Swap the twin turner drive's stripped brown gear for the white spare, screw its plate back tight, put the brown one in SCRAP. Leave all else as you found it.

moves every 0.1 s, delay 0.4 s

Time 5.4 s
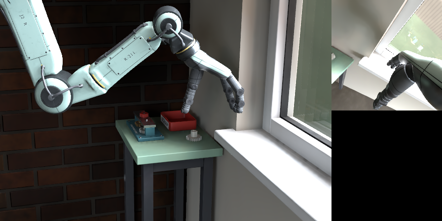C517 R531593566500600500598500521115t519487648i527625649m505626650r484626645e430581559

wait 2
Ri501500500m501500500r500488501
Ri502500500m502500500r500451492
Ri503500500m502500500r502430465
Rm502500500r503442438
Rr503474446
hold
Rr500500492
hold
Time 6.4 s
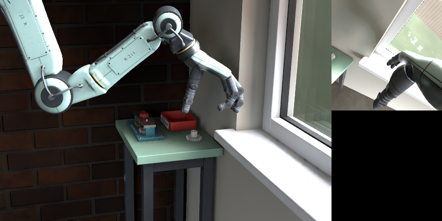C517 R531593566500600500598500521115t519487648i530625649m507626650r484561622e430581559

R500498500
R500492500e500492500
R500484500e500483500
R500477500e501479500
R500475500e503479500
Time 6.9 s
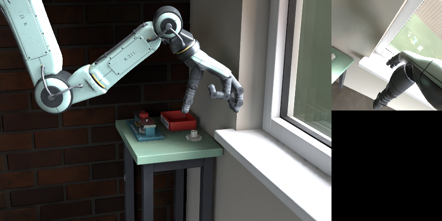C517 R531593566500600500598500521115t519487647i530625649m508626650r486548580e430581559

R500477500e501480500
R500479500e500480500
R500480500e500480500
R500480500e500480500
R500481500e500480500
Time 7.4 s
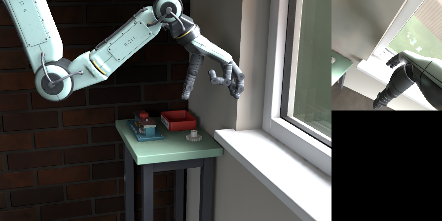C517 R531582566500600500598500521115t519487647i530625649m508626650r486548580e431573559

R500481500e499480500
R500485500e497480500
R500492500e496487500
hold
hold
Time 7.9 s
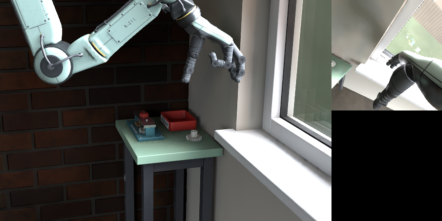C517 R531571566500600500598500521115t519487647i530625649m508626650r486548580e431562559

hold
hold
R494499510500499500500t500501500i500498501m500499500
R487499521500498500500t500504501i500493501m500496500
R482500530500497500500t500507501i500490501m500493500
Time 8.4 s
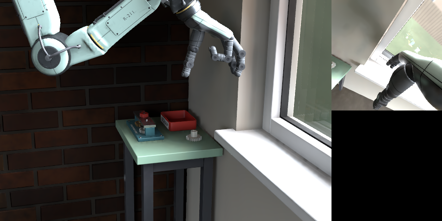C517 R531568566500600500598500521115t519487647i530625649m508626650r486548580e430556559

R478501536500497500500t500509501i500490500m500490500
R476503541500496500500t500510500i500491499m500489500
R475506542500496500500t500510500i500490500m500489500
R475508542501496500500t500510500i500490500m500490500
R475511542501496501500t500511500i500490500m500490500
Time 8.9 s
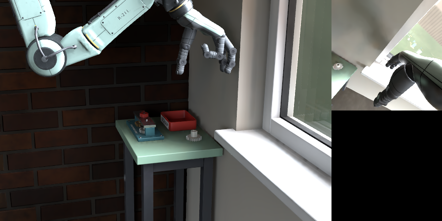C517 R525568576500600500597500524106t520493649i530616650m508620650r486548580e426558561

R476514541500496501500t500511500i500489500m500489500
R476516541501496500500t500511500i500489500m500489500
R476518540501496500500t500510500i500489500m500489500
R477521538501496500500t500510500i500495500m500490500
R478524537501496500500t500508500i500496500m500495500
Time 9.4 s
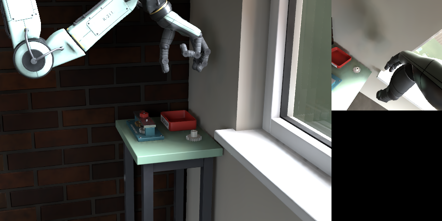C517 R511572599500600499595500531072t520509649i530599650m508603650r487548580e415559564

R478526536501496500500t500502500m500496500
R479527536501496500500t500499500i500499500m500499500
R479529535501497501500t500505499i500497499m500496499r500500498
R479530534501497501500t500501500i501500500m500499500r500500499
R480530533501496500500t500503500i500499500m500499500
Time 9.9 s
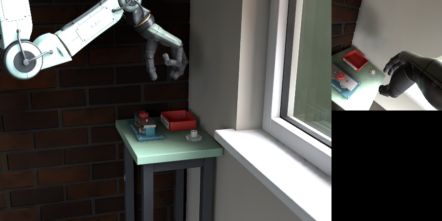C517 R498584621500600499592500538044t520524649i530587650m508588650r486548580e406560563

R482528531501497500500t500499500i500501500m500501500r500500501
R484525527501498500500
R488519521501498500500
R492513515501498500500
R496506507
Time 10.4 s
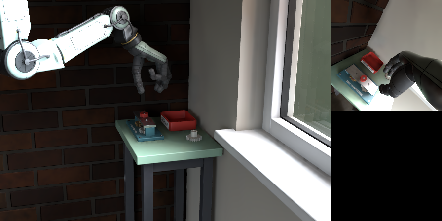C517 R487600640500600499590500544040t520526649i531586650m508586650r487548579e404560562

hold
R500500500
hold
hold
R500504503t500501500i500499500m500499500
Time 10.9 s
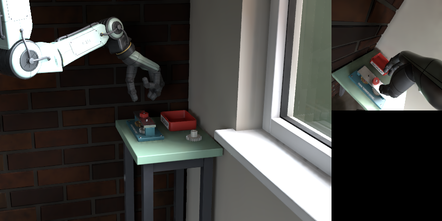C517 R482608649500600500589500546042t520525648i531586650m508586649r486548580e404560563

R500510505t500503500
R500515506t501511498i500496499m500496499r500501498
R500518506t499500500i500501500m500501500r500501500
R500519504500500500500t500506499i500497500m500497500r500500499
R500519501t499496501i500501501m500501501r500500501
R500518500
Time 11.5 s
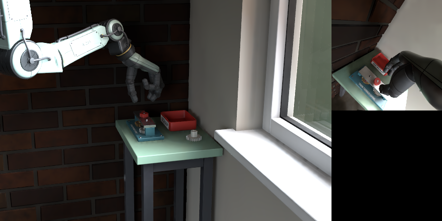C517 R482610650500600500589500546040t520526648i530586650m508586649r486548580e405560564

R500515499r500500501
R500510499
R500506500t500501500i500498500m500498500
R500503500t500505500i500494500m500495500
Rt500508500i500491500m500492500
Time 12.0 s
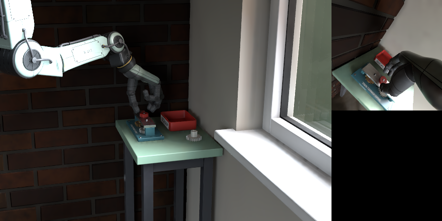C517 R482620652500600500589500546034t520531648i531584650m508584650r486549579e406560565

Rt500509500i500494500m500495500
Rt500503500i500494500m500495500
Rt500502499i500497499m500498499
Rt501511497i499493498m500494498r500500497
Rt502521493i498489496m500490495r500500496
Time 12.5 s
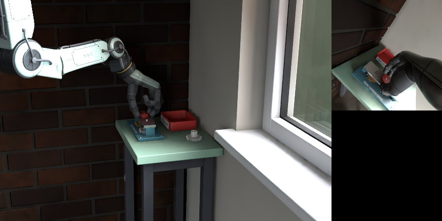C517 R482624651500600500589500546027t519533648i531579650m508580650r486549580e406560565

Rt503524492i498488496m500489495
R500499500500499500500t503524492i498487496m499489495r500500497
R500499499500492500500m499489496r500500497
R500499499500485500500r500500497
R501499499500480500500r500501497
R500499499500477500500t501523493r500501497
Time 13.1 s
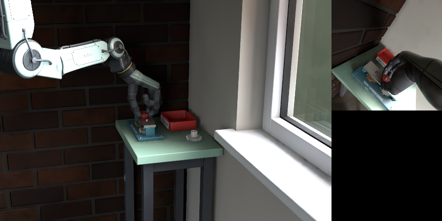C517 R482624651500600500589500546020t519536648i531575650m508576649r487549576e406560565

R500499499500477500500
R501499499500477500500r500501497
R501499500500476500500
R500499500500475500500
R501499500500473501500t500523492r500501498
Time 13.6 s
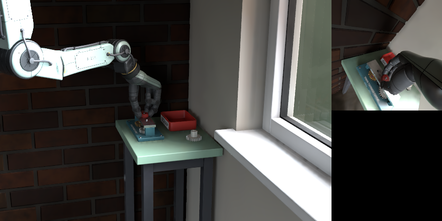C517 R482624651500600500574500567020t521537648i531576650m507575649r486549572e405560564

R501499500500472501500
R501499500500470501500
R501499500500468501500
R501499500500466500500
R501499500500464500500
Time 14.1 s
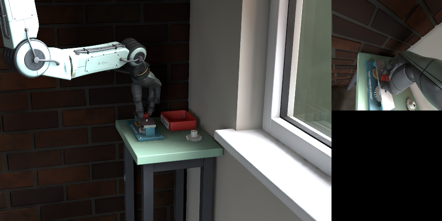C517 R482624651500600500531500595020t520537648i531576650m507576649r486551568e411560567

R501499501500463501500
R501499501499463501500
R501499501499464501500
R500499501499464500500
R500499501499463500500
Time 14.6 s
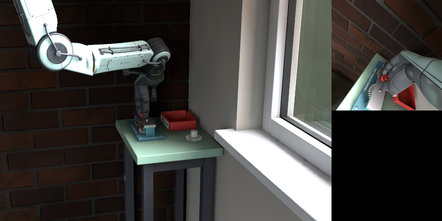C517 R483624651501600500470500595020t520537648i531576650m507576649r486551567e425556576

R500499501499463501500
R500499501499467501500
R500499501499474500500
R499498501499482500500t499514496i499492498m500494498
R499498501499491500500t500502500i500499500m500499500
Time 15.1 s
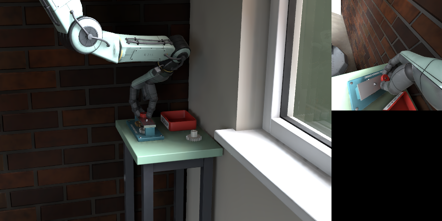C517 R483624651501600501419500559020t520537648i531575650m507575649r486551567e443547590

Rt500499500i500501500m500501500
hold
R500498500500504500500t500500499i500501499m500501499
R500498500500513500500i500501500m500501500
R500498499499524500500t500497500i500504500m500504500
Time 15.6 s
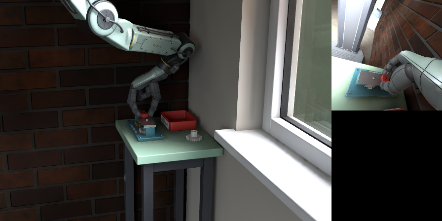C517 R483624651500600501401499514021t520536649i531576650m507576650r486551567e452538601

R499499499500535500500t499496500i499506500m500505500r500498505
R499500498500542500500t499496500r500497507
R499500498500545500500t499498500i500501500r500498509
R500500499501545499500m501500500r500499507
R499501499501543499500r500500505
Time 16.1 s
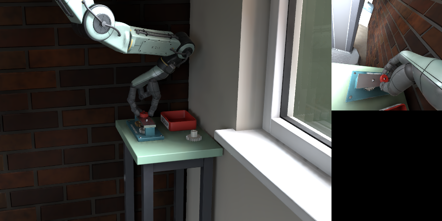C517 R483623652500600500405500533026t520533648i531579650m507578650r486551567e448542596

R499501499500541500500t500501500
R499501500500539500500
R499500500501536499500r500500501
R499500499501533499500
R499501499500530499500
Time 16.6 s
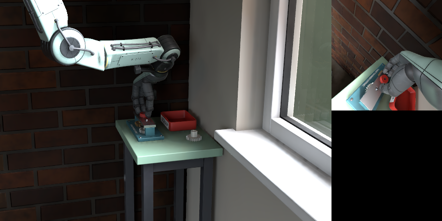C517 R483622651500600500460500592033t519529648i531582650m508582649r487548578e429555578

R500501500500528499500
R500501500500527499500
R500501500500526499500
R499501500500525499500
R499500500500524499500
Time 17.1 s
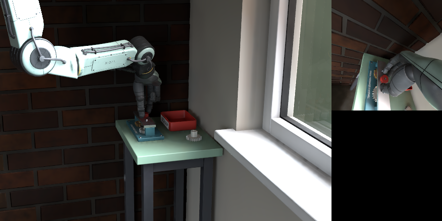C517 R482622651499600500525500597032t519530648i531582650m508582649r486548580e412560568

R499501500499524499500
R500500501499524499500
R500501501500524500500
R500501500500524500500
R500501500500524500500
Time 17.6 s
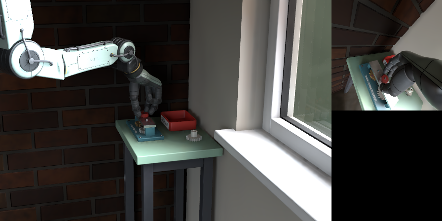C517 R482623651499600500568500573032t519530648i531582650m508582649r486548580e405560564

R500501501500524500500
R500502500499524500500i500499500
R500501501499517500500t500503501i500496500m500497501
Rt500504500i500495500m500496500
R500501500500501500500t500505500i500495500m500495500
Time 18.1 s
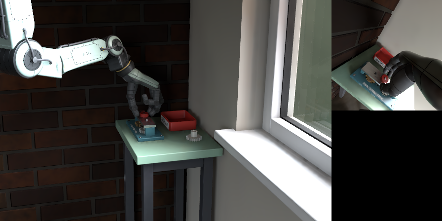C517 R482623651500600500592500539032t519530648i531582650m508582649r486548580e406560566

Rt500505500i500494500m500495500
Rt500501500i500499500m500499500
Rt501510497i499495498m499496498r500500498
Rt502519494i498490497m499492496r500500496
R499500499500494500500t502522493i498488496m499490496
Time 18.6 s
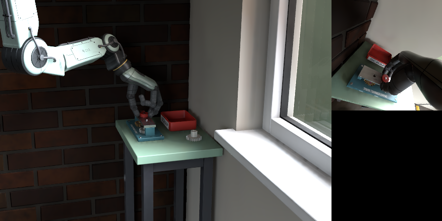C517 R482624651500600500599500511026t520533649i531578650m508579650r486548580e408560570

R500500499500486500500r500500496
R500500499500480500500t501519494r500500497
R500500499500476500500r500500497
R500500499500474500500t500518495r500501497
R500500499500475500500r500501497
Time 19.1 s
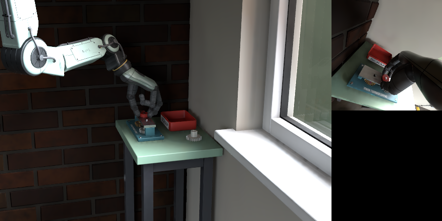C517 R482624651500600500599500514021t520537648i531577650m508577649r487548576e408560569

R500500499500476500500r500501497
R500500499500476500500r500501497
R500500499501476500500t500517495
R500500499501476500500r500501498
R500500499500476500500
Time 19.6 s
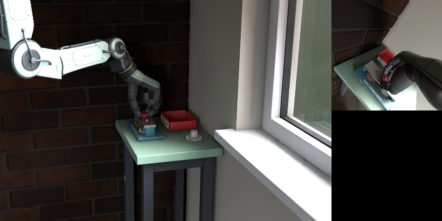C517 R482624651500600500586500551021t520536648i531577650m507576649r486549572e405560564

R500500500500475501500
R500500500500473501500
R501500499500472500500
R501500500500470500500
R501500500500467501500
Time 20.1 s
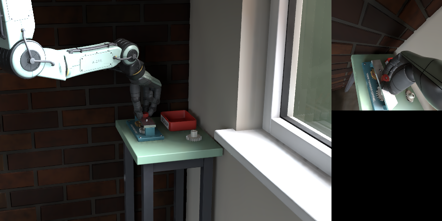C517 R482624651501600500550500586021t520536648i531576650m507576649r486551568e407560565

R501500500500465501500
R501500500499464500500
R501500500499463500500
R500500500499462501500
R500500500499462501500
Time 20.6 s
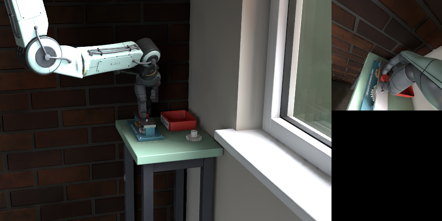C517 R482624651501600500503500600021t519536648i531576650m507576649r486551567e418558572

R500500501499463501500
R500500501499463500500
R500499501500462500500t500518495i499490498m501493498r500501500
R500499501500468501500
R500500501499476500500t500517495i498491497
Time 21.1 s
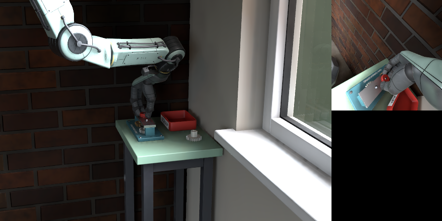C517 R483624651501600500432500573021t519536648i531576650m507576649r486551567e437551584

R500500500499485500500t500508498i499496499m500496499
R500499500499493500500t501500500i500500499m499500500r500499500
Rt500499500i500501500
R500499500500501499500m499501500
R500499500500507500500i500501500
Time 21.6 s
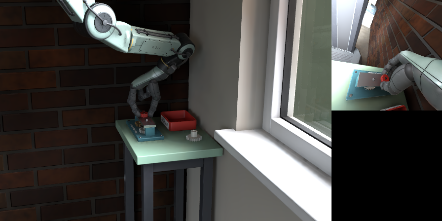C517 R483624651500600501402500519021t519536648i531575650m508576650r486552567e451539599

R500498500500516500500t500499500i500502500m500502500
R500498500500528500500t500497500i500504500m500504500
R499499499500538500500
R500500498500543500500r500499503
R500500498501545499500m501501500r500499506
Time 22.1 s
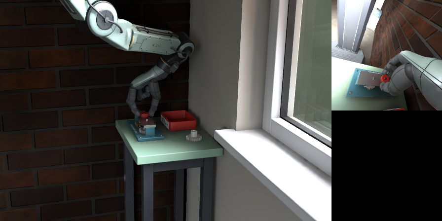C517 R483623651500600500401500517025t519533649i531577650m507578650r486551567e451539600

R499500499501545499500r500497508
R499501500501543500500r500499507
R499501500501541500500i500501500r500499506
R500500499500537499500
R500500499500535499500r500500502
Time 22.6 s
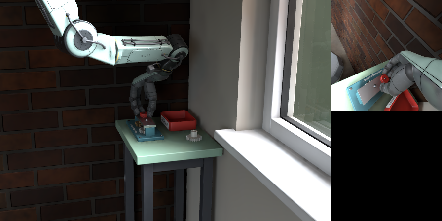C517 R483622651500600499436501577032t519530649i531581650m507582650r487550570e436552584

R500501500501533499500
R499501500500529499500
R499500500500527499500
R499500500500526499500
R500500500500525499500
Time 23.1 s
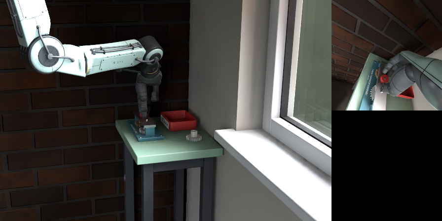C517 R483622651499600499506501600033t519530649i531582650m508582650r487548579e417559571

R500500501500524499500
R500501501500524499500
R499501500500524499500
R499500500500524499500
R500501500500524500500
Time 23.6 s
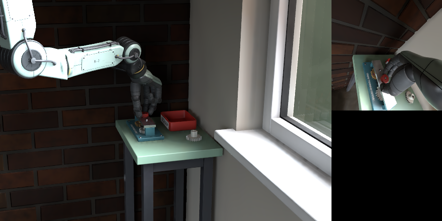C517 R482623651499600500556501583033t519530649i531582650m508582650r486548579e407560565

R500501501500525500500
R500501501499525500500
R500502501499524500500
R500502501500522500500t500502500i500498500m500498500
R500501500500513500500t500506500i500494500m500494500
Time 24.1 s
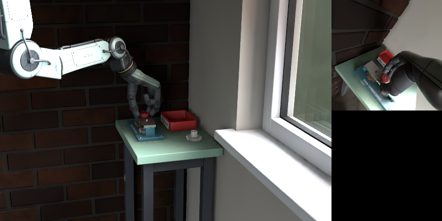C517 R482623651500600500587500549033t519530649i531582650m508582650r486548579e405560564

R499501499499504500500
R499500500t500505500i499494500m500494500
Rt500500499i499498500m500499500
Rt501507498i499495498m500496498r500500499
Rt501514496i499492497m500493496r500500496
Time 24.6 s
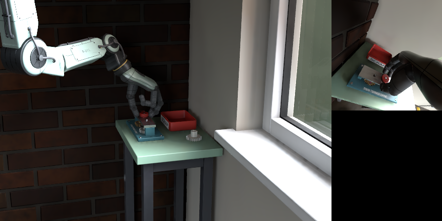C517 R482624651500600501599500511028t519532649i531580650m508579650r486548579e408560570

R500500500500499500500t502519495i499490497m499491496
R500500500500492500500r500500496
R500500500500484500500r500500497
R500500500501478500500i498490497r500500497
R500500500501475500500r500501497
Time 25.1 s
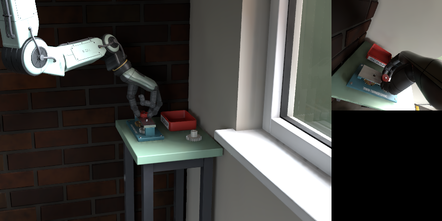C517 R482624651500600500599500511021t519536648i531577650m508576650r487548577e408560570

R500500500500475500500r500501497
R500500500500476500500
R500500500500476500500r500501497
R500500500500476500500
R500500500501476500500
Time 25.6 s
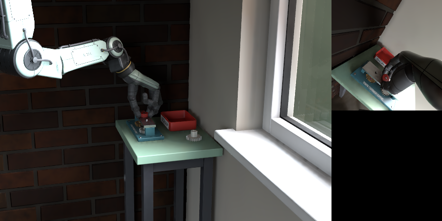C517 R482624651500600500589500546020t519537648i531577650m507575649r486549572e406560565

R500500500501476500500t501517495r500502499
R500500500500476500500
R500500500500475500500
R500500500500473500500
R500500500500472501500
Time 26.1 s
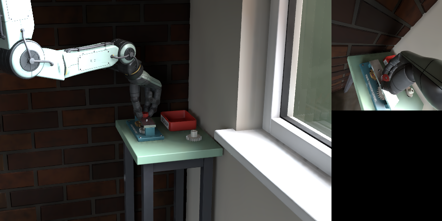C517 R482624651500600500559500581020t519537648i531577650m507575649r486550568e406560564

R500500500500469501500
R500500500500467500500
R500500501499465500500
R500499501499463500500
R500500500500462501500
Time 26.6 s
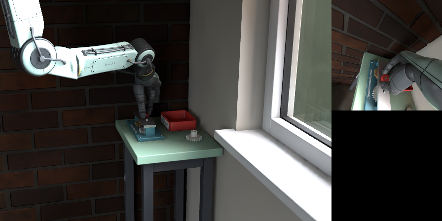C517 R482624651500600500512500599020t519537648i531576650m507576649r486552568e413559569

R500500500500462501500
R500499501499463500500
R500499501499463500500
R500500501499463500500
R500500501499463500500
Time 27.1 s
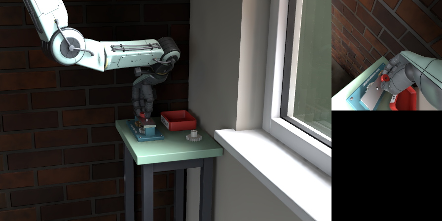C517 R483624651500600501445500584020t519536648i531576650m507575649r486552568e431554579

R500499500499470501500
R500499500499478500500t501514496i499493498m500494498
R500499500500488500500t500506498i500497499m500498499
R500499500500496500500t500499500i500501500m500501500
R500499500
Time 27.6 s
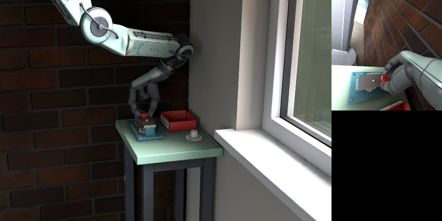C517 R483624651500600500404500528020t519536648i531576650m507575649r486552568e448542595

R500499500500501500500i500501500m500501500
R500499500500509500500t500499500i500501500m500501500
R500498500500520500500t500498500i500503500m500503500
R500498499500531499500t500496500i500504500m500504500
R500499498500540499500
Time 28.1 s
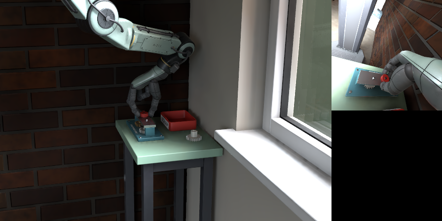C517 R483623652500600500401500513024t519534649i531578650m507577650r486552568e452538601

R499500498500544500500i500501500m500502500r500498505
R499500499500545500500r500499506
R499501500501544500500t501500500m501501500r500499506
R499501500501542500500r500499506
R500500499501540499500r500498505
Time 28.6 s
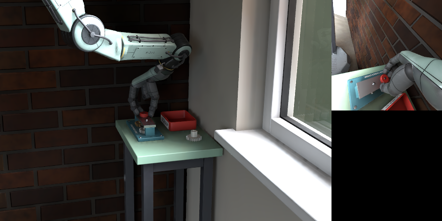C517 R483623651500600499422501562032t519530649i531582650m507581650r486552568e443547590

R500500499501537499500r500498504
R499501499500534499500
R499501500500532499500
R500501501500529499500r500500501
R500500500500526499500
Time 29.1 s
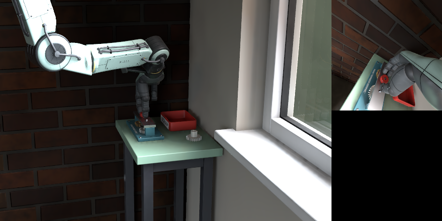C517 R483622651499600500490500600032t519530649i531582650m508582650r487549578e422557574

R500500500500526499500
R499501500500525499500
R499501500500524499500
R500500500500524499500
R500500500500524499500
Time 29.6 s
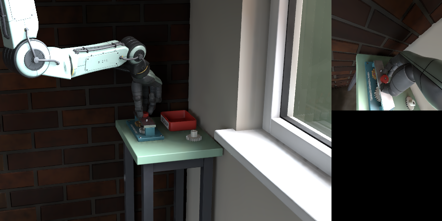C517 R482622651499600500546501589032t520530649i531582650m508582650r487548580e409560566

R500501501500524499500
R499501501500524500500
R500501501500524500500
R500501500500525500500
R499502500499524500500
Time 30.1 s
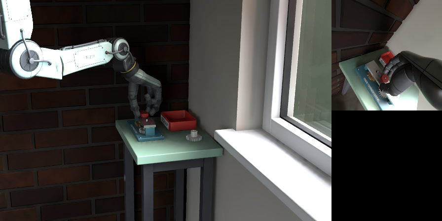C517 R482623651500600500581500558032t520530649i531582650m508582650r487548580e405560564

R500502501499520500500t500503500i500497500m500497500
R500501501500511500500t500505500i500495500m500495500
Rt500505500i500495500m500495500
Rt500504500i500495500m500495500
Rt500502499i500499499m500499499
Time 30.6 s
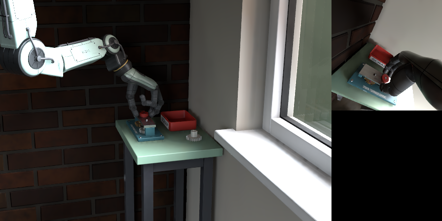C517 R482623651500600500599500516032t520530649i531582650m508582650r487548580e407560568

Rt501509498i499496499m500496498r500501498
Rt501516496i498492498m499493497r500500496
R500500500500497500500t501518495i498491498m499491497
R500500499500489500500t501518495i499490497m500490497r500500496
R500500499500482500500i499490497m500491497r500500497
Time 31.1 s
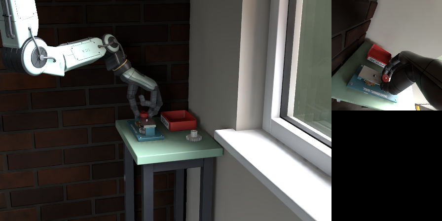C517 R482624651500600500599500510024t520534649i531577650m508578650r487548580e408560570

R500500499500477500500r500500497
R500500499500475500500t501518494r500501497
R500500499500475500500
R500500499500476500500r500501497
R500500500500476500500
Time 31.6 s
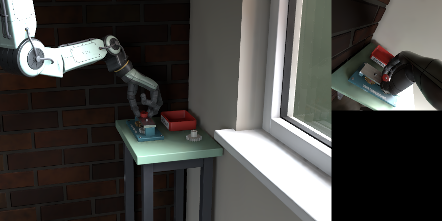C517 R482624651500600500597500526021t520536648i531576650m508576650r487549574e407560567

R500500500501476500500r500501497
R501500499501476501500
R501500499500476501500
R500500500500476500500t500518495r500501499
R500500500500474500500
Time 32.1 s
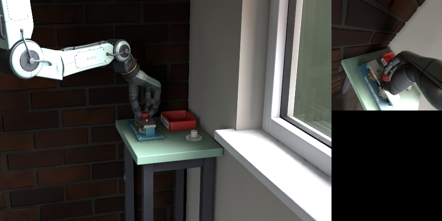C517 R482624651501600500571500570021t520536648i531576650m508576650r486550570e405560564

R501500500500473500500
R501500500500471500500
R501500500499468501500
R501500500499466501500
R501500500500464500500
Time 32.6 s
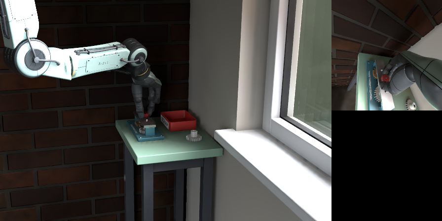C517 R482624651500600500536500593021t520536648i531576650m508576650r486551567e410560567

R501500500500463500500
R501500500499463501500
R501500501498462501500
R500500501499462500500
R500500501499462500500
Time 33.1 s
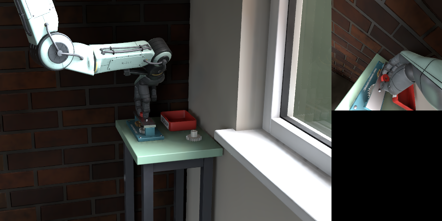C517 R483624651501600501474499597021t520536648i531576650m508576650r486551567e424557575

R500500500499462500500
R500500501499465500500
R500499501498472500500
R500499500498480500500t500512497i499493498m500495498
R500499500499490500500t500503500i500498500m500499500
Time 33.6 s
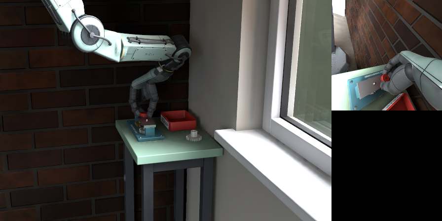C517 R483624651500600501413500549021t520536648i531576650m508576650r486551567e443547589

Rt500499500i500501500m500501500
hold
R500499500499503500500i500501500m500501500
R500498500500512500500t499500500i500501500m500501500
R500498499500523500500t500497500i500504500m500504500
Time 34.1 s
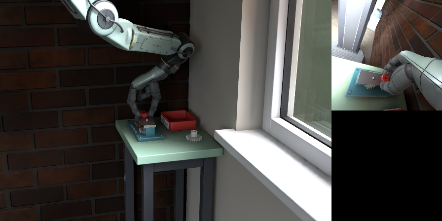C517 R483623652500600500401500513023t520535649i531577650m508576650r486551567e452538601

R499499498500534500500t500496500i499504500
R500499498500542500500t500497500r500499501
R499500499500545500500i500501500r500498506
R499501499500545499500m500501500
R499501499501543499500r500499507
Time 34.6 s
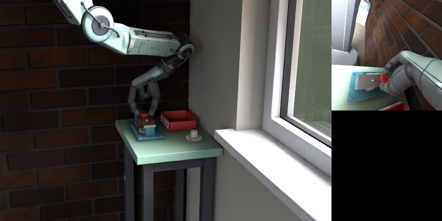C517 R483623652500600500407500538029t520532649i531580650m508580650r486551567e449542596

R499500499501542499500r500499506
R499500500501539500500r500499505
R499501500501536500500r500500503
R500501499500534499500r500500502
R500501500500531499500
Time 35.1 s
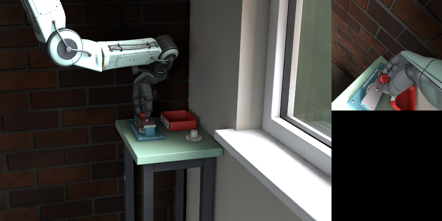C517 R483622651500600499466501594033t520530649i531582650m508582650r487549575e429555578

R499500500500527499500
R499500500500526499500
R500501500500526499500
R500501500500525499500
R500500500500524499500
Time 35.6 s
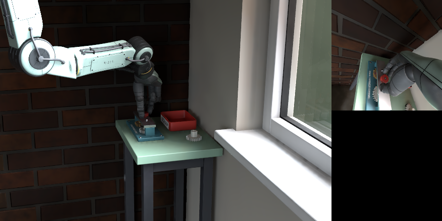C517 R483622651499600500530500595033t520530649i531582650m508582650r487548580e412559568

R499501500500524499500
R499501500500524499500
R500500500500524500500
R500501501499524500500
R500501501499524500500
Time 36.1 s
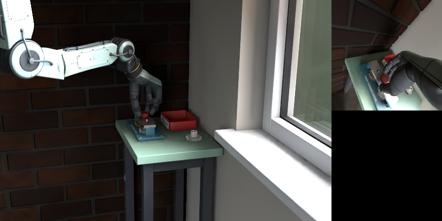C517 R482623651499600500571500570033t520530649i531582650m508582650r487548580e406560564

R500502501500524500500
R500502500500524500500t500501500i500499500m500499500
R500501500499518500500t500504500i500495500m500496500
R499501500499508500500t500505500i500494500m500495500
Rt499505500i500494500m500495500
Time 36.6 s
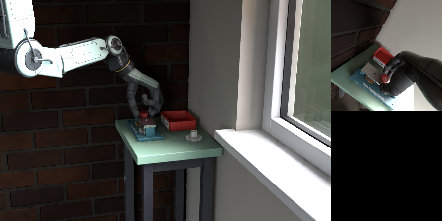C517 R482623651500600500595500531033t520530649i531582650m508582650r487548580e406560566

Rt499505500i500498500m500495500
R500500500t500500499i499498500m500499500
Rt501507498i499494498m500497498r500500499
Rt501513496i499491497m500494497r500500496
R500500500500495500500
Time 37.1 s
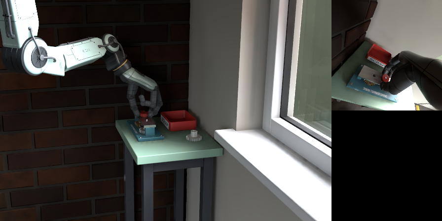C517 R482624651500600500599500510023t520534649i531577651m508577650r487548580e408560570

R500499500500487500500t501513497r500500496
R500499500500480500500r500500497
R500499499501476500500r500500497
R500499499501474500500t502515496i498491498m500494498r500501497
R500499500500475500500t502517495i498490497m500493497r500501497
R500500500500476500500t501518495i498489497m500492497r500501497
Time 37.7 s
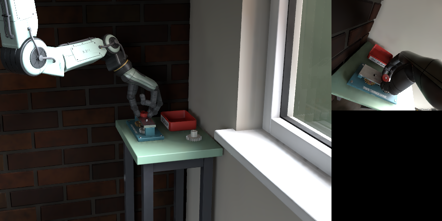C517 R482624651500600500598500520021t520536648i531576650m508575649r487548575e407560569

R500500500501476500500r500501497
R500499500501477500500
R500499500500477500500t502518495r500501498
R500500500500476500500
R500500500500475500500
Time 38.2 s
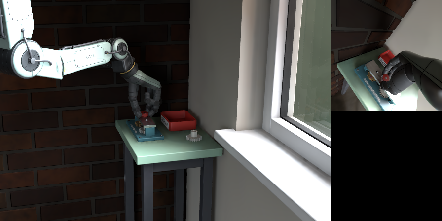C517 R482624651500600499578501562020t520536648i531576650m508575649r487550570e405560564

R500499499500473500500
R500500500500472500500
R500500500500470500500
R501499500500468501500
R501500500499466501500
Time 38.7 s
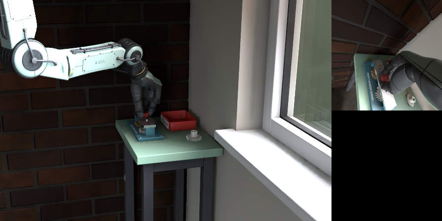C517 R482624651500600500543500590020t519536648i531576650m508575649r486551568e409560566

R500500500499464500500
R500499500500462500500
R501500500500462501500
R501500500499463501500
R500499500499463500500
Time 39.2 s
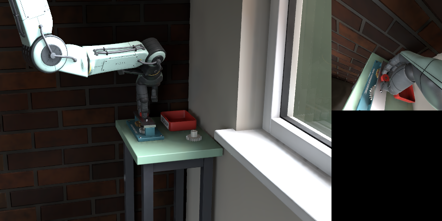C517 R483624651500600500484500599020t520536648i531576650m508575649r486551568e422558574

R500499500499462500500
R500500500499462500500
R500499500499467500500
R500499500499475500500
R500499500500484500500t501509498i499495499m500496499
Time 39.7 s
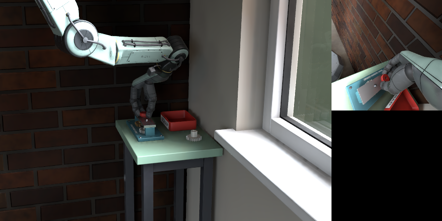C517 R483624651500600501423500564020t520536648i531576650m508575650r486551568e441549587

R500499500500493500500t500501500i500500501m500499500
Rt500499500i500501500m500501500
hold
R501499500500506500500t500500499i500501499m500501499
R501498500500515500500t500499500m500501500
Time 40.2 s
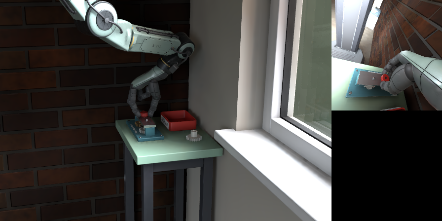C517 R483624652500600500401500515020t520536649i531576650m508575650r486551568e451538600

R500498499500527500500t500495500i500505500m500505500r500500501
R499498499500537500500t500496500i499506499m500506500r500498506
R500499499500543500500m500504500r500497508
R500500499501545500500i500501500m500501500r500498508
R499500499501545500500i500499500r500500506
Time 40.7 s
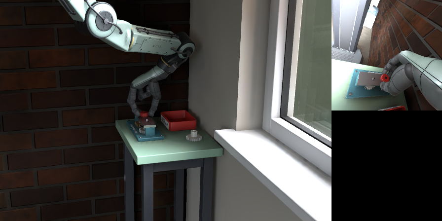C517 R483623652500600500403500524025t520534648i531579650m508578650r486551568e450540598

R499500499501543499500
R499500499500541499500i500499500r500500502
R499501500500538499500
R499501500501535499500
R499500500501533499500
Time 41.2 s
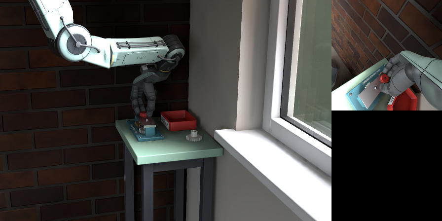C517 R483622651499600499449500586034t520530648i531583650m508583650r487548577e433553581

R499500500500530499500
R500500500500527499500
R500500500500526499500
R499500500500525499500
R499501500500524499500
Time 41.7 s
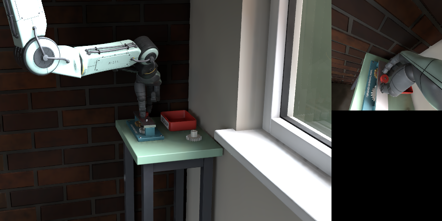C517 R483622651499600500517500598033t520530648i531582650m508583650r487548579e414559569

R500501500500524499500
R499501500500524499500
R499500501500524500500
R500500501500524500500
R500501501500525499500
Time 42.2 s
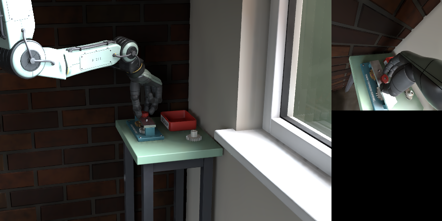C517 R482622651500600500562500578033t520530648i531582650m508583650r487548579e406560564

R500501501500525500500
R500502500500524500500
R500502500499522500500i500499500m500499500
R500501501499514500500t500504500i500496500m500495500
R499501500500506500500t500507500i500495500
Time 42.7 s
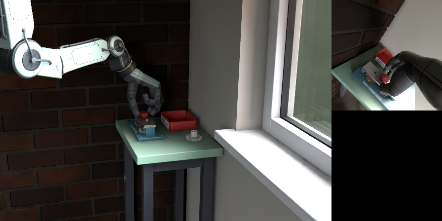C517 R482623651500600500591500541033t520530648i531582650m508583650r487548579e406560565

Rt500504500i500495500m500495500
R500500500t500498500i500495500m500495500
Rt500501500i500499500m500499500
R500500500t501510498i499496499m500497498r500500498
R499500500500499500500t501517496i499493498m500494497r500500496
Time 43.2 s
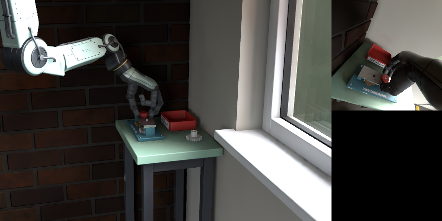C517 R482623651500600500599500510026t520533648i531579650m508579650r487548579e408560570

R499500500500492500500t501518495i498491497m500492497
R500500500500484500500t501518495i498490497m499491497r500500496
R500500500500479500500r500500497
R500500499500476500500i499490497m500491497r500500497
R500500499500474500500r500501497
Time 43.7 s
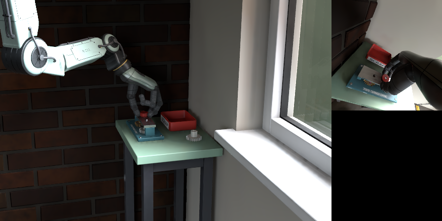C517 R482623651500600500599500510023t520535649i531577650m508577650r487548578e408560570

R500500500500475500500
R500500500500476500500r500501497
R500500499501477500500
R500500499501477500500r500501498
R500500500500476500500
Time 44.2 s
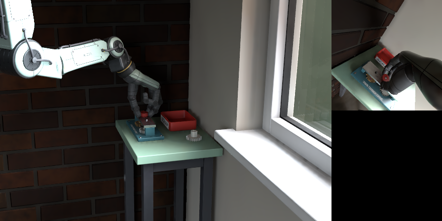C517 R482624651500600500587500549021t520536648i531577650m508576650r487549572e405560565

R500500500500475500500r500502499
R500500500500474501500
R500500500500473501500
R500500500500472500500
R500500500499470500500
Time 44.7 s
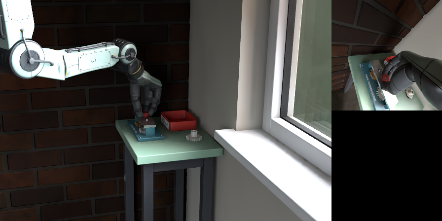C517 R482623651501600500557500582021t520536648i531576650m508576650r487550568e407560565

R500500500499467500500
R500500500500465501500
R500500500500464501500
R500500500500463500500
R500500500499462500500
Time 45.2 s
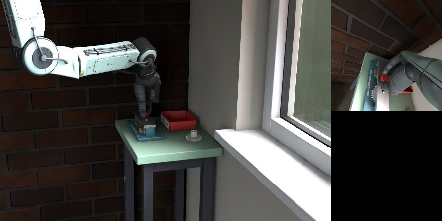C517 R483623651501600500507500600021t520536648i531576650m508575650r487552568e416559570

R500499500499462501500
R500500500499463501500
R500500500500463500500
R500499500500463500500
R500499500499469500500
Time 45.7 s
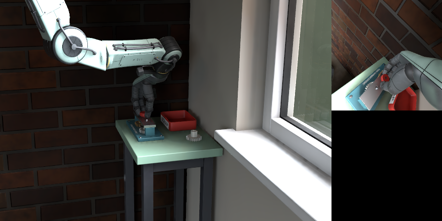C517 R483623651501600500440500580021t520536648i531576650m508575650r487552568e434553582

R500499500499477500500t500515496i499492498m500493498
R500499499499487500500t500507498i499497499m500497499
Rt500499500i500501500m500501500
R500499499500500500500
Ri500501500m500501500
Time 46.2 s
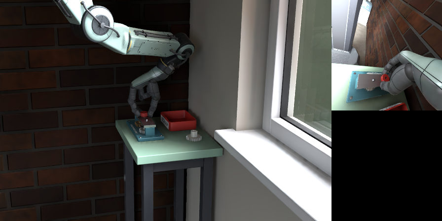C517 R483623652500600500403500525021t520536648i531576650m508575650r487552568e450540598

R500498500500509500500t500500499i500501500
R500498500500519500500t500498500i500502500m500502500
R500498500500530500500t500496500i500504500m500504499
R500498499500540500500i500503500
R500500498501544500500t500498500m500503500r500498504
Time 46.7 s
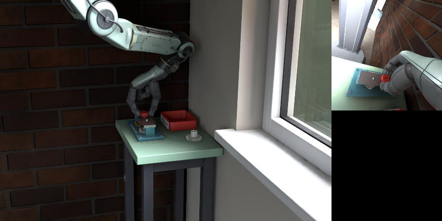C517 R483623651500600500401500513025t520534649i531578650m508577650r487552568e451538601

R500500499501545499500r500499506
R499500500500544499500r500499506
R499500500501542500500r500499506
R499500500501540499500r500498505
R500500500501537499500r500499504
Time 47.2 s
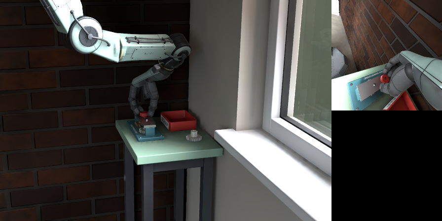C517 R483622651500600499426500568032t519530648i531582650m508582649r487551569e440549586

R500500500501535499500
R500500500500532499500
R499500500500529499500r500500501
R499500500501527499500
R499501500500526499500
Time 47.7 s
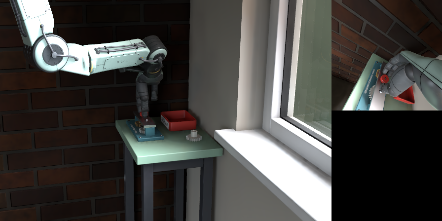C517 R483622651499600499495500600033t519530648i531582650m508582650r487549578e419558572

R500500500500525499500
R500500501500524499500
R499501501500524499500
R500500500500524499500
R500500500500524500500
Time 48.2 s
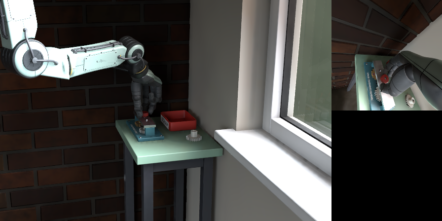C517 R482622651499600500545500589033t519530648i531582650m508582650r487549580e408560565

R499501501500524500500
R500501501500524500500
R500501501500525500500
R500502501499524500500
R499502500499520500500t500502500i500498500m500498500
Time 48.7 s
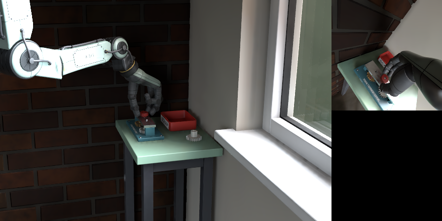C517 R482622651500600500583500555033t519530648i531582650m508582650r487549580e405560564

R500501500500512500500t500504500i500495500m500495500
R500500500t500504500
Rt500504500i500495500m500495500
Rt500504500i500499500m500495500
Rt500501500
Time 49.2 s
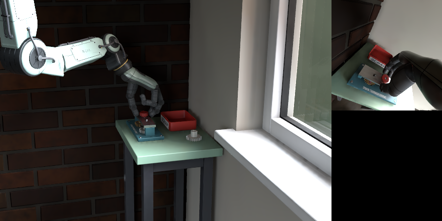C517 R482623651500600500599500514032t519530648i531581650m508582650r487549580e408560569

Rt500504499i499496499m500498499r500500499
R499500500500497500500t501510497i499493498m500496497r500500496
R499501500500489500500t501512497i499492498m500495497
R500500500500482500500t501512497r500500496
R500500500500478500500t501513497i498492498m500494498r500500497
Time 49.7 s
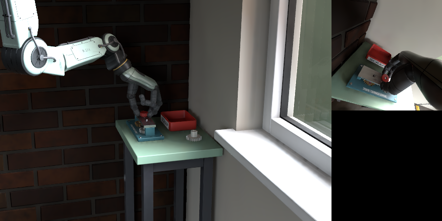C517 R482623651500600500599500510023t520534649i531578650m508576650r487549580e408560570

R500500500500476500500t501515495i498491497m500493497r500500497
R500500500500475500500t502516495i498490497m499492497r500501497
R500500500501475500500r500501497
R500500500501476500500r500501497
R500500500500477500500r500501497
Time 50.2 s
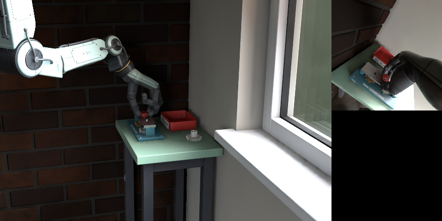C517 R482623651500600500592500539021t520536648i531577650m508576649r487549574e406560566

R500500500500477500500
R500500500500476500500r500501498
R500499500500475500500
R500499499500474500500
R500499500500473500500
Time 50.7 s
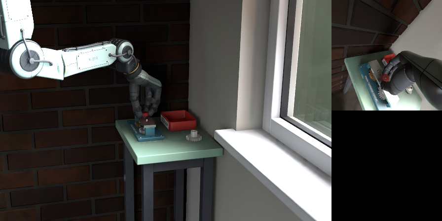C517 R482623651500600500565500576020t520536648i530576650m507575649r487550569e406560564

R500499500500472501500
R500499500500469501500
R500499500500467500500
R500498500500465500500
R500498500499463500500
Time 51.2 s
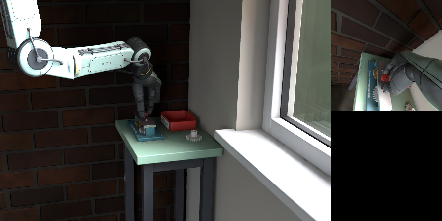C517 R483623651501600500521500598020t520536648i530576650m507575649r487551568e411560568

R500498500499462500500t501516495r500501500
R500497500499462501500
R500497500499462501500
R501497500500462500500
R501499501500467500500
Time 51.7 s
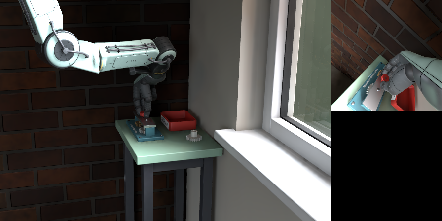C517 R483623651501600500456500590020t520536648i530576650m507575649r487551568e427556577

R500500501499475500500
R500499500499485500500
R500496500499494500500
R500493499
R500491499
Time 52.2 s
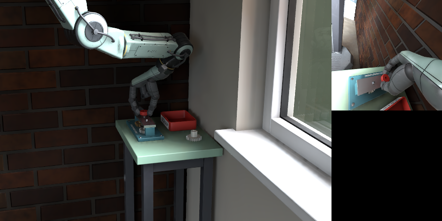C517 R483622652500600501409500542020t519536648i530576650m507575649r487552568e445545592

R500492500
R500492500
R500494500
hold
hold
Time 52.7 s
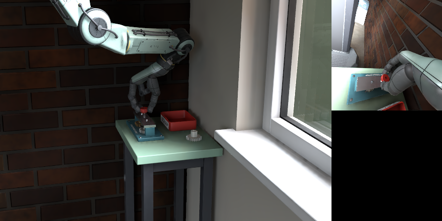C517 R483619651500600500406500533020t519536648i531576650m507575649r487552568e447543595

hold
R501498498500504500500
R501497495500508500500
R501497490500512500500
R501498487501516500500
R502498485501517500500
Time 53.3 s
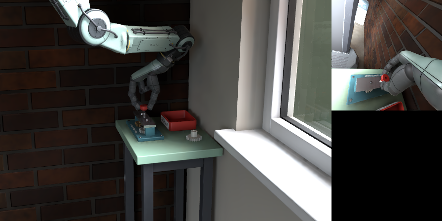C517 R483617651500600500406500533020t519536648i531576650m507575649r487552568e447543595

R502499482500517501500
R503500479500517500500
R504501477500517500500
R503502475500517500500
R503503473500517500500
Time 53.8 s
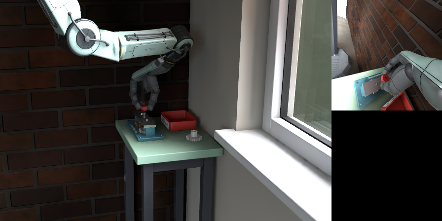C517 R484615645500600500419500558020t519536648i531576650m507575649r487552568e441549586

R504505473500517500500
R504506474499517500500
R504507474499517500500
R504509474500517500500
R504511475500518499500
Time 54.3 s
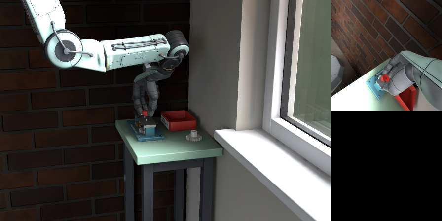C517 R486617631500600501442499582020t519536648i531576650m507575649r487552568e431555574

R503512477499517499500
R502514480499517500500
R503515484500517500500
R502516488500517499500t500516496m501494498
R501516491499517499500
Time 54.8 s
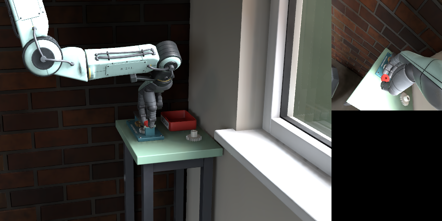C517 R488621617500600501473499596020t519536648i531576650m507575649r487552568e420559566

R500515495499517499500
R500513498500517499500
R500512499500514500500
R499511500500509500500
R499509501500504499500
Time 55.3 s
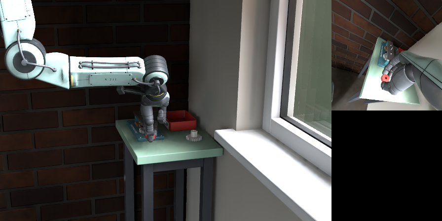C517 R489630609500600500506500600020t518536648i531576650m508576649r487552568e410560562

R500506500t502512497i499493498m500494498
R500503500t501504499i500498499m500498499
Rt500499500i500501500m500501500
hold
Ri499501500m500501500
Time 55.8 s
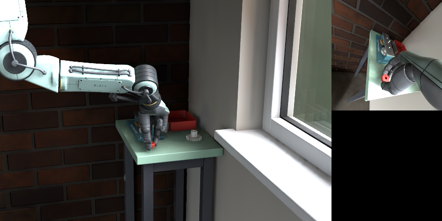C517 R489636609500600500524500597020t518536648i531576650m508576650r487552568e404560561

Rt500499500m500501500
Rt500497500i500503500m500503500
Rt500493500i500507500m500507500r500498503
Rt501494500r500497507
Rt501497500i500503500r500497508
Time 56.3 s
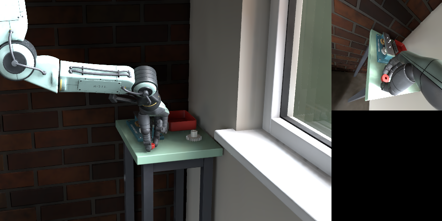C517 R489636609500600500524500597024t518534648i531578650m508577650r487552568e404560561

R500499500m500501500r500499507
R500497500r500500505
R500493500500502500500t501498500i500503500m500503500r500500503
R500488502500505500500t501494500i500507500m500506500
R499484505500509500500t500493500i500507500m500507500
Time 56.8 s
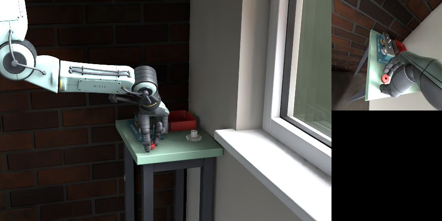C517 R489636609500600500524500597037t519528648i531584650m508584650r487549575e404560561

R499481509500513500500r500500501
R498480514500516500500
R497481520500517500500
R496484525500517500500
R496487528500517500500
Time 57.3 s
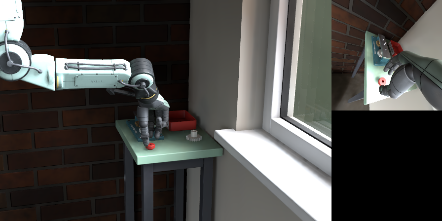C517 R489630611500600500534500594050t519522648i531591650m508591650r487549579e401560560

R495490529501517500500
R495493529501516499500
R495495530500516500500
R495496531501517500500
R496498530501517500500
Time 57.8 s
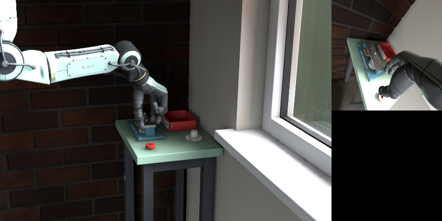C517 R487621623500600499563501578052t519521648i531591650m508592650r487549580e396560557

R496500529500517500500
R496502527500517500500
R496503524501517500500
R497505519501515500500
R498507514500512500500
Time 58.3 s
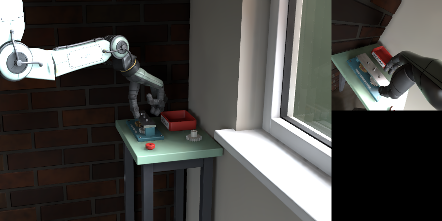C517 R484619640500600500584500554052t519521648i531591650m508592650r487549580e400560558

R498509510500508500500
R499510504
R500510501
R500509500
R500507500
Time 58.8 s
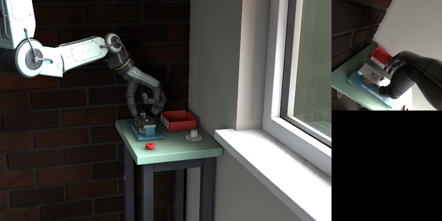C517 R483622651500600500596500529052t519521648i531591650m508592650r487549580e406560566

R500505500
R500504499t500504500i500497500m500497500
R500502499t500507500i500494500m500494500
Rt500510500i500491500m500491500
Rt500504500i500495500m500495500
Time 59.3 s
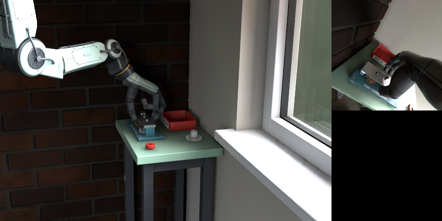C517 R483627652500600500596500528052t519521648i531591650m508592650r487549580e407560568

Rt500498500i500495500m500495500
R500500500500501500500t501502500i500498500m500498500
Rt501513498i499495499m500495498r500500497
Rt502524495i499491498m499492497r500500496
Rt502526493i499489497m499490496
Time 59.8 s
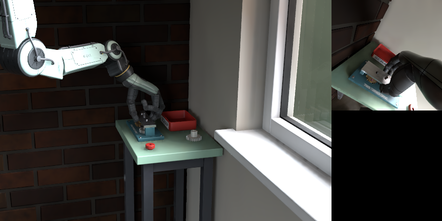C517 R483628651500600500596500528038t519527649i531584650m508585650r487549580e407560568

R500498500t502526493i499486497m499487496r500500497
R500493500r500500497
R500485500r500500497
R500478500r500501497
R500477497500498500500r500501497
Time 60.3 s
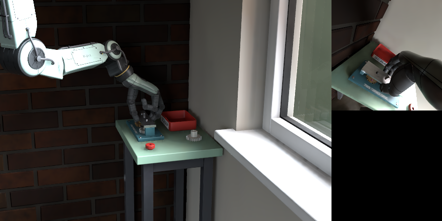C517 R483628651500600500596500527034t519530648i531583650m508583650r487549576e407560568

R502484489500494500500
R504492480500490500500t503525493r500501497
R504497472500486500500
R505499468500483501500
R505501466500482501500t502524493i498487496m500488496r500501498
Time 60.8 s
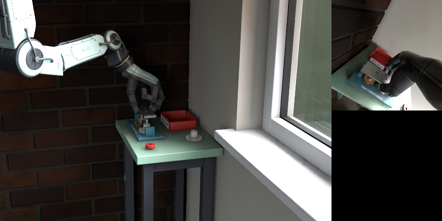C517 R483619650500600500596500529034t519529649i531582650m508583650r487550571e406560567

R505502466500483500500
R505505467500484499500
R505506468500484499500t503526493
R504509468499484500500
R504511470499484500500
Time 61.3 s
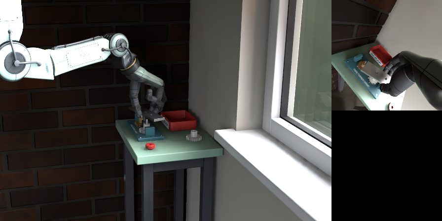C517 R485618634499600500583501556034t519529649i531582650m508583650r487551568e399560557

R504513473500483500500
R504516477500482500500
R504518482499483500500
R502518489499487500500
R501516495499492500500
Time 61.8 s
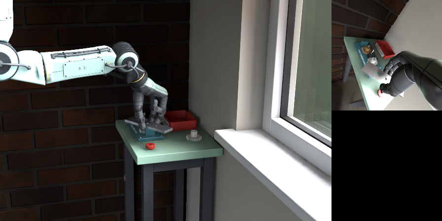C517 R488623617500600500562500579034t519529649i530582650m508583650r487551567e393560556

R500512499
R500508500
R500505500
R500503500
hold
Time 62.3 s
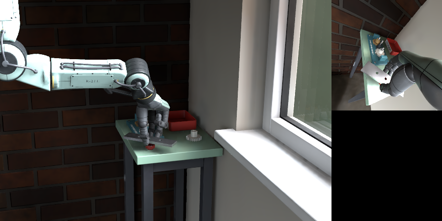C517 R489632610500600500541500591034t519529649i530582650m508583650r487551567e398560559

hold
hold
Rt501516496i499492498m499492497
Rt500503500i500499500m500499500
Rt500499500i500501500m500501500
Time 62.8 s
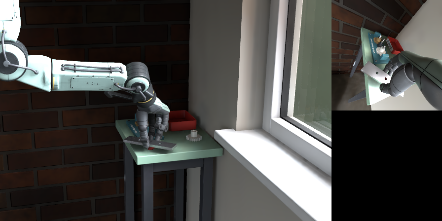C517 R489634610500600500541500591034t519529649i530582650m508583650r487551567e399560559

hold
Rt500500499i500501500m500501500
R500499499t500499500i500501500m500501500
R500496500t500496500i500504500m500504500
R500492500t500494500i500506500m500507500r500498505
R499489500t501496500m500505500r500497507
R499485501t501504500i500497500m500496500r500498512
R499480508500502500500t500506500i500494500
R498476516500506500500t500506500m500494500r500500505
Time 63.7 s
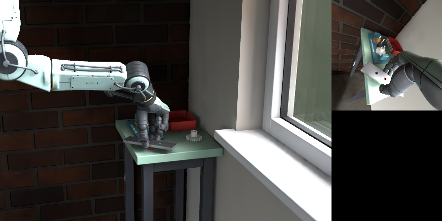C517 R489633610500600500541500591041t519526649i530586650m508586650r487551567e399560559

R495478529500509500500t500504500i500495500m500495500
R493483541500511500500t501500500i500499500m500499500
R491488547500512500500t500504499i500497499m500497499r500500499
R491492549501513500500t500501500i500499500m500499500r500500499
R492496550501513500500i500499500m500499500r500500499
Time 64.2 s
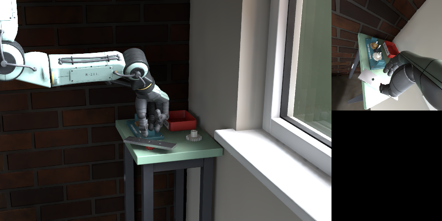C517 R488625612500600500544500590039t519527649i531585650m508585650r487549580e397560559

R491499549501512500500t500505499i500497499m500497499r500500499
R491502547501512500500t500501500i500499500m499500500r500500501
R492506543501512500500i500501500m500501500
R494510534501510500500
R496514523501507500500i500501500
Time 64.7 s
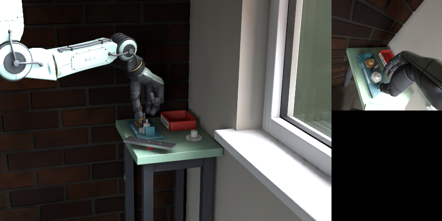C517 R484618639500600499565501576032t520530648i530581650m508581650r487548579e401560559

R498516511501504500500
R499516503
R500515500
R500513499
R500510499
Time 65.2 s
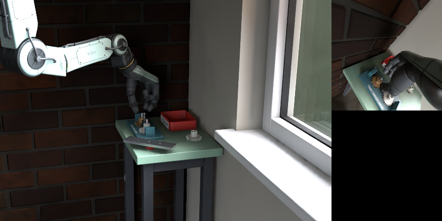C517 R480622659500600499578501562031t520531648i531581650m508582650r487548580e408560568

R500507500t500501500i500499500m500498500
Rt500504500i500496500m500495500
hold
Rt500504500i500496500m500495500
Rt500503500i500496500m500495500
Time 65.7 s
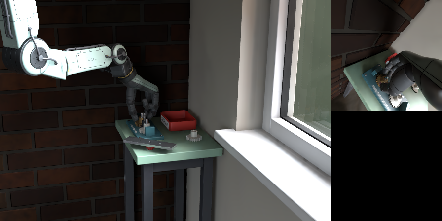C517 R480630660500600500579500561031t520531648i531581650m508582650r487548580e409560569

Rt500503500i500496500m500495500
Rt500503500i500496500m500495500
Rt500503500i500496500m500495500
Rt499499500i500496500m500500499
Ri500496500m500501499
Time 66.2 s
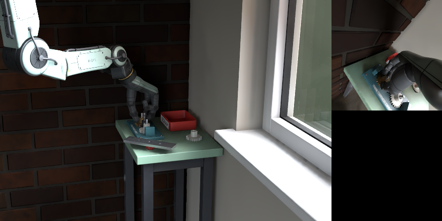C517 R480631660500600500579500561020t520536648i531576650m508575650r487548580e409560569

Rt500504499i500499500m500497499r500500499
Rt501510498i499497499m500494499r500500497
R500495499i499497498m499494498r500500496
R500489499t501510497i499496498m499494498r500500496
R500482500r500500497
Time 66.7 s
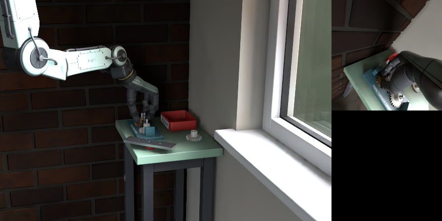C517 R480631660500600500579500561015t519537649i531571650m508572650r487548580e409560569

R500477500i499495499m500494498r500500497
R500471500t500509498r500500497
R501469501500499500500t500510497m500493497r500501497
R510478503500496500500r500501497
R521489505500492500500t500512497i499495498r500501497
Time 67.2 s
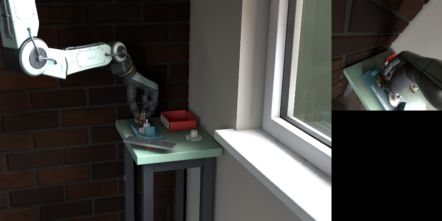C517 R480626660500600500579500561012t520539648i530571649m508570650r487549575e408560569

R531496509500488501500t499511497r500501497
R537501511500484501500t500512497
R540504511500483500500t500514496i499495498m500492497r500501498
R540506510500483499500i499494498r500502499
R536510509500483499500t500514496m499492496
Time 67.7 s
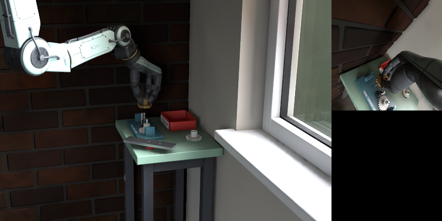C517 R484614661500600500575499566011t520539648i530570650m508570650r487550570e411559571

R530515508500483500500
R521518505501487500500
R512519503501491499500
R504520501500495499500
R500519500
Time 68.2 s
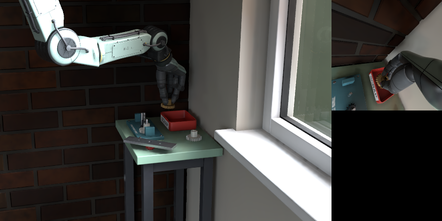C517 R505617667500600499550501586011t520539648i530570649m508570650r487552567e429554583

R499517499
R499515499
R500511500t499512497i500496499m500493497
R500507500t499507498i500498499m500496498
R500503500t500502499i500499499m500498499
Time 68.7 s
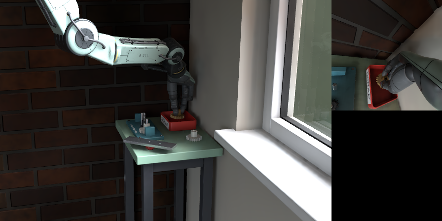C517 R512627669500600499536501593011t520539648i530570649m507569650r487552567e439549588

Rt501500500i499500500m499500500
R500499500t501500500i499501500m500501500
R500499500t500499500
R500499500i500501500m500501500
Rt500497500i500503500m500503500
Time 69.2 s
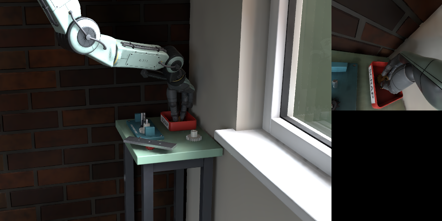C517 R512633668500600500537500593012t519539648i531570649m508570650r487552567e440549589

Rt500494500i500508500m500509500r500498503
Rt500495500r500497507
Rt500498500i501504500m501505500r500497508
R500498500r500499507
R500495500t500501500r500499505
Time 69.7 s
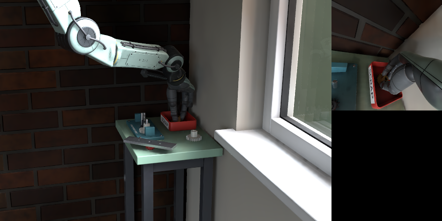C517 R512632669500600500537500593017t520536649i530573650m507572650r487552567e440549589

R500490500
R500486500r500500502
R501484495500501501500t500499500i500502500m500502500
R505485484500505501500
R510487472500509500500m500501500
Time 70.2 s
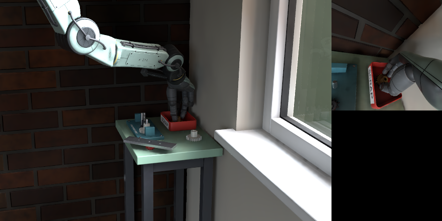C517 R512631669500600500537500593028t520532649i531579649m508580650r487549578e439549589

R514491461500513500500t500499500
R516495456500516500500
R517498454500517500500
R516501457500517500500
R514503463499517500500
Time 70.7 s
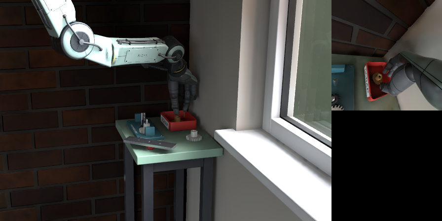C517 R514623662500600500543500590030t520532649i531581649m508581650r487549579e436552584

R511503472499516500500
R508505481499512500500
R505505488499508500500
hold
hold
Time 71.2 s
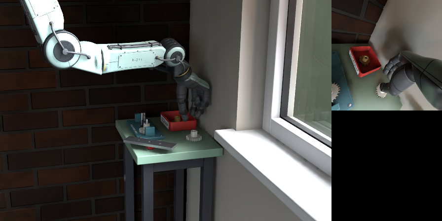C517 R522622639500600501569500572031t519531649i531581649m508581650r487549579e429556574

hold
hold
hold
R500504500
R500509501
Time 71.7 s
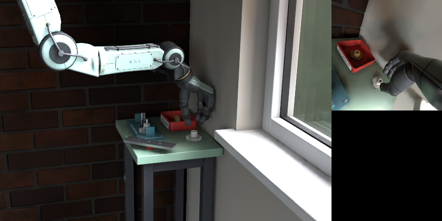C517 R525624633500600500578500562031t519531649i531581649m508581650r487549579e427556573

R499513501
R499515501
R500516500
R500513500
R500509500
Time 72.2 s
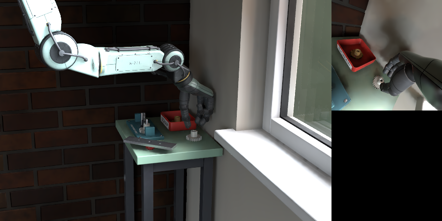C517 R525626633500600500578500562031t519531649i531581649m508581650r487549579e428556573

R500506500t500502500m500498500
R500503500t500505500i500497500m500495500
Rm500495500
Rt500504500i500496500m500495500
Rt500504500i500496500m500495500
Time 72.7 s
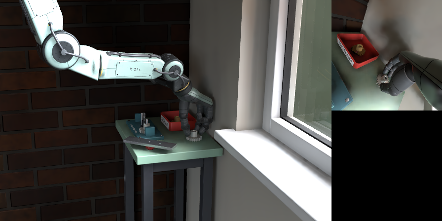C517 R524633633500600500578501562031t519531649i531581649m508581650r487549579e429556573

Rt500504500m500495500
Rt500504500i500496500m500495500
Rt500501500i500496501m500495500
Rt500499500m500500499
Ri500495500
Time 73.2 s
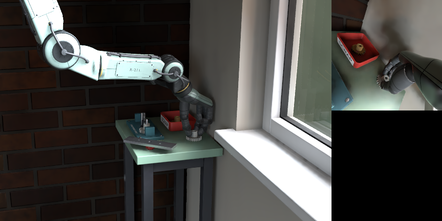C517 R524634633500600500578500562017t520538649i531576650m508573650r487549579e429556574

Rt500506499i499498499m500497499
Rt501511497i499497498m500493498r500500497
R500497500t500509498i499499499m500495499
R499492501t500510497i499497498m499495498r500500496
R496482503t500510497i499496499m499494498r500500497
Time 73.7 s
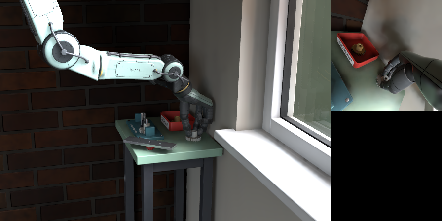C517 R524634633500600500578500562015t520537649i531571650m508572650r487549579e429556574

R490473506t500511497i499495499r500500497
R479469512m500493497r500500497
R468471519500501500500t501513497i499494498m500492497r500501497
R460478524t501514496i499493498r500501497
R457484526t501515495m499491496r500501497
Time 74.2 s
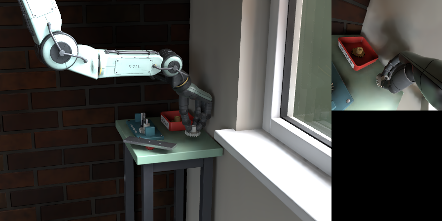C517 R523628634500600500578500562012t520540648i530572650m508570650r487549575e428556573

R456489527r500501497
R455493527
R456496527
R460498525r500501499
R466503520
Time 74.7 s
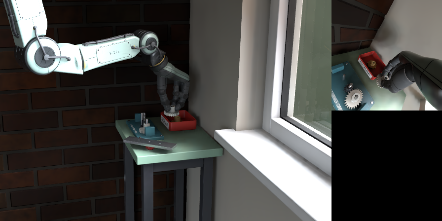C517 R504615646501600500579499562011t520540648i531571650m508570650r487550570e416559570

R475506516
R487509509
R496510502
R500508500t499512497i499494498m500492497
R500506500t499509497i499496498m500493497
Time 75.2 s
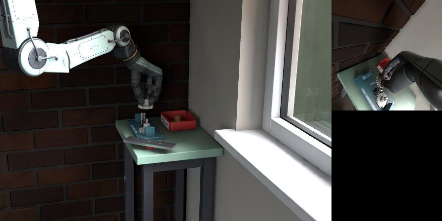C517 R482615659501600500579500562011t520541648i531571650m507569650r487551568e409560569

R500503500
R500501500500501500500
Rt500511497m500494497
hold
R500500499
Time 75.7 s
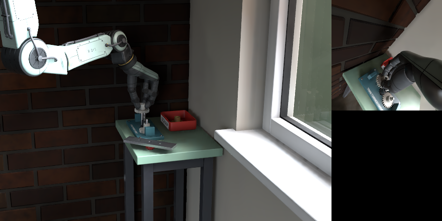C517 R480619660500600500579500562011t520540649i530571650m508569650r487551568e408560569

R500501499
R500502499
R500503500
R500505500
R500505500
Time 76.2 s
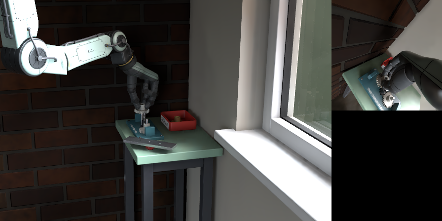C517 R480619660500600500579500561011t520540648i530571649m508569650r487551568e408560569

R500505500
R500506500
R500506500
R500505500
R500505500
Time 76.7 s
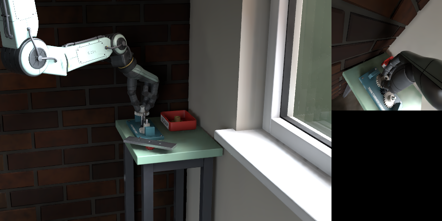C517 R480621660500600500579500561011t520540648i530571649m508569650r487551568e408560569

R500505500
R500505500
R500505500t499510497i500497499m500493496
R500505500
R500506500
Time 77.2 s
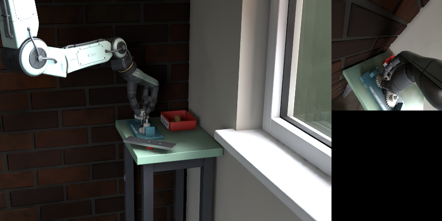C517 R480625660500600500579500561011t520540648i530571649m508569650r487551568e408560569

R500506499
R500505500
R500505500
R500505500
R500506500
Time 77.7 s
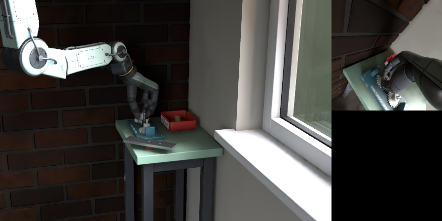C517 R480627660500600500579500561011t520540648i531571649m508569649r487551568e409560569

R500505500t499507498i500498500m499495498
Rt500502500i500499500m500498500
Rt500499500i500501500m500501500
hold
Ri500501500
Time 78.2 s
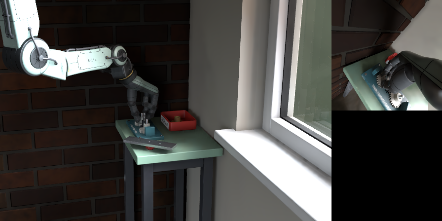C517 R480631660500600500579500561011t520539648i531571649m508569649r487551568e409560569

Rt500499500i500501500m500501500
Rt500497500i500504500m500504500
Rt500493500i500507500m500509500r500499504
Rt500495500r500499506
Rt500498500r500499506
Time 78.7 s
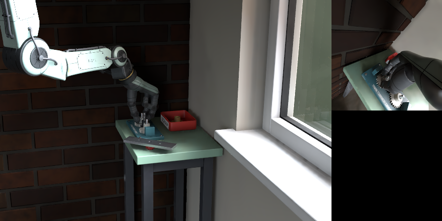C517 R480631660500600500579500561015t520538649i531573650m508571649r487551568e409560569

R500497500r500499506
R500492500r500499506
R500485500r500499505
R500479500
R501478493500498500500t500496500i499504500m500504500
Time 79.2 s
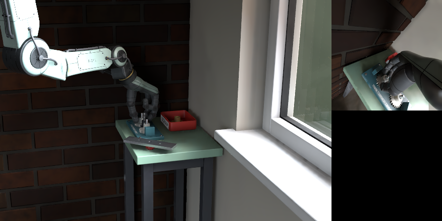C517 R480631660500600500579500561028t519532649i531580650m508580649r487550574e409560569

R503480482500496500500t500493500i499507500m500507500
R506485468500493500500t500490500i500510500m500510500
R508490457500489500500t500492500i500508500m500508500
R508495450500488501500
R509498449499488501500
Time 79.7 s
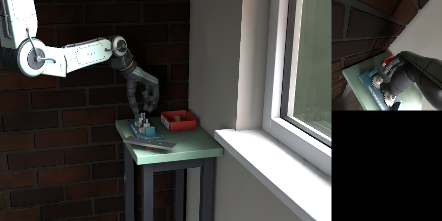C517 R480621658500600500578500563032t519530649i531582650m508582649r487549580e408560568

R509501450499488500500t500499500
R509505451499488500500
R508507454499488500500
R507510459499488500500
R506512468499489500500
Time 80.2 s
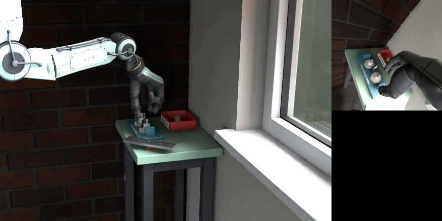C517 R485617633500600501563500577051t519521649i531591650m508592649r487549580e399560558

R504513480499491500500
R502512490499494500500
hold
hold
R500500500
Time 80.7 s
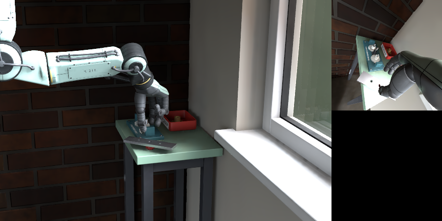C517 R488622611500600501545499589051t519521649i531591650m508592649r487549580e396560558

hold
hold
R500504500t500501500i500499500
R500509501t500503500m500499500
R500513501t501508499i500497500m500497500r500500498
R500515500t500501500i500499500m500499500r500499500
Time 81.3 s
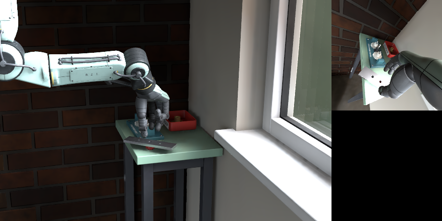C517 R489624610500600500541500591051t519521649i531591650m508592649r487549580e397560559

R500515500t500498500
R500514500r500500501
R500510500
R500506500t500501500i500499500m500499500
Rt500505500i500495500m500495500
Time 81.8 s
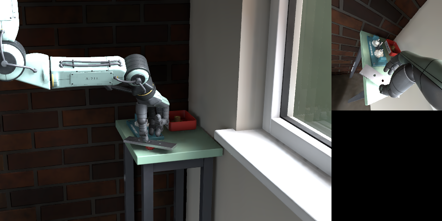C517 R489629610500600500541500591045t520526648i530589650m508590649r487549579e398560559

R500501500500499500500t500509500i500492500m500492500
Rt500504500i500496500m500496500
R500500500500500500500t500498500i500496500m500496500
Rt500504499i500498499m500498499
Rt501515497i499494499m500494498r500500497
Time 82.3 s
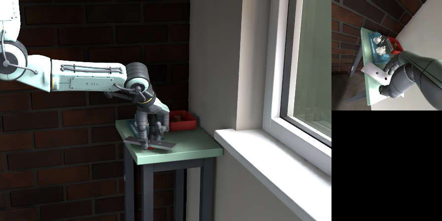C517 R489634610500600500541500591045t520524649i530588650m508589650r487548580e399560559

Rt502525494i499491498m499491497r500500496
Rt502525494i499489498m499490497
Rt502524494i499487497m499488497r500500497
R500499500r500500497
R500497500t502524493m500488496r500500497
R500494500r500501497
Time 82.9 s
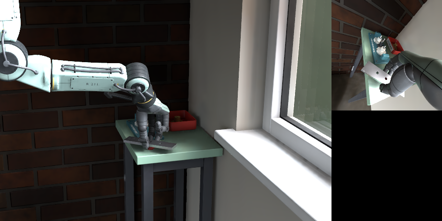C517 R489635610500600500541500591035t520529648i530583650m508583649r487549577e399560559

R500492500r500501497
R500489500500502500500
R500483503500505500500r500501497
R498480509500509500500
R497479517500514500500
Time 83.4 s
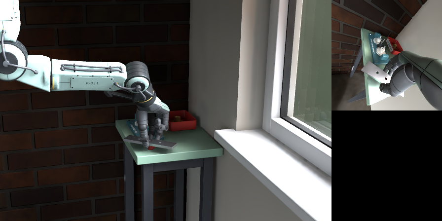C517 R489633610500600500541500591034t520530648i531583650m508583650r487549572e399560559

R496481524500517500500r500502498
R496485528500517500500
R496488531500517500500
R496491532500517500500
R495492532501516500500
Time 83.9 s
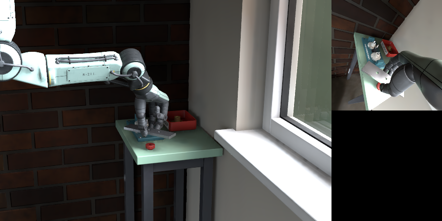C517 R488624614500600500553500585034t520530648i531583650m508583650r487550568e395560558

R495494532501516500500
R495497533501517500500
R495498533501517500500
R495499530501518500500
R496500526501517500500
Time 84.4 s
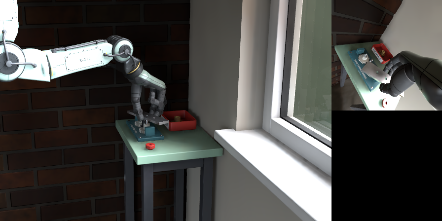C517 R486618631500600499578501563034t520530648i531583650m508583650r487552567e397560556

R497503521500513500500
R498505515500508500500
R499506507
R500505501
hold
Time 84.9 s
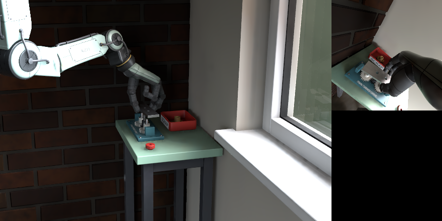C517 R483618648500600500594500534034t520530648i531583650m508583650r487552567e405560564

hold
hold
R499500500
R499501500
R499501500
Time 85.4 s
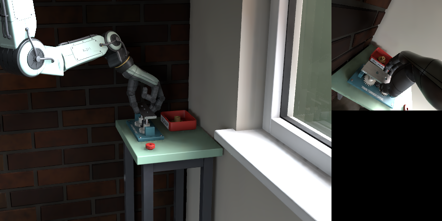C517 R483620651500600500596500528034t520530648i531583650m508583650r487552567e407560567

R500503500
R500505500
R500505500
R500504500
R500505500
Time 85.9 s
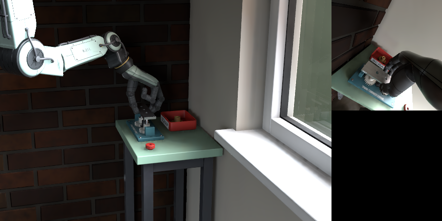C517 R482621652500600500596500528034t520530648i531583650m508583650r487552567e407560567

R500505500500501500500
R500505500
R500505500500500500500
R499505499
R500505499
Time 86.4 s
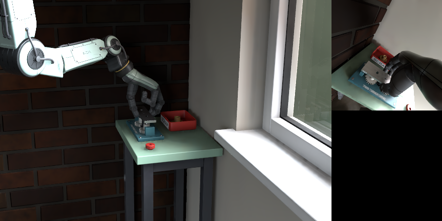C517 R482624652500600500596500527034t520530648i531583650m508583650r487552567e407560567

R500505500
R500505500t502522494i498488497m499489496
R500503500t501510498i499495499m500495498
Rt500500499i501500500m500500501
Rt500499500i501501500m500501500
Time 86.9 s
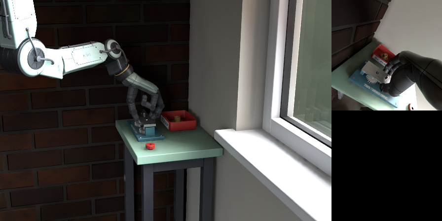C517 R482627651500600500596500527034t520530648i531583650m508583650r487552567e407560568

Ri500501500m500501500
Ri500501500m500501500
Rt500499500i500502500m500502500
Rt500495500i500506500m500506500r500499502
Rt500494500r500497507
Rt500496500m500503500r500497508
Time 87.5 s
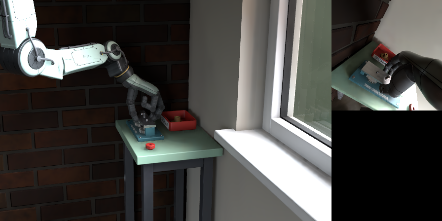C517 R482628652500600500596500527038t520527648i531585650m508585650r487552567e407560568

R500499500r500498508
R500496500r500499506
R500492500
R500488500r500500502
R500485498t500502500i500498500m500498500r500500501
R502488488500497500500t500501500i500499500m500499500
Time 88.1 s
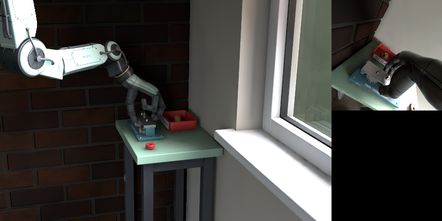C517 R482628651500600500596500527049t519522648i531591650m508590650r487549575e407560568

R504492477500492500500t500507499i499496499m500496499r500500499
R505495467500488500500t500501500i500498500m500498500r500500501
R506497460500486500500t500501500i500499500r500500501
R506500458500485500500t501509499i500495500m500495499r500500498
R506501460500486500500t500500501i500499500m500499500r499500500
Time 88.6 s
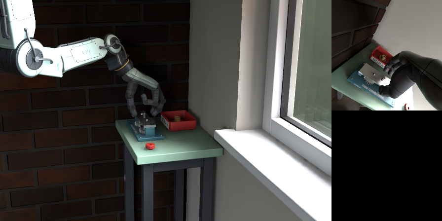C517 R483622649500600500596500529047t519523648i531589650m508589650r487548579e406560566

R506503462500486500500m500501500r500500501
R506505464499486500500r500500501
R505506466499485500500
R504507470499485500500
R503508476499486500500
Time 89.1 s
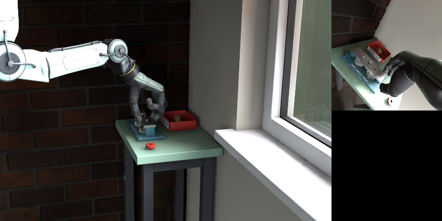C517 R486621628500600501585500553035t520530648i531585650m508584649r486548578e395560555

R503509485500488499500
R502508493500492499500
R501504497499497500500
hold
hold
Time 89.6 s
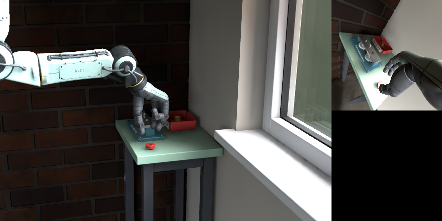C517 R488624611500600500567500574042t519525649i531586650m508587650r487548580e391560556

hold
hold
R500504500500492500500t500503499
R500508500500485500500t500502499i500499500m500498500
R502512500500483500500t500501500
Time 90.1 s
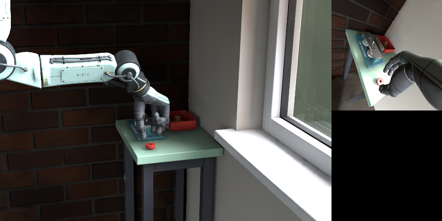C517 R489626609500600500562500579042t519525649i531586650m508587650r487548580e392560557

R502515501500482500500
R500515500500482500500
R500513500500483500500
R500509500500490501500
R500506500500497501500t500502500i500499500m500499500
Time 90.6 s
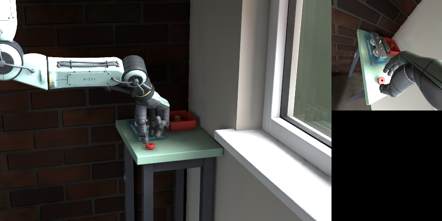C517 R489631609500600500543500590039t519527649i531586650m508585650r487548580e397560559

Rt500506500i500495500m500495500
Rt500509500i500492500m500492500
R500500499500500500500t500505500i500490500m500490500
Rt500505500i500495500m500495500
R500500500t500500499i500496500m500501500
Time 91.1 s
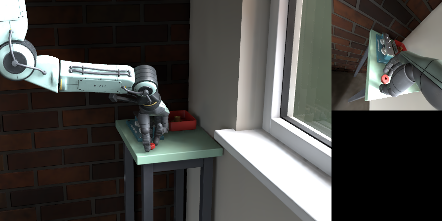C517 R489636609500600500525500597037t519528649i531585650m508584650r487548580e404560561

Rt501507498i499499499m500498499r500500499
Rt501514496i499496498m499494497r500500496
Rm499494498
Ri499495499r500500496
R500497500t501511497i499494499r500500497
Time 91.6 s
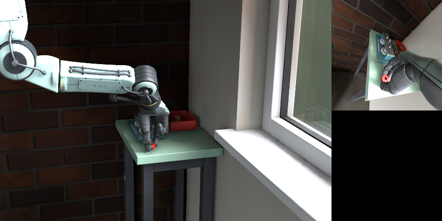C517 R489636609500600500525500597024t520534649i531576650m508577650r487548580e405560561

R500494500m500494498r500500497
R500491501500496500500r500501497
R500488501500492500500
R500486503500488500500t500511497r500501497
R499485506500484500500t500510497r500501497
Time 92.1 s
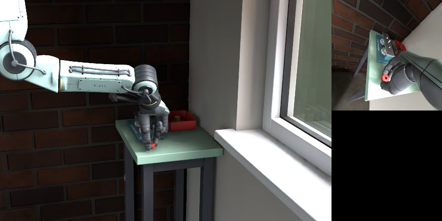C517 R489635609500600500525500597021t520536648i530577650m508577650r487548574e404560561

R499484509500483500500t500512497i499493498m500493498r500501497
R499484512500483501500t501514496m500493497r500501498
R498484515500482501500t501516496i499492498m500492497r500502499
R497486518500482501500
R498488520500483501500
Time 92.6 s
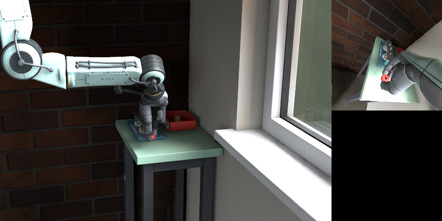C517 R489629611501600500507500600021t520536648i530576650m508577650r486550570e408560562

R498489521500483501500
R497491521500483500500
R496493522500483500500
R496494522501483501500
R497494522501483501500
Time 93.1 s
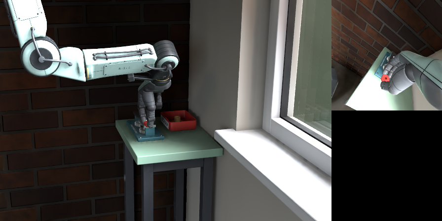C517 R487620621500600500470500595020t519536648i531576650m508576650r486552568e419559565

R497496522500483500500
R497497523500483500500
R497497523500483501500
R497498521500483501500
R497499519501483500500
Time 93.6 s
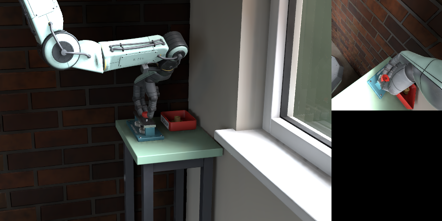C517 R485617633500600500440500580020t519536648i531576650m508576650r486552568e429556573

R497500518501483500500
R497500516500482500500
R498501514500483500500
R499502512500487500500
R499503509500491500500
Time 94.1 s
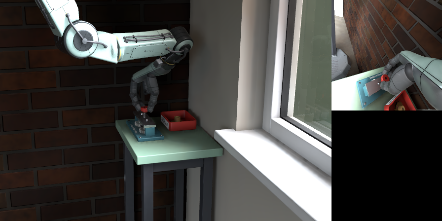C517 R484616644500600500419500559020t519536648i531576650m508576650r486552568e439550584

R499503504500495500500
R499503501
hold
hold
hold
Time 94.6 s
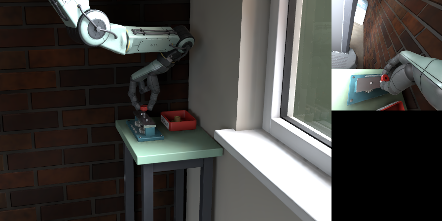C517 R483618651500600500406500534020t519536648i531576650m508576650r486552568e446544594

Rt500510497i499495498m500495498r500500499
R501501499
R501503499
R501504499
R500505500
R499506500
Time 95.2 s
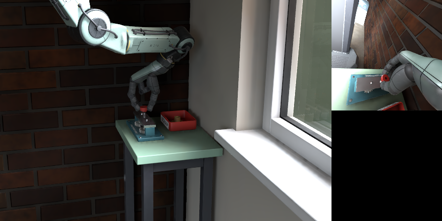C517 R483618651500600500406500533021t519536648i530576650m508576650r486552567e447543595

R499506500
R500506500t501511497m500494498
R500505499
R500504499
Ri499494498
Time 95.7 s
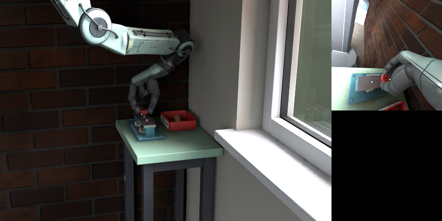C517 R483621651500600500406500533021t519536648i530576649m508576649r486552567e447543595

Rt501513497
R500500499t501515496i499493498m499492497
Rt502516496i499492498
R500500500500503500500m500491497
R501500500500510500500t502517496m500491497
R501500501500519500500
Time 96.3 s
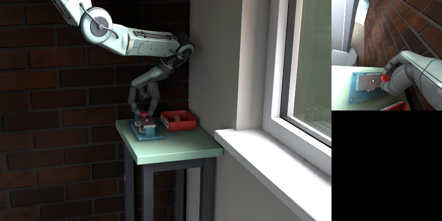C517 R483623651500600500406500533021t519536648i530576649m508576650r486552567e448542595

R501501500500529500500t502516495
R501501500500537499500
R500501500500540499500
R500501500501540499500
R501501500501540500500
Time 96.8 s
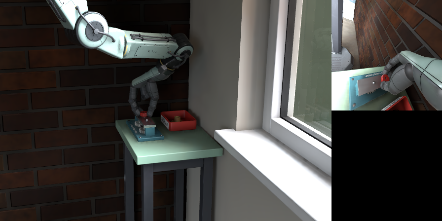C517 R483623651500600499415500552020t519536649i531576650m508576650r486552567e445545592

R501501500501539500500
R500501500500537499500
R500501500500535499500
R501501500500533499500
R501500499500530499500
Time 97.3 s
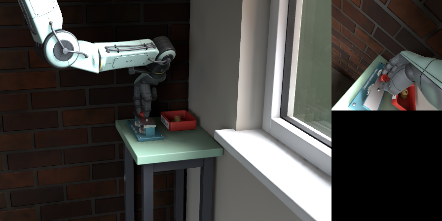C517 R483623651499600500473500596020t519536648i531576650m508576650r486552567e427556577

R500501499500528499500
R500501500500526499500
R500500500500525499500
R501500500500524499500
R501501500500524499500
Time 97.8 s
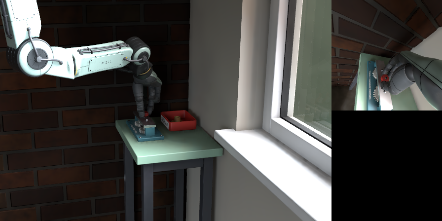C517 R482623651499600500535501594020t520536648i531576650m508576650r486552567e411560568

R500501500500524500500
R500500499500524500500
R500501499500524500500
R500501500500525500500
R500500500499526500500
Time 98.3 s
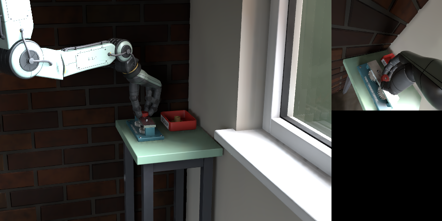C517 R482623651500600500571500570020t520536648i531576650m508576649r486552567e406560564

R500501500499525500500
R500501500499522500500
R500500499500515500500t500509498i499496499m500496499
R500500499500507501500t500501500i500501500m500500501
Rt500499500m500501500
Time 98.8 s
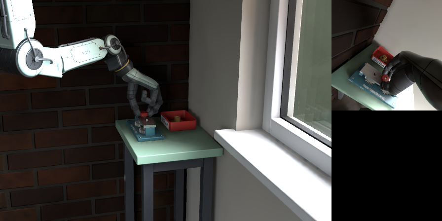C517 R482623651500600500595500530020t520536648i531576650m508576649r486552567e406560567

Ri500501500
R500499500500494500500t500499500i500501500m500501499
R500498500500484500500i500501500
R500498499500478500500t500497500i500504500m500504500
R501498499500476500500
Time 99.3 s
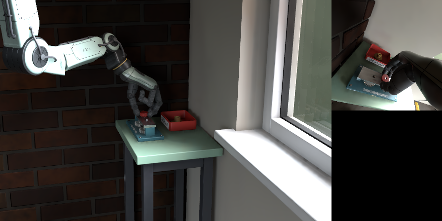C517 R482623651500600500600500506024t520534649i531577650m508577650r486552567e408560571

R501499500501475500500i500502500r500500501
R500499501501475500500t500499500m500502500r500498505
R500500500500476500500m500501500r500496508
R500500500501476500500i500501500r500497508
R501500500501476500500r500499507
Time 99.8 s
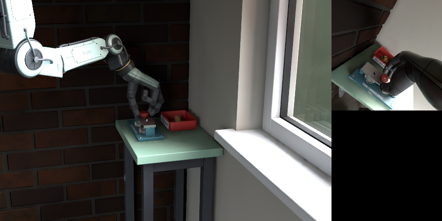C517 R482623651500600499593501536030t520532649i531581650m508580650r486552567e406560566

R501500499500476500500
R501499500500475500500r500500503
R500500500500474500500
R500500500500474500500
R501500500500474500500
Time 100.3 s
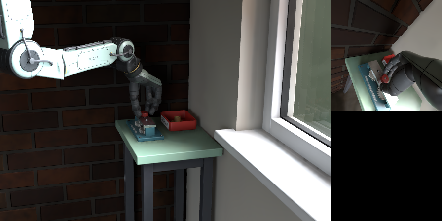C517 R483622651500600500563500577032t520531649i531582650m508582650r487548577e406560564

R500501499500471501500t500499500
R501500500500468501500
R501500500500467501500
R501500500499464501500
R501500500499461500500
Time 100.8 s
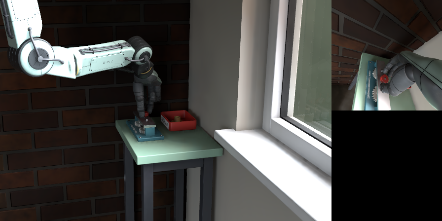C517 R483622651501600500518500598032t520531649i531582650m508582650r487548579e412560568

R500500501499458500500
R500501501499456501500
R500501500499455501500
R500501500499455500500
R500501500499459500500
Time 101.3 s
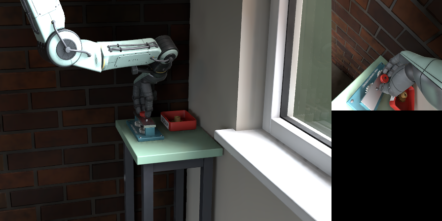C517 R483622651501600501451500587033t520530649i531582650m508582650r487548579e429555578

R500501500498467501500
R499500500498477500500t500503500i500498500m500497500
R499500500499489500500t500505500i500495500m500495500
R500500500499497500500m500495500
Rt500504500i500495500m500495500
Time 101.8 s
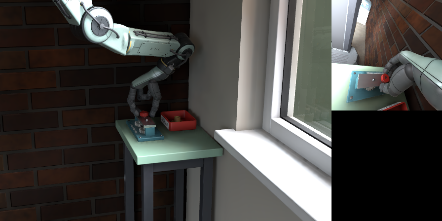C517 R483623651500600502403500525033t520530649i531582650m508582650r487548579e448542596

R500500499t500504500i499500500m500499500
Rt500502499i499498499m500499499
Rt501509498i499495499m500495498r500500498
Rt501516496i499491498m500492497r500500496
R500500500500501500500t502518495i499491498m499491497
R500500500500507500500t502518494i499490497m499490496r500500496
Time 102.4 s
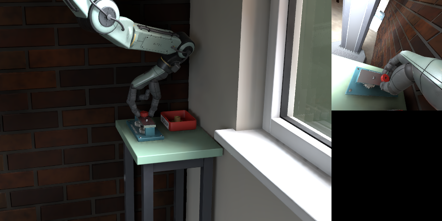C517 R483623652500600500400500509024t520534649i531578650m508577650r487548579e452537602

R500500499500515500500r500500497
R500500499500525500500t502518495r500500497
R500500499500533500500r500501497
R500500499501538500500
R500500499501539499500r500501497
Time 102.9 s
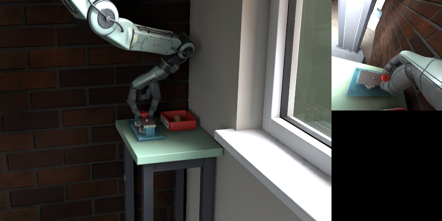C517 R483624652500600500401500517021t519537648i531577650m508576649r487548574e452538601

R499500499500539499500
R499500499500539500500i498490497r500501497
R500500499501539500500
R499500499501539499500
R499500500500537499500m500491497r500501499
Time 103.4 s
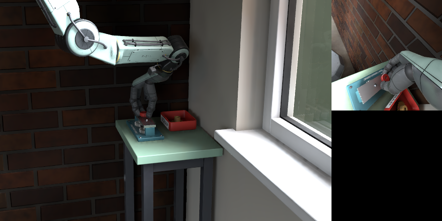C517 R483624651500600499432501574020t519537648i531577650m507576649r487550570e440550586

R499500500500535499500
R500500500501533499500
R500500500501530499500
R499500500500528499500
R499500500500527499500
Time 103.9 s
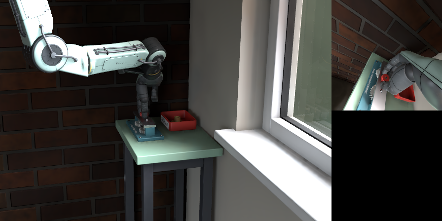C517 R483624651499600499498501600021t519537648i531577650m508576649r487551567e420558573

R500500500500525500500
R500500500500524500500
R499500500500524499500
R500500500500524499500
R500500500500523500500
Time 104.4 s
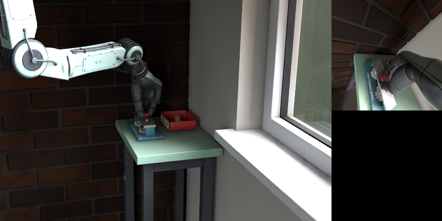C517 R483624651500600500548500588021t520536648i531577650m508576650r486551567e408560566

R500500500500524500500
R500500500500525500500
R500500500500525500500
R500500501500525500500
R500500501499523500500
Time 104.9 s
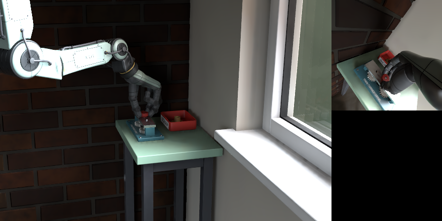C517 R482624651500600500584500554021t520536648i531577650m508576650r486551567e405560564

R500500500499517500500t500512497i499493498m500494498
R500500500500509500500t500503500i500499500m500499500
Rt500499500i500501500m500501500
R500499500
R500499500500497500500i500501500m500501500
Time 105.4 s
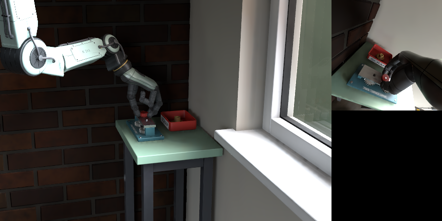C517 R482624651500600500599500511021t520536649i531577650m508575650r486551567e408560569

R500499500500488500500t500500499i500501500
R500498500500479500500t500497500i500504500m500504500
R500498499500476500500t500496500
R500499499500475500500i500502500
R501499500500475500500m500502500r500498505
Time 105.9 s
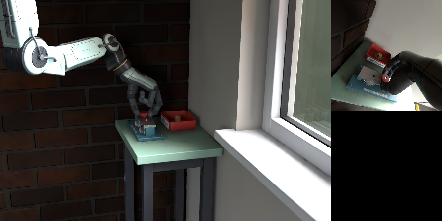C517 R482623651500600500599500511025t520534649i531578650m508577650r486551567e408560570

R501500500501475500500r500498506
R500500500501476500500r500499506
R500499499500476500500r500499507
R501499499500476500500r500499506
R501500500501476500500r500499505
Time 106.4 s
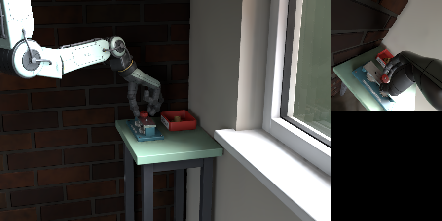C517 R482623651500600499586500550032t520530649i531582650m508581650r487551568e406560565

R501500500500475500500
R500501499500475501500
R500500500500475501500
R500500500500473500500
R501500500500470500500
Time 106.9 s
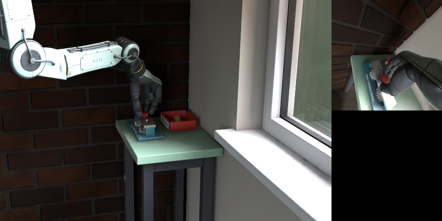C517 R483623651501600500550500587033t520530649i531582650m508582650r487548579e407560565

R501500500499467501500
R501500500499465501500
R501500500500462501500
R501500500499459500500
R500500500499457500500
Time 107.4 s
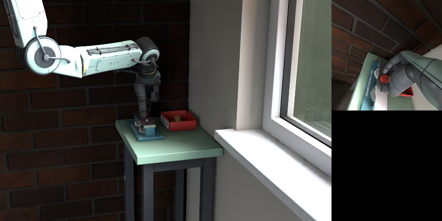C517 R483623651501600500499500600033t520530649i531582650m508582650r487548580e416559570

R500501500499455501500
R500501501499455501500
R500501501499456500500
R500501500498463500500
R499501500498472500500t500502500i500498500m500498500
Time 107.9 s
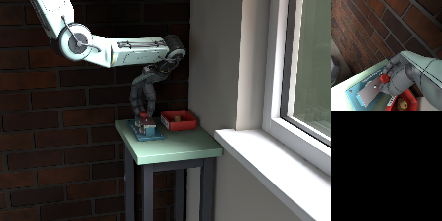C517 R483623651501600501429500571033t520530649i531582650m508582650r487548580e436552583

R499500499499485500500t500505500i500495500m500495500
R500500499499495500500i500495500m500495500
Rt500505500i500495500m501495500
R500500500t500504500i500499500m501495500
Rt500505499i499496499m500497499r500500499
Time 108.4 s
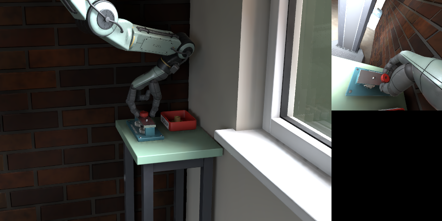C517 R483624652500600501401500511031t520531649i531581650m508581650r487548580e451538600

Rt501512496i499493498m499494497r500500497
R500500499500501500500t501513496r500500496
R500500499500508500500i499493498r500500496
R500500500500516500500t501514497i499492498m500493498r500500497
R500499500500526500500t502515496m500493497r500500497
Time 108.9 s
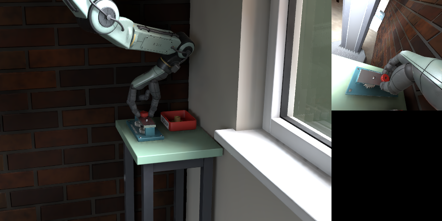C517 R483624652500600500400500509023t520535649i531577650m508576650r487548579e452537602

R500500499500534500500i498491498m500492497r500501497
R500500499500538500500t503516496r500501497
R500500499501539500500t503518495i498490497m500491497r500501497
R500500499501539499500r500501497
R500500499500538499500r500501497
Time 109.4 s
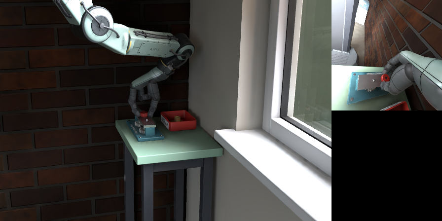C517 R483624651500600500406500533021t519536648i532576650m508576650r487548574e448542596

R500500499500539499500t504518495r500501498
R500500499501539499500
R499500499501537499500m499490496r500501499
R499500499500534499500
R500500500500532499500
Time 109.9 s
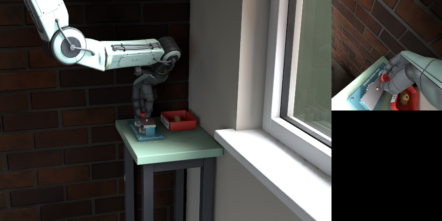C517 R483624651500600499459501591020t519536648i531576650m508576650r487550568e432554580

R500500500500530499500
R499500500500528499500
R500500500500526499500
R500500499500525499500
R500500500500524499500
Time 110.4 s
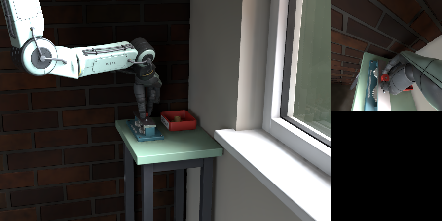C517 R483624651499600500524500597020t520536649i531576650m508575650r487551567e414559569

R500500500500523500500
R500500500500524500500
R500500500500524500500
R499500500500523500500
R499500500500524500500
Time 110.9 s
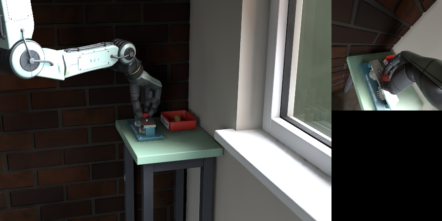C517 R482624651500600500567500574020t520536649i531576650m508575650r487551567e406560564

R500500500499526500500
R500500500499525500500
R500500500500522500500
R500500500500517500500t501511497i499493498m500495498
Rt500502500i500499500m500499500
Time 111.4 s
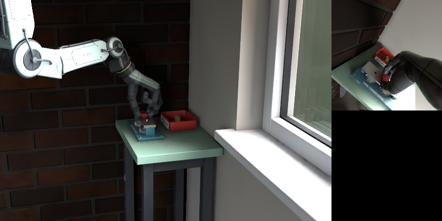C517 R482624651500600501593500536020t520536649i531576650m508575650r487551567e406560565

Rt500499500i500501500m500501500
R500499500
R500499500500497500500t501500500i500501500m500501500
R500498500500487500500t501500500i500501500m500501500
R500498500500479500500t500497500i500504500m500504500
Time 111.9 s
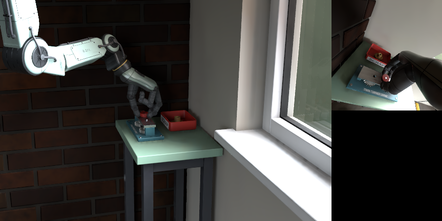C517 R482624651500600500600500507022t520534649i532576650m508576650r487551567e408560571

R500498499500476500500t500495499i499505499m500506499r500498505
R500499499500475500500r500499506
R500499500501475500500t499499500i499501500m500502500r500499506
R500500500501476500500r500499507
R501500499500476500500r500499506
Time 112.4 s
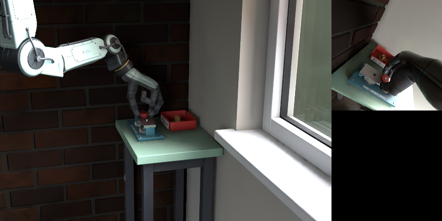C517 R482623651500600500596500529029t520532649i532580650m508579650r487551567e407560568

R501499500500476500500
R501499500501476500500r500500502
R500500500501476500500
R500501499500475500500
R500501499500475500500
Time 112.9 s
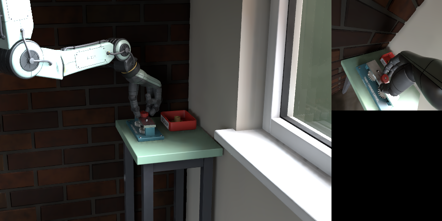C517 R482623651500600499572500570033t519530649i530582650m508582650r487549578e405560564

R501500500500475500500
R501500500499472501500
R501500500499469501500
R501500500500467501500
R501500500500465501500
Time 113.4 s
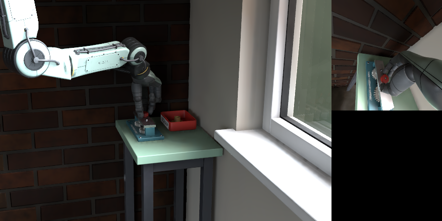C517 R482623651501600500532499595033t519530649i530582650m508582650r487549579e409560566

R500500500499462500500
R500500500499459500500
R500500501499456501500
R501500501499455501500
R501501500499456501500
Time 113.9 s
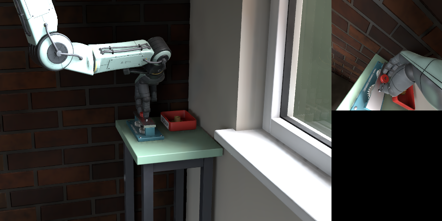C517 R483623651501600501470500595033t519530649i530582650m508582650r487549579e424557575

R500501500499458500500
R499501500499465500500
R499501500498473500500t500502500i500498500m501499500
R499500500498484500500t500505500i500495500m501495500
Rt500505500i500495500m500495500
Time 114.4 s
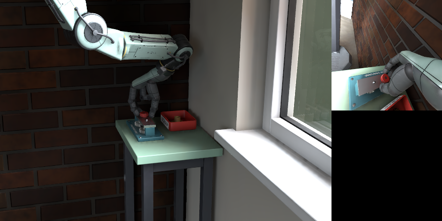C517 R483624651500600501409500542033t519530649i530582650m508582650r487549579e445546591

R500500499t500505500i500494500m500495500
Rt500499500i500499500m500495500
Rt501506498i500497499m500498499r500500499
Rt502512497i499494498m500496498r500500496
R501500500500501500500t502514497
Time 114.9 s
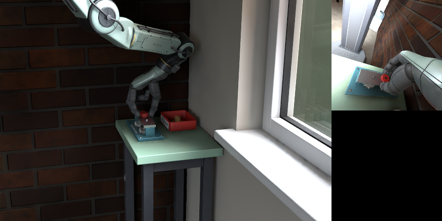C517 R483624652500600500400500509026t519533649i530578650m508578650r487549579e452537602

R501500499500507500500t502514497i499493498m499495498r500500496
R500500499500516500500m499494498r500500497
R500500499500526500500i499492498r500500497
R500500499500534500500t502515495i499491497m500493497r500501497
R500500499500538500500t502517495i499490497m500492497r500501497
R500500499501539500500t503517495i498489497m500491497r500501497
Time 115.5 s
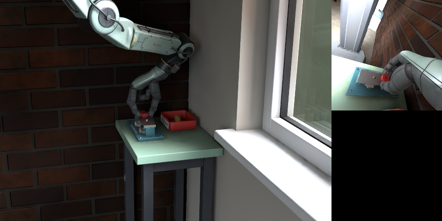C517 R483624651500600500401500514021t519536648i531577650m508577650r487549575e452538601

R500500499501539499500i498490497r500501497
R500500499500540499500
R500500499500540500500
R499500499501539499500r500501499
R499500499501537499500
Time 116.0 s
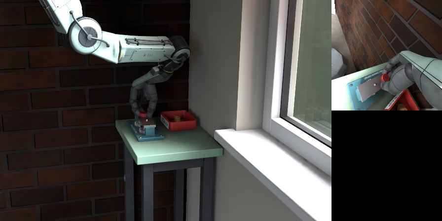C517 R483624651499600499428500569020t519537648i531576650m508576649r487550570e440550586

R500500500500535499500
R500500500500532499500
R499500500501529499500
R499500500500528499500
R500500500500527499500
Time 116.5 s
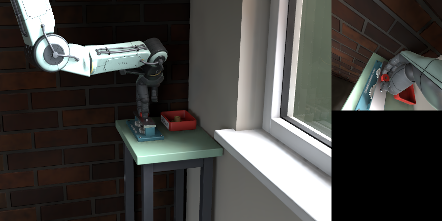C517 R483624651499600500494500600020t519537648i531576650m508576650r487551568e420558572

R500500500500525499500
R500500500500524499500
R500500500500524500500
R500500500500523500500
R500500500500523500500
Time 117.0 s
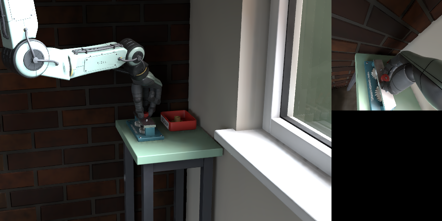C517 R483624651500600500549500587020t520536648i531576650m508575650r487552568e408560566

R500500500500524500500
R500500500500525500500
R500500500500525500500
R500500501499525500500
R500500501499522500500
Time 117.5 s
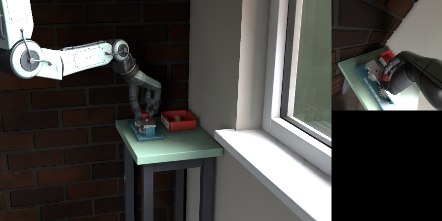C517 R482624651500600500582500557020t520536648i531576650m508575649r487552568e405560564

R500500500500517500500t500511497i499494498m500496498
R500500500t500502500i500499500m500499500
Rt501500500i500501500m500501500
R500499500t501500500i500501500
R500499500500497500500t501500500i500501500m500501500
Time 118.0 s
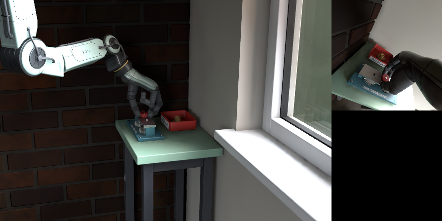C517 R482624651500600500599500514020t520536648i531576650m508575649r487552568e408560569

R500499500500487500500t500499500i500501500m500501500
R500498500500479500500t500496500i500504500m500504500
R500498499500476500500m500505500
R500499499500475500500m500503500
R501499500501475500500m500502500r500498505
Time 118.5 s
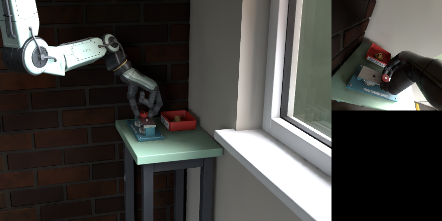C517 R482624651500600500600500509024t520534649i531578650m508577650r487552568e408560570

R500499500501476500500r500497508
R500500499500476500500r500497508
R501500500500476500500r500499506
R501500500501476500500r500500504
R501500500501476500500
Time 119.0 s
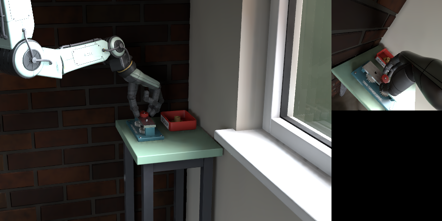C517 R482623651500600500586500551032t520530649i531582650m508582650r487551569e406560565

R500500499500475500500t499500500
R500500499500474500500r500500501
R501500500500475500500
R501500500499473501500
R501500500499469501500
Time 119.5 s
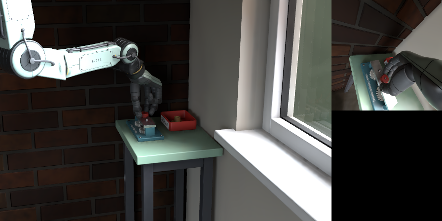C517 R483623651500600500554500584033t520530649i531582650m508582650r487548579e407560565

R501500500500467501500
R500500500500465501500
R500500500499462500500
R501500500499459500500
R501500501499456501500
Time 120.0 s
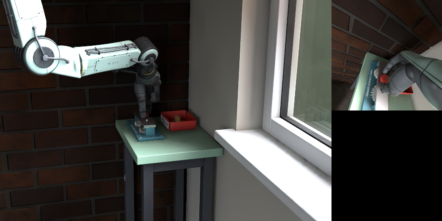C517 R483623651500600500504500600033t519530649i531582650m508582650r487548580e417559571

R500500501499455501500
R500501500499456501500
R500501500499458500500
R500500500499465500500
R499501500498473500500t500502500i500498500m500499500
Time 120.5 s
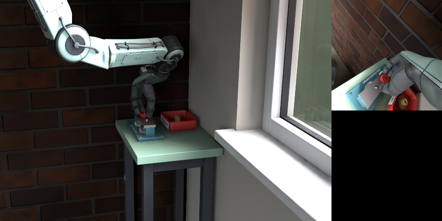C517 R483623651501600501434500575033t519530649i531582650m508582650r487548580e437551584

R499501500498484500500t500506500i500495500m500495500
Ri500495500
Rt500505500i500494500m500495500
Rt500500499i500499500m500495500
Rt501507498i499496499m500498499r500500499
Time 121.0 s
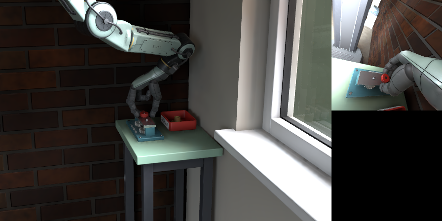C517 R483624652500600501401500514032t519530649i531581650m508582650r487548580e451538600

Rt502515496i499493498m500495498r500500496
R501500499500501500500
R501500499500508500500m500495498r500500496
R500500499500516500500i498492498m499494498r500500497
R500500499500526500500t502514496m499493497r500500497
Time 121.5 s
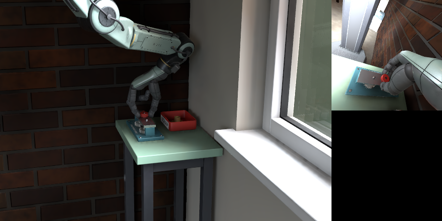C517 R483624652500600500400500510023t519535649i531577650m508577650r487548579e452537602

R500500499500534500500t503516496i498491497m500492497r500501497
R500500499501538500500t503518495i499490497m500492497r500501497
R500500499501539499500t503518495i499489497r500501497
R500500499500540499500i498489497r500501497
R499500499500540500500
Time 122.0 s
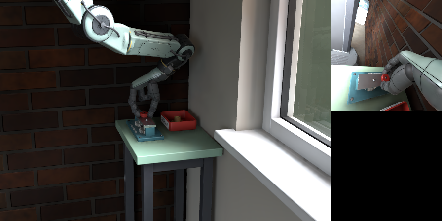C517 R483624651500600499408500539021t519536648i531577650m508576650r487549573e449541596

R499500499501539500500
R500500499501538499500r500502499
R499500499500537499500
R499500500500536499500
R500500500501533499500
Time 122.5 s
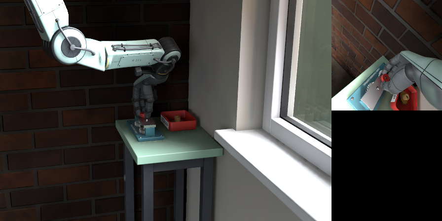C517 R483624651499600499459500591021t519537648i531577650m508576650r487550569e432554580

R500500500501530499500
R499500500500528499500
R499500500500526499500
R500500500500525499500
R500500500500525500500
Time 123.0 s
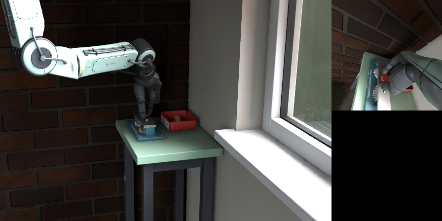C517 R483624651499600500524500597021t519537648i531577650m508576650r487552568e414559569

R500500500500524500500
R500500500500523499500
R500500500500523499500
R500500500500524500500
R500500501500525500500
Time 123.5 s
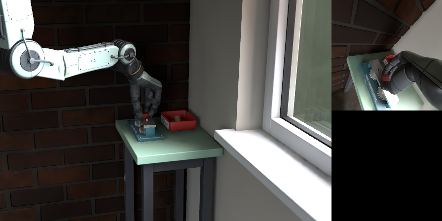C517 R482624651499600500568500574021t519537649i531577650m508576650r487552568e406560564

R500500501500526500500
R500500500500525500500
R500500500499522500500
R500500501499517501500t501511497i499493498m500496498
Rt500502500i500499500m500499500
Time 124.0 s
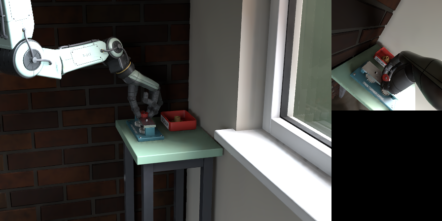C517 R482624651500600500591500540021t519536649i531577650m508576650r487552568e406560565

R501499500t500499500i500501500m500501500
R500499500500500500500
R500499500500497500500i500501500m500501500
R500499500500487500500t500500499i500501500m500501500
R500498500500479500500t500497500i500504500m500504500
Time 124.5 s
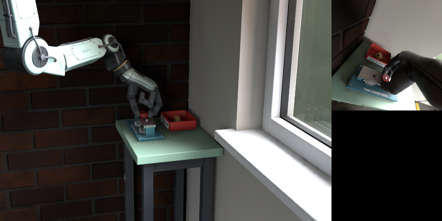C517 R482624651500600500600500507023t519535649i531577650m508576650r487552568e408560571

R500498499500476500500t500495500m500505500r500498505
R500499499500475500500t501496500r500499506
R501499499501475500500t500499500r500499506
R501499500501475500500r500499506
R500500499500476500500r500498505
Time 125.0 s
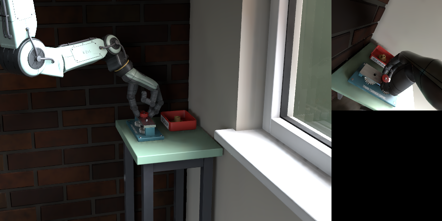C517 R482623651500600500596500529029t519532649i531581650m508580650r487552568e407560568

R500500499500476500500r500498504
R500500500501476500500
R501500500501476500500
R501500500500475500500
R500500500500475500500
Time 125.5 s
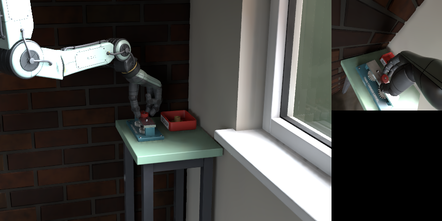C517 R482623651500600499572500570033t519530649i531582650m508582650r487549578e405560564

R501500500500475501500
R501501499499473501500
R501500500500469500500
R500500500500467500500
R501500500499465501500
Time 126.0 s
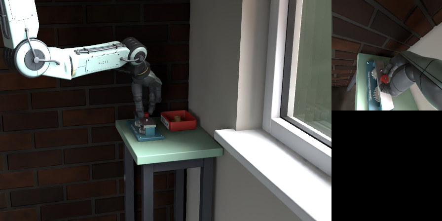C517 R483623651501600500532499595033t519530649i531582650m508583650r487548579e410560566

R501500500499461501500
R501500500499459501500
R500500500499457501500
R500500501499455500500
R500500501499456500500
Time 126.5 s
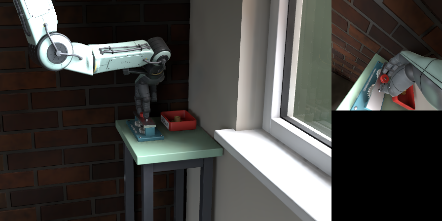C517 R483623651501600500477500597033t519530649i531582650m508583650r487548579e424557575

R500501500499458501500
R499501500498464501500
R499500500498472500500t500501500i499497500m500499500
R500500500499485500500t500505500i499493500m500495500
R500500500499495500500i500493500
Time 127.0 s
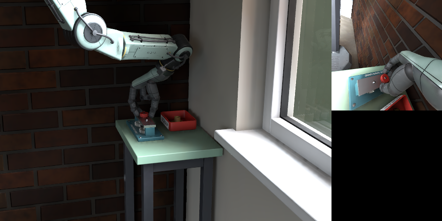C517 R483624651500600501409500542033t519530649i531582650m508583650r487548579e444546591

R500500499t500505500i500497499m500495500
Rt500499500i500499499m500495500
Rt501506498i499494498m500498499
Rt502512497i499490498m500496498r500500497
R500500499500501500500t502516496i499489498m500494497r500500496
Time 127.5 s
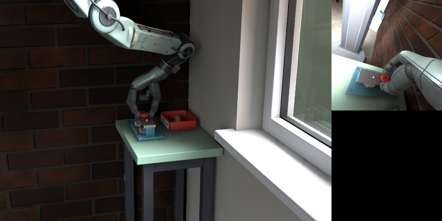C517 R483624652500600500400500509025t519534649i531578651m508578650r487548579e453536602

R500500499500508500500t501512497i499491498m500495498
R500500499500516500500r500500497
R500500499500526500500t502513497i498491497r500500497
R500500499500534499500t504515496i498491497m500494497r500500497
R501500499500538499500t504517495i498490497m500493497r500501497
R500500499501539500500t505517495i498489497r500501497
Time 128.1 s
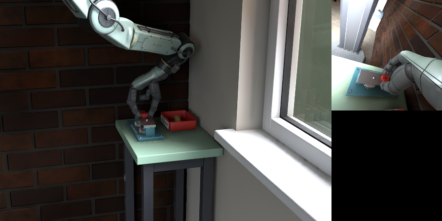C517 R483624651500600500401500515021t519536648i531576651m508576649r487548576e452538601

R500500499501539500500r500501497
R500500499501539499500r500501497
R500500499500539499500
R500500499500539499500
R500500500501537499500i498488496m499492497r500502499
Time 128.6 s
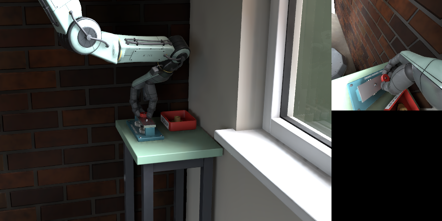C517 R483624651500600499428500570020t518536648i531576650m508576649r487549571e439550586

R500500499501535499500
R500500499500532499500
R500500500500530499500
R500500500500528499500
R500500500500526499500
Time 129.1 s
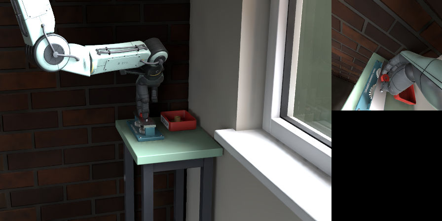C517 R483624651499600500494500600020t519536648i531576650m508576649r487551568e420558573

R500500500500524499500
R500500500500523499500
R500500500500524499500
R500500500500524500500
R500500500500523500500
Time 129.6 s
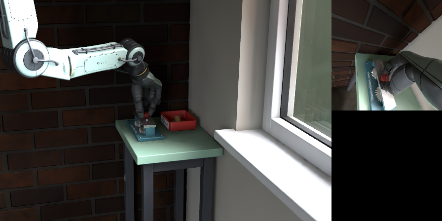C517 R483624651499600500548500588020t519536648i531576650m508575649r487552567e408560566

R500500500500523500500
R500500500500525500500m500494498
R500500500499526500500
R500500500499525500500
R500500500500522500500
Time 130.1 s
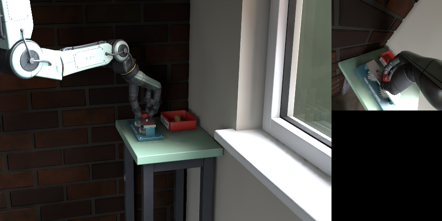C517 R482624651500600500582500558020t519536648i531576650m507575649r487552567e405560564

R500500500500517500500t502512497i499492498m500496499
R500500500499509500500t501503500i500498500m500499500
Rt500499500i500501500m500501500
hold
R500499499500497501500i499501500m500501500
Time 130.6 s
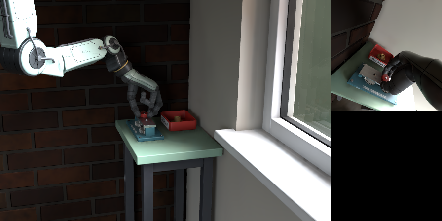C517 R482624651500600500599500515020t519536648i531576650m508575649r487552567e407560569

R500498499500488500500t501500500i500501500m500501500
R500498500500480500500t501497500i500504500m500504500
R500498500501476500500t500496500i500505500
R500499499501475500500i500503500
R500499499500475500500t500499500i500502500m500501500r500498504
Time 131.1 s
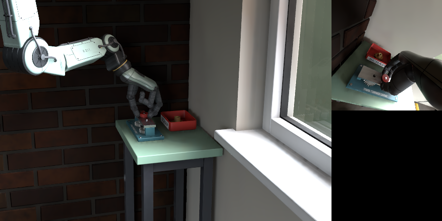C517 R482624651500600500600500509024t519534649i531577650m508577650r487552567e408560571

R501499500500475500500m500501500r500497507
R501500500501476500500i499500499m500501500r500497508
R501500500501477500500r500499507
R500499500500477500500m500501500r500500505
R500499500500476500500r500500503
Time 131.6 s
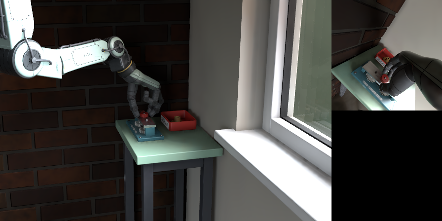C517 R482623651500600499586500550032t519530649i531582651m508581650r487551568e405560565

R501500499500476500500r500500502
R501501499500475501500
R501500500500475501500
R500500500500473500500
R500500500500470500500
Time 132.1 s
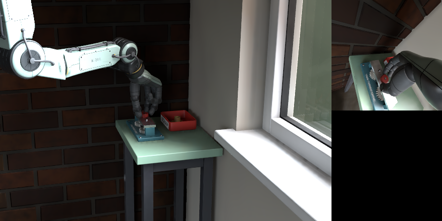C517 R482623651500600500559500581033t520530649i530582650m508582650r487549578e407560565

R501500500500468501500
R501500500500465501500
R501500500499462501500
R501500500499460501500
R500500501499457500500
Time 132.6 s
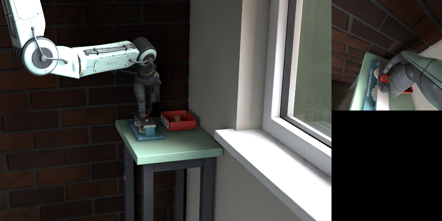C517 R482623651501600500512500599033t520530649i530582650m508582650r487549580e416559570

R500500501499455500500
R500500500499455501500
R500501500499457501500
R500501500498463500500
R500501500498471500500i500501500
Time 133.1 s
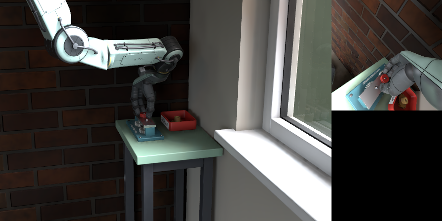C517 R483623651501600501437500578033t520530649i530582650m508582650r487549580e435552583

R499500500499482500500t500504500i500497500m500496500
R499500500t500505500i500494500
Ri500491500m500496500
Rt500504500i500496500m500496500
Rt500499500i500502500m500496500
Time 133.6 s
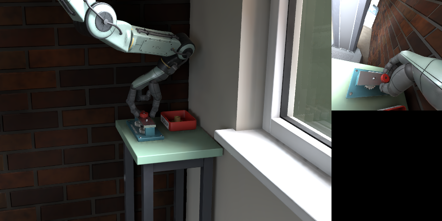C517 R483624651500600501401500516033t520530649i530582650m508582650r487549580e451538600

Rt500501500i500498500m501500500
Rt501508498i499494499m500498499r500500498
R500500499500505500500t502516496i499490498m500494497r500500496
R500500499500511500500t502523492i498488496m499490495
R500500499500519500500t503525491i498487495m499489495r500500496
R500500499500526500500t504525491i498487495m499489495r500500497
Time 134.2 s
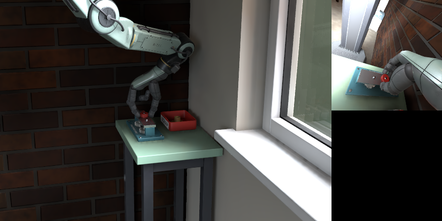C517 R483624652500600500400500510024t519534649i531578650m508577650r487549580e452537602

R500499500500530500500i498487496m500489496r500500497
R500499500500531500500t504528490i498485495m500487495r500501497
R500499499501531500500t504532488i497483494m500485494r500501497
R500499499501530500500t505534486i497481493m499484493r500501497
R500499500500530499500t505533487i497482494r500501497
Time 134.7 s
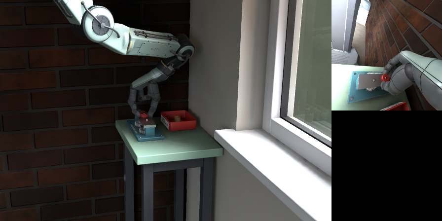C517 R483624651500600500407500537020t519537648i531576650m507576649r487549574e448543595

R500499500500531499500t505532487m500485493
R499499500501531499500t504531488m500486494r500501498
R499499500501530500500
R499499499500530500500t504533486m500485493r500501499
R500500500500530499500
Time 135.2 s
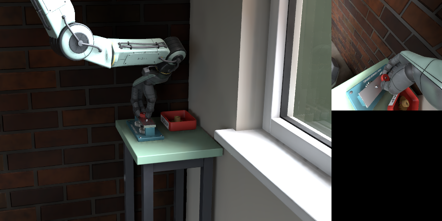C517 R483624651500600499443500582019t519538648i531576650m507575649r487550569e435553582

R500499500500530499500
R499499500500530499500
R499499500500529499500t504531488m499485494
R500499500500528499500t505533486i497481493m498484493
R500499500500526499500
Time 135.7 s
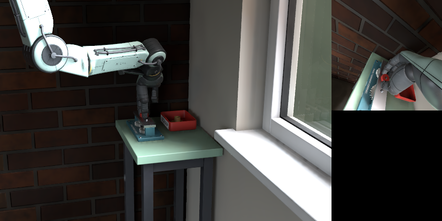C517 R483624651499600500498500600019t519537648i531576650m508576649r487552567e419558572

R500499500500525499500t506531488i496483494m499485494
R500499500500524499500t506524492i496486496m500489496
R500499500500524500500i496486495
R501499500500524500500t507528489i497483494m500487494
R501499500500522500500t509533487i496481493m500485493
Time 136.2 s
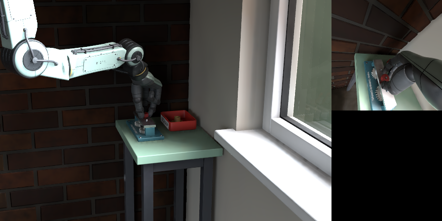C517 R482624651500600500550500586018t518538648i532575650m507575649r487552567e408560565

R501499500500518500500t510534486
R501499500500513500500
R501499499500507500500t512534486
hold
R501499499499501500500
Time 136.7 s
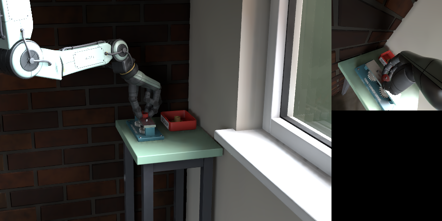C517 R482624651500600500582500557018t515538648i532575650m507576649r487552567e405560564

Rt514534486
hold
Rt510523493i497488496m500490496
Rt502506499i499497499m500497499
Rt500499500i500501500m500501500
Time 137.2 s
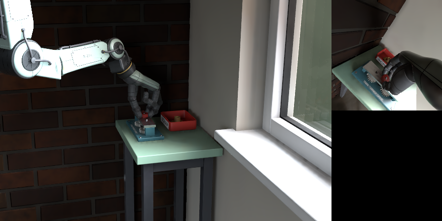C517 R482624651500600501588500547018t514538648i532575650m508576649r487552567e405560565

hold
Ri500501500m500501500
Rt500500499m500501500
R500497500t500497500i500503500m500504500
R500488500t502492500i499508500m500507500r500498505
R500479499t504491501i499509500m500508501r500498506
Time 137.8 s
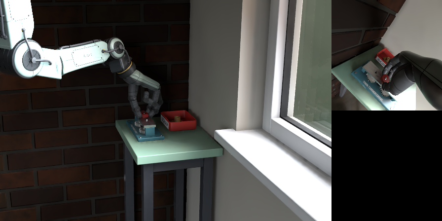C517 R482624651500600500589500546023t514535648i532577650m508577649r487552567e405560565

R499471497500498500500t504495501i499505500r500499507
R499467493500496500500m500502500r500499507
R499469485500491500500t502500500r500499506
R498473479500488501500
R498479478500488501500t501500500
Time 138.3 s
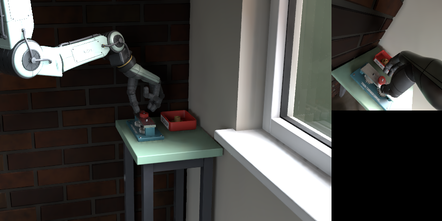C517 R483619651500600500589500546037t516528648i531584650m508584650r487550571e405560564

R498484481499489500500r500500501
R499489485499491500500
R499492491500494500500
R500497496
R500499499
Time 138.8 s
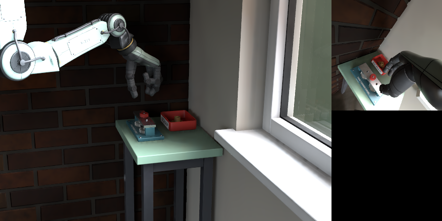C517 R481602641500600501578499562040t519526649i531586650m508586650r487549579e401560559

hold
R500500500
hold
hold
hold
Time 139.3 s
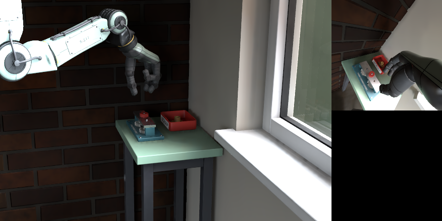C517 R481599638501600500574499568040t519526649i531586650m508586650r487549580e399560558

hold
hold
hold
hold
hold
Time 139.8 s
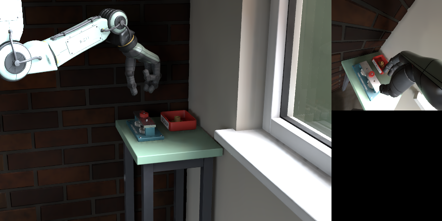C517 R481599638500600500574499568040t519526649i531586650m508586650r487549580e399560558

done
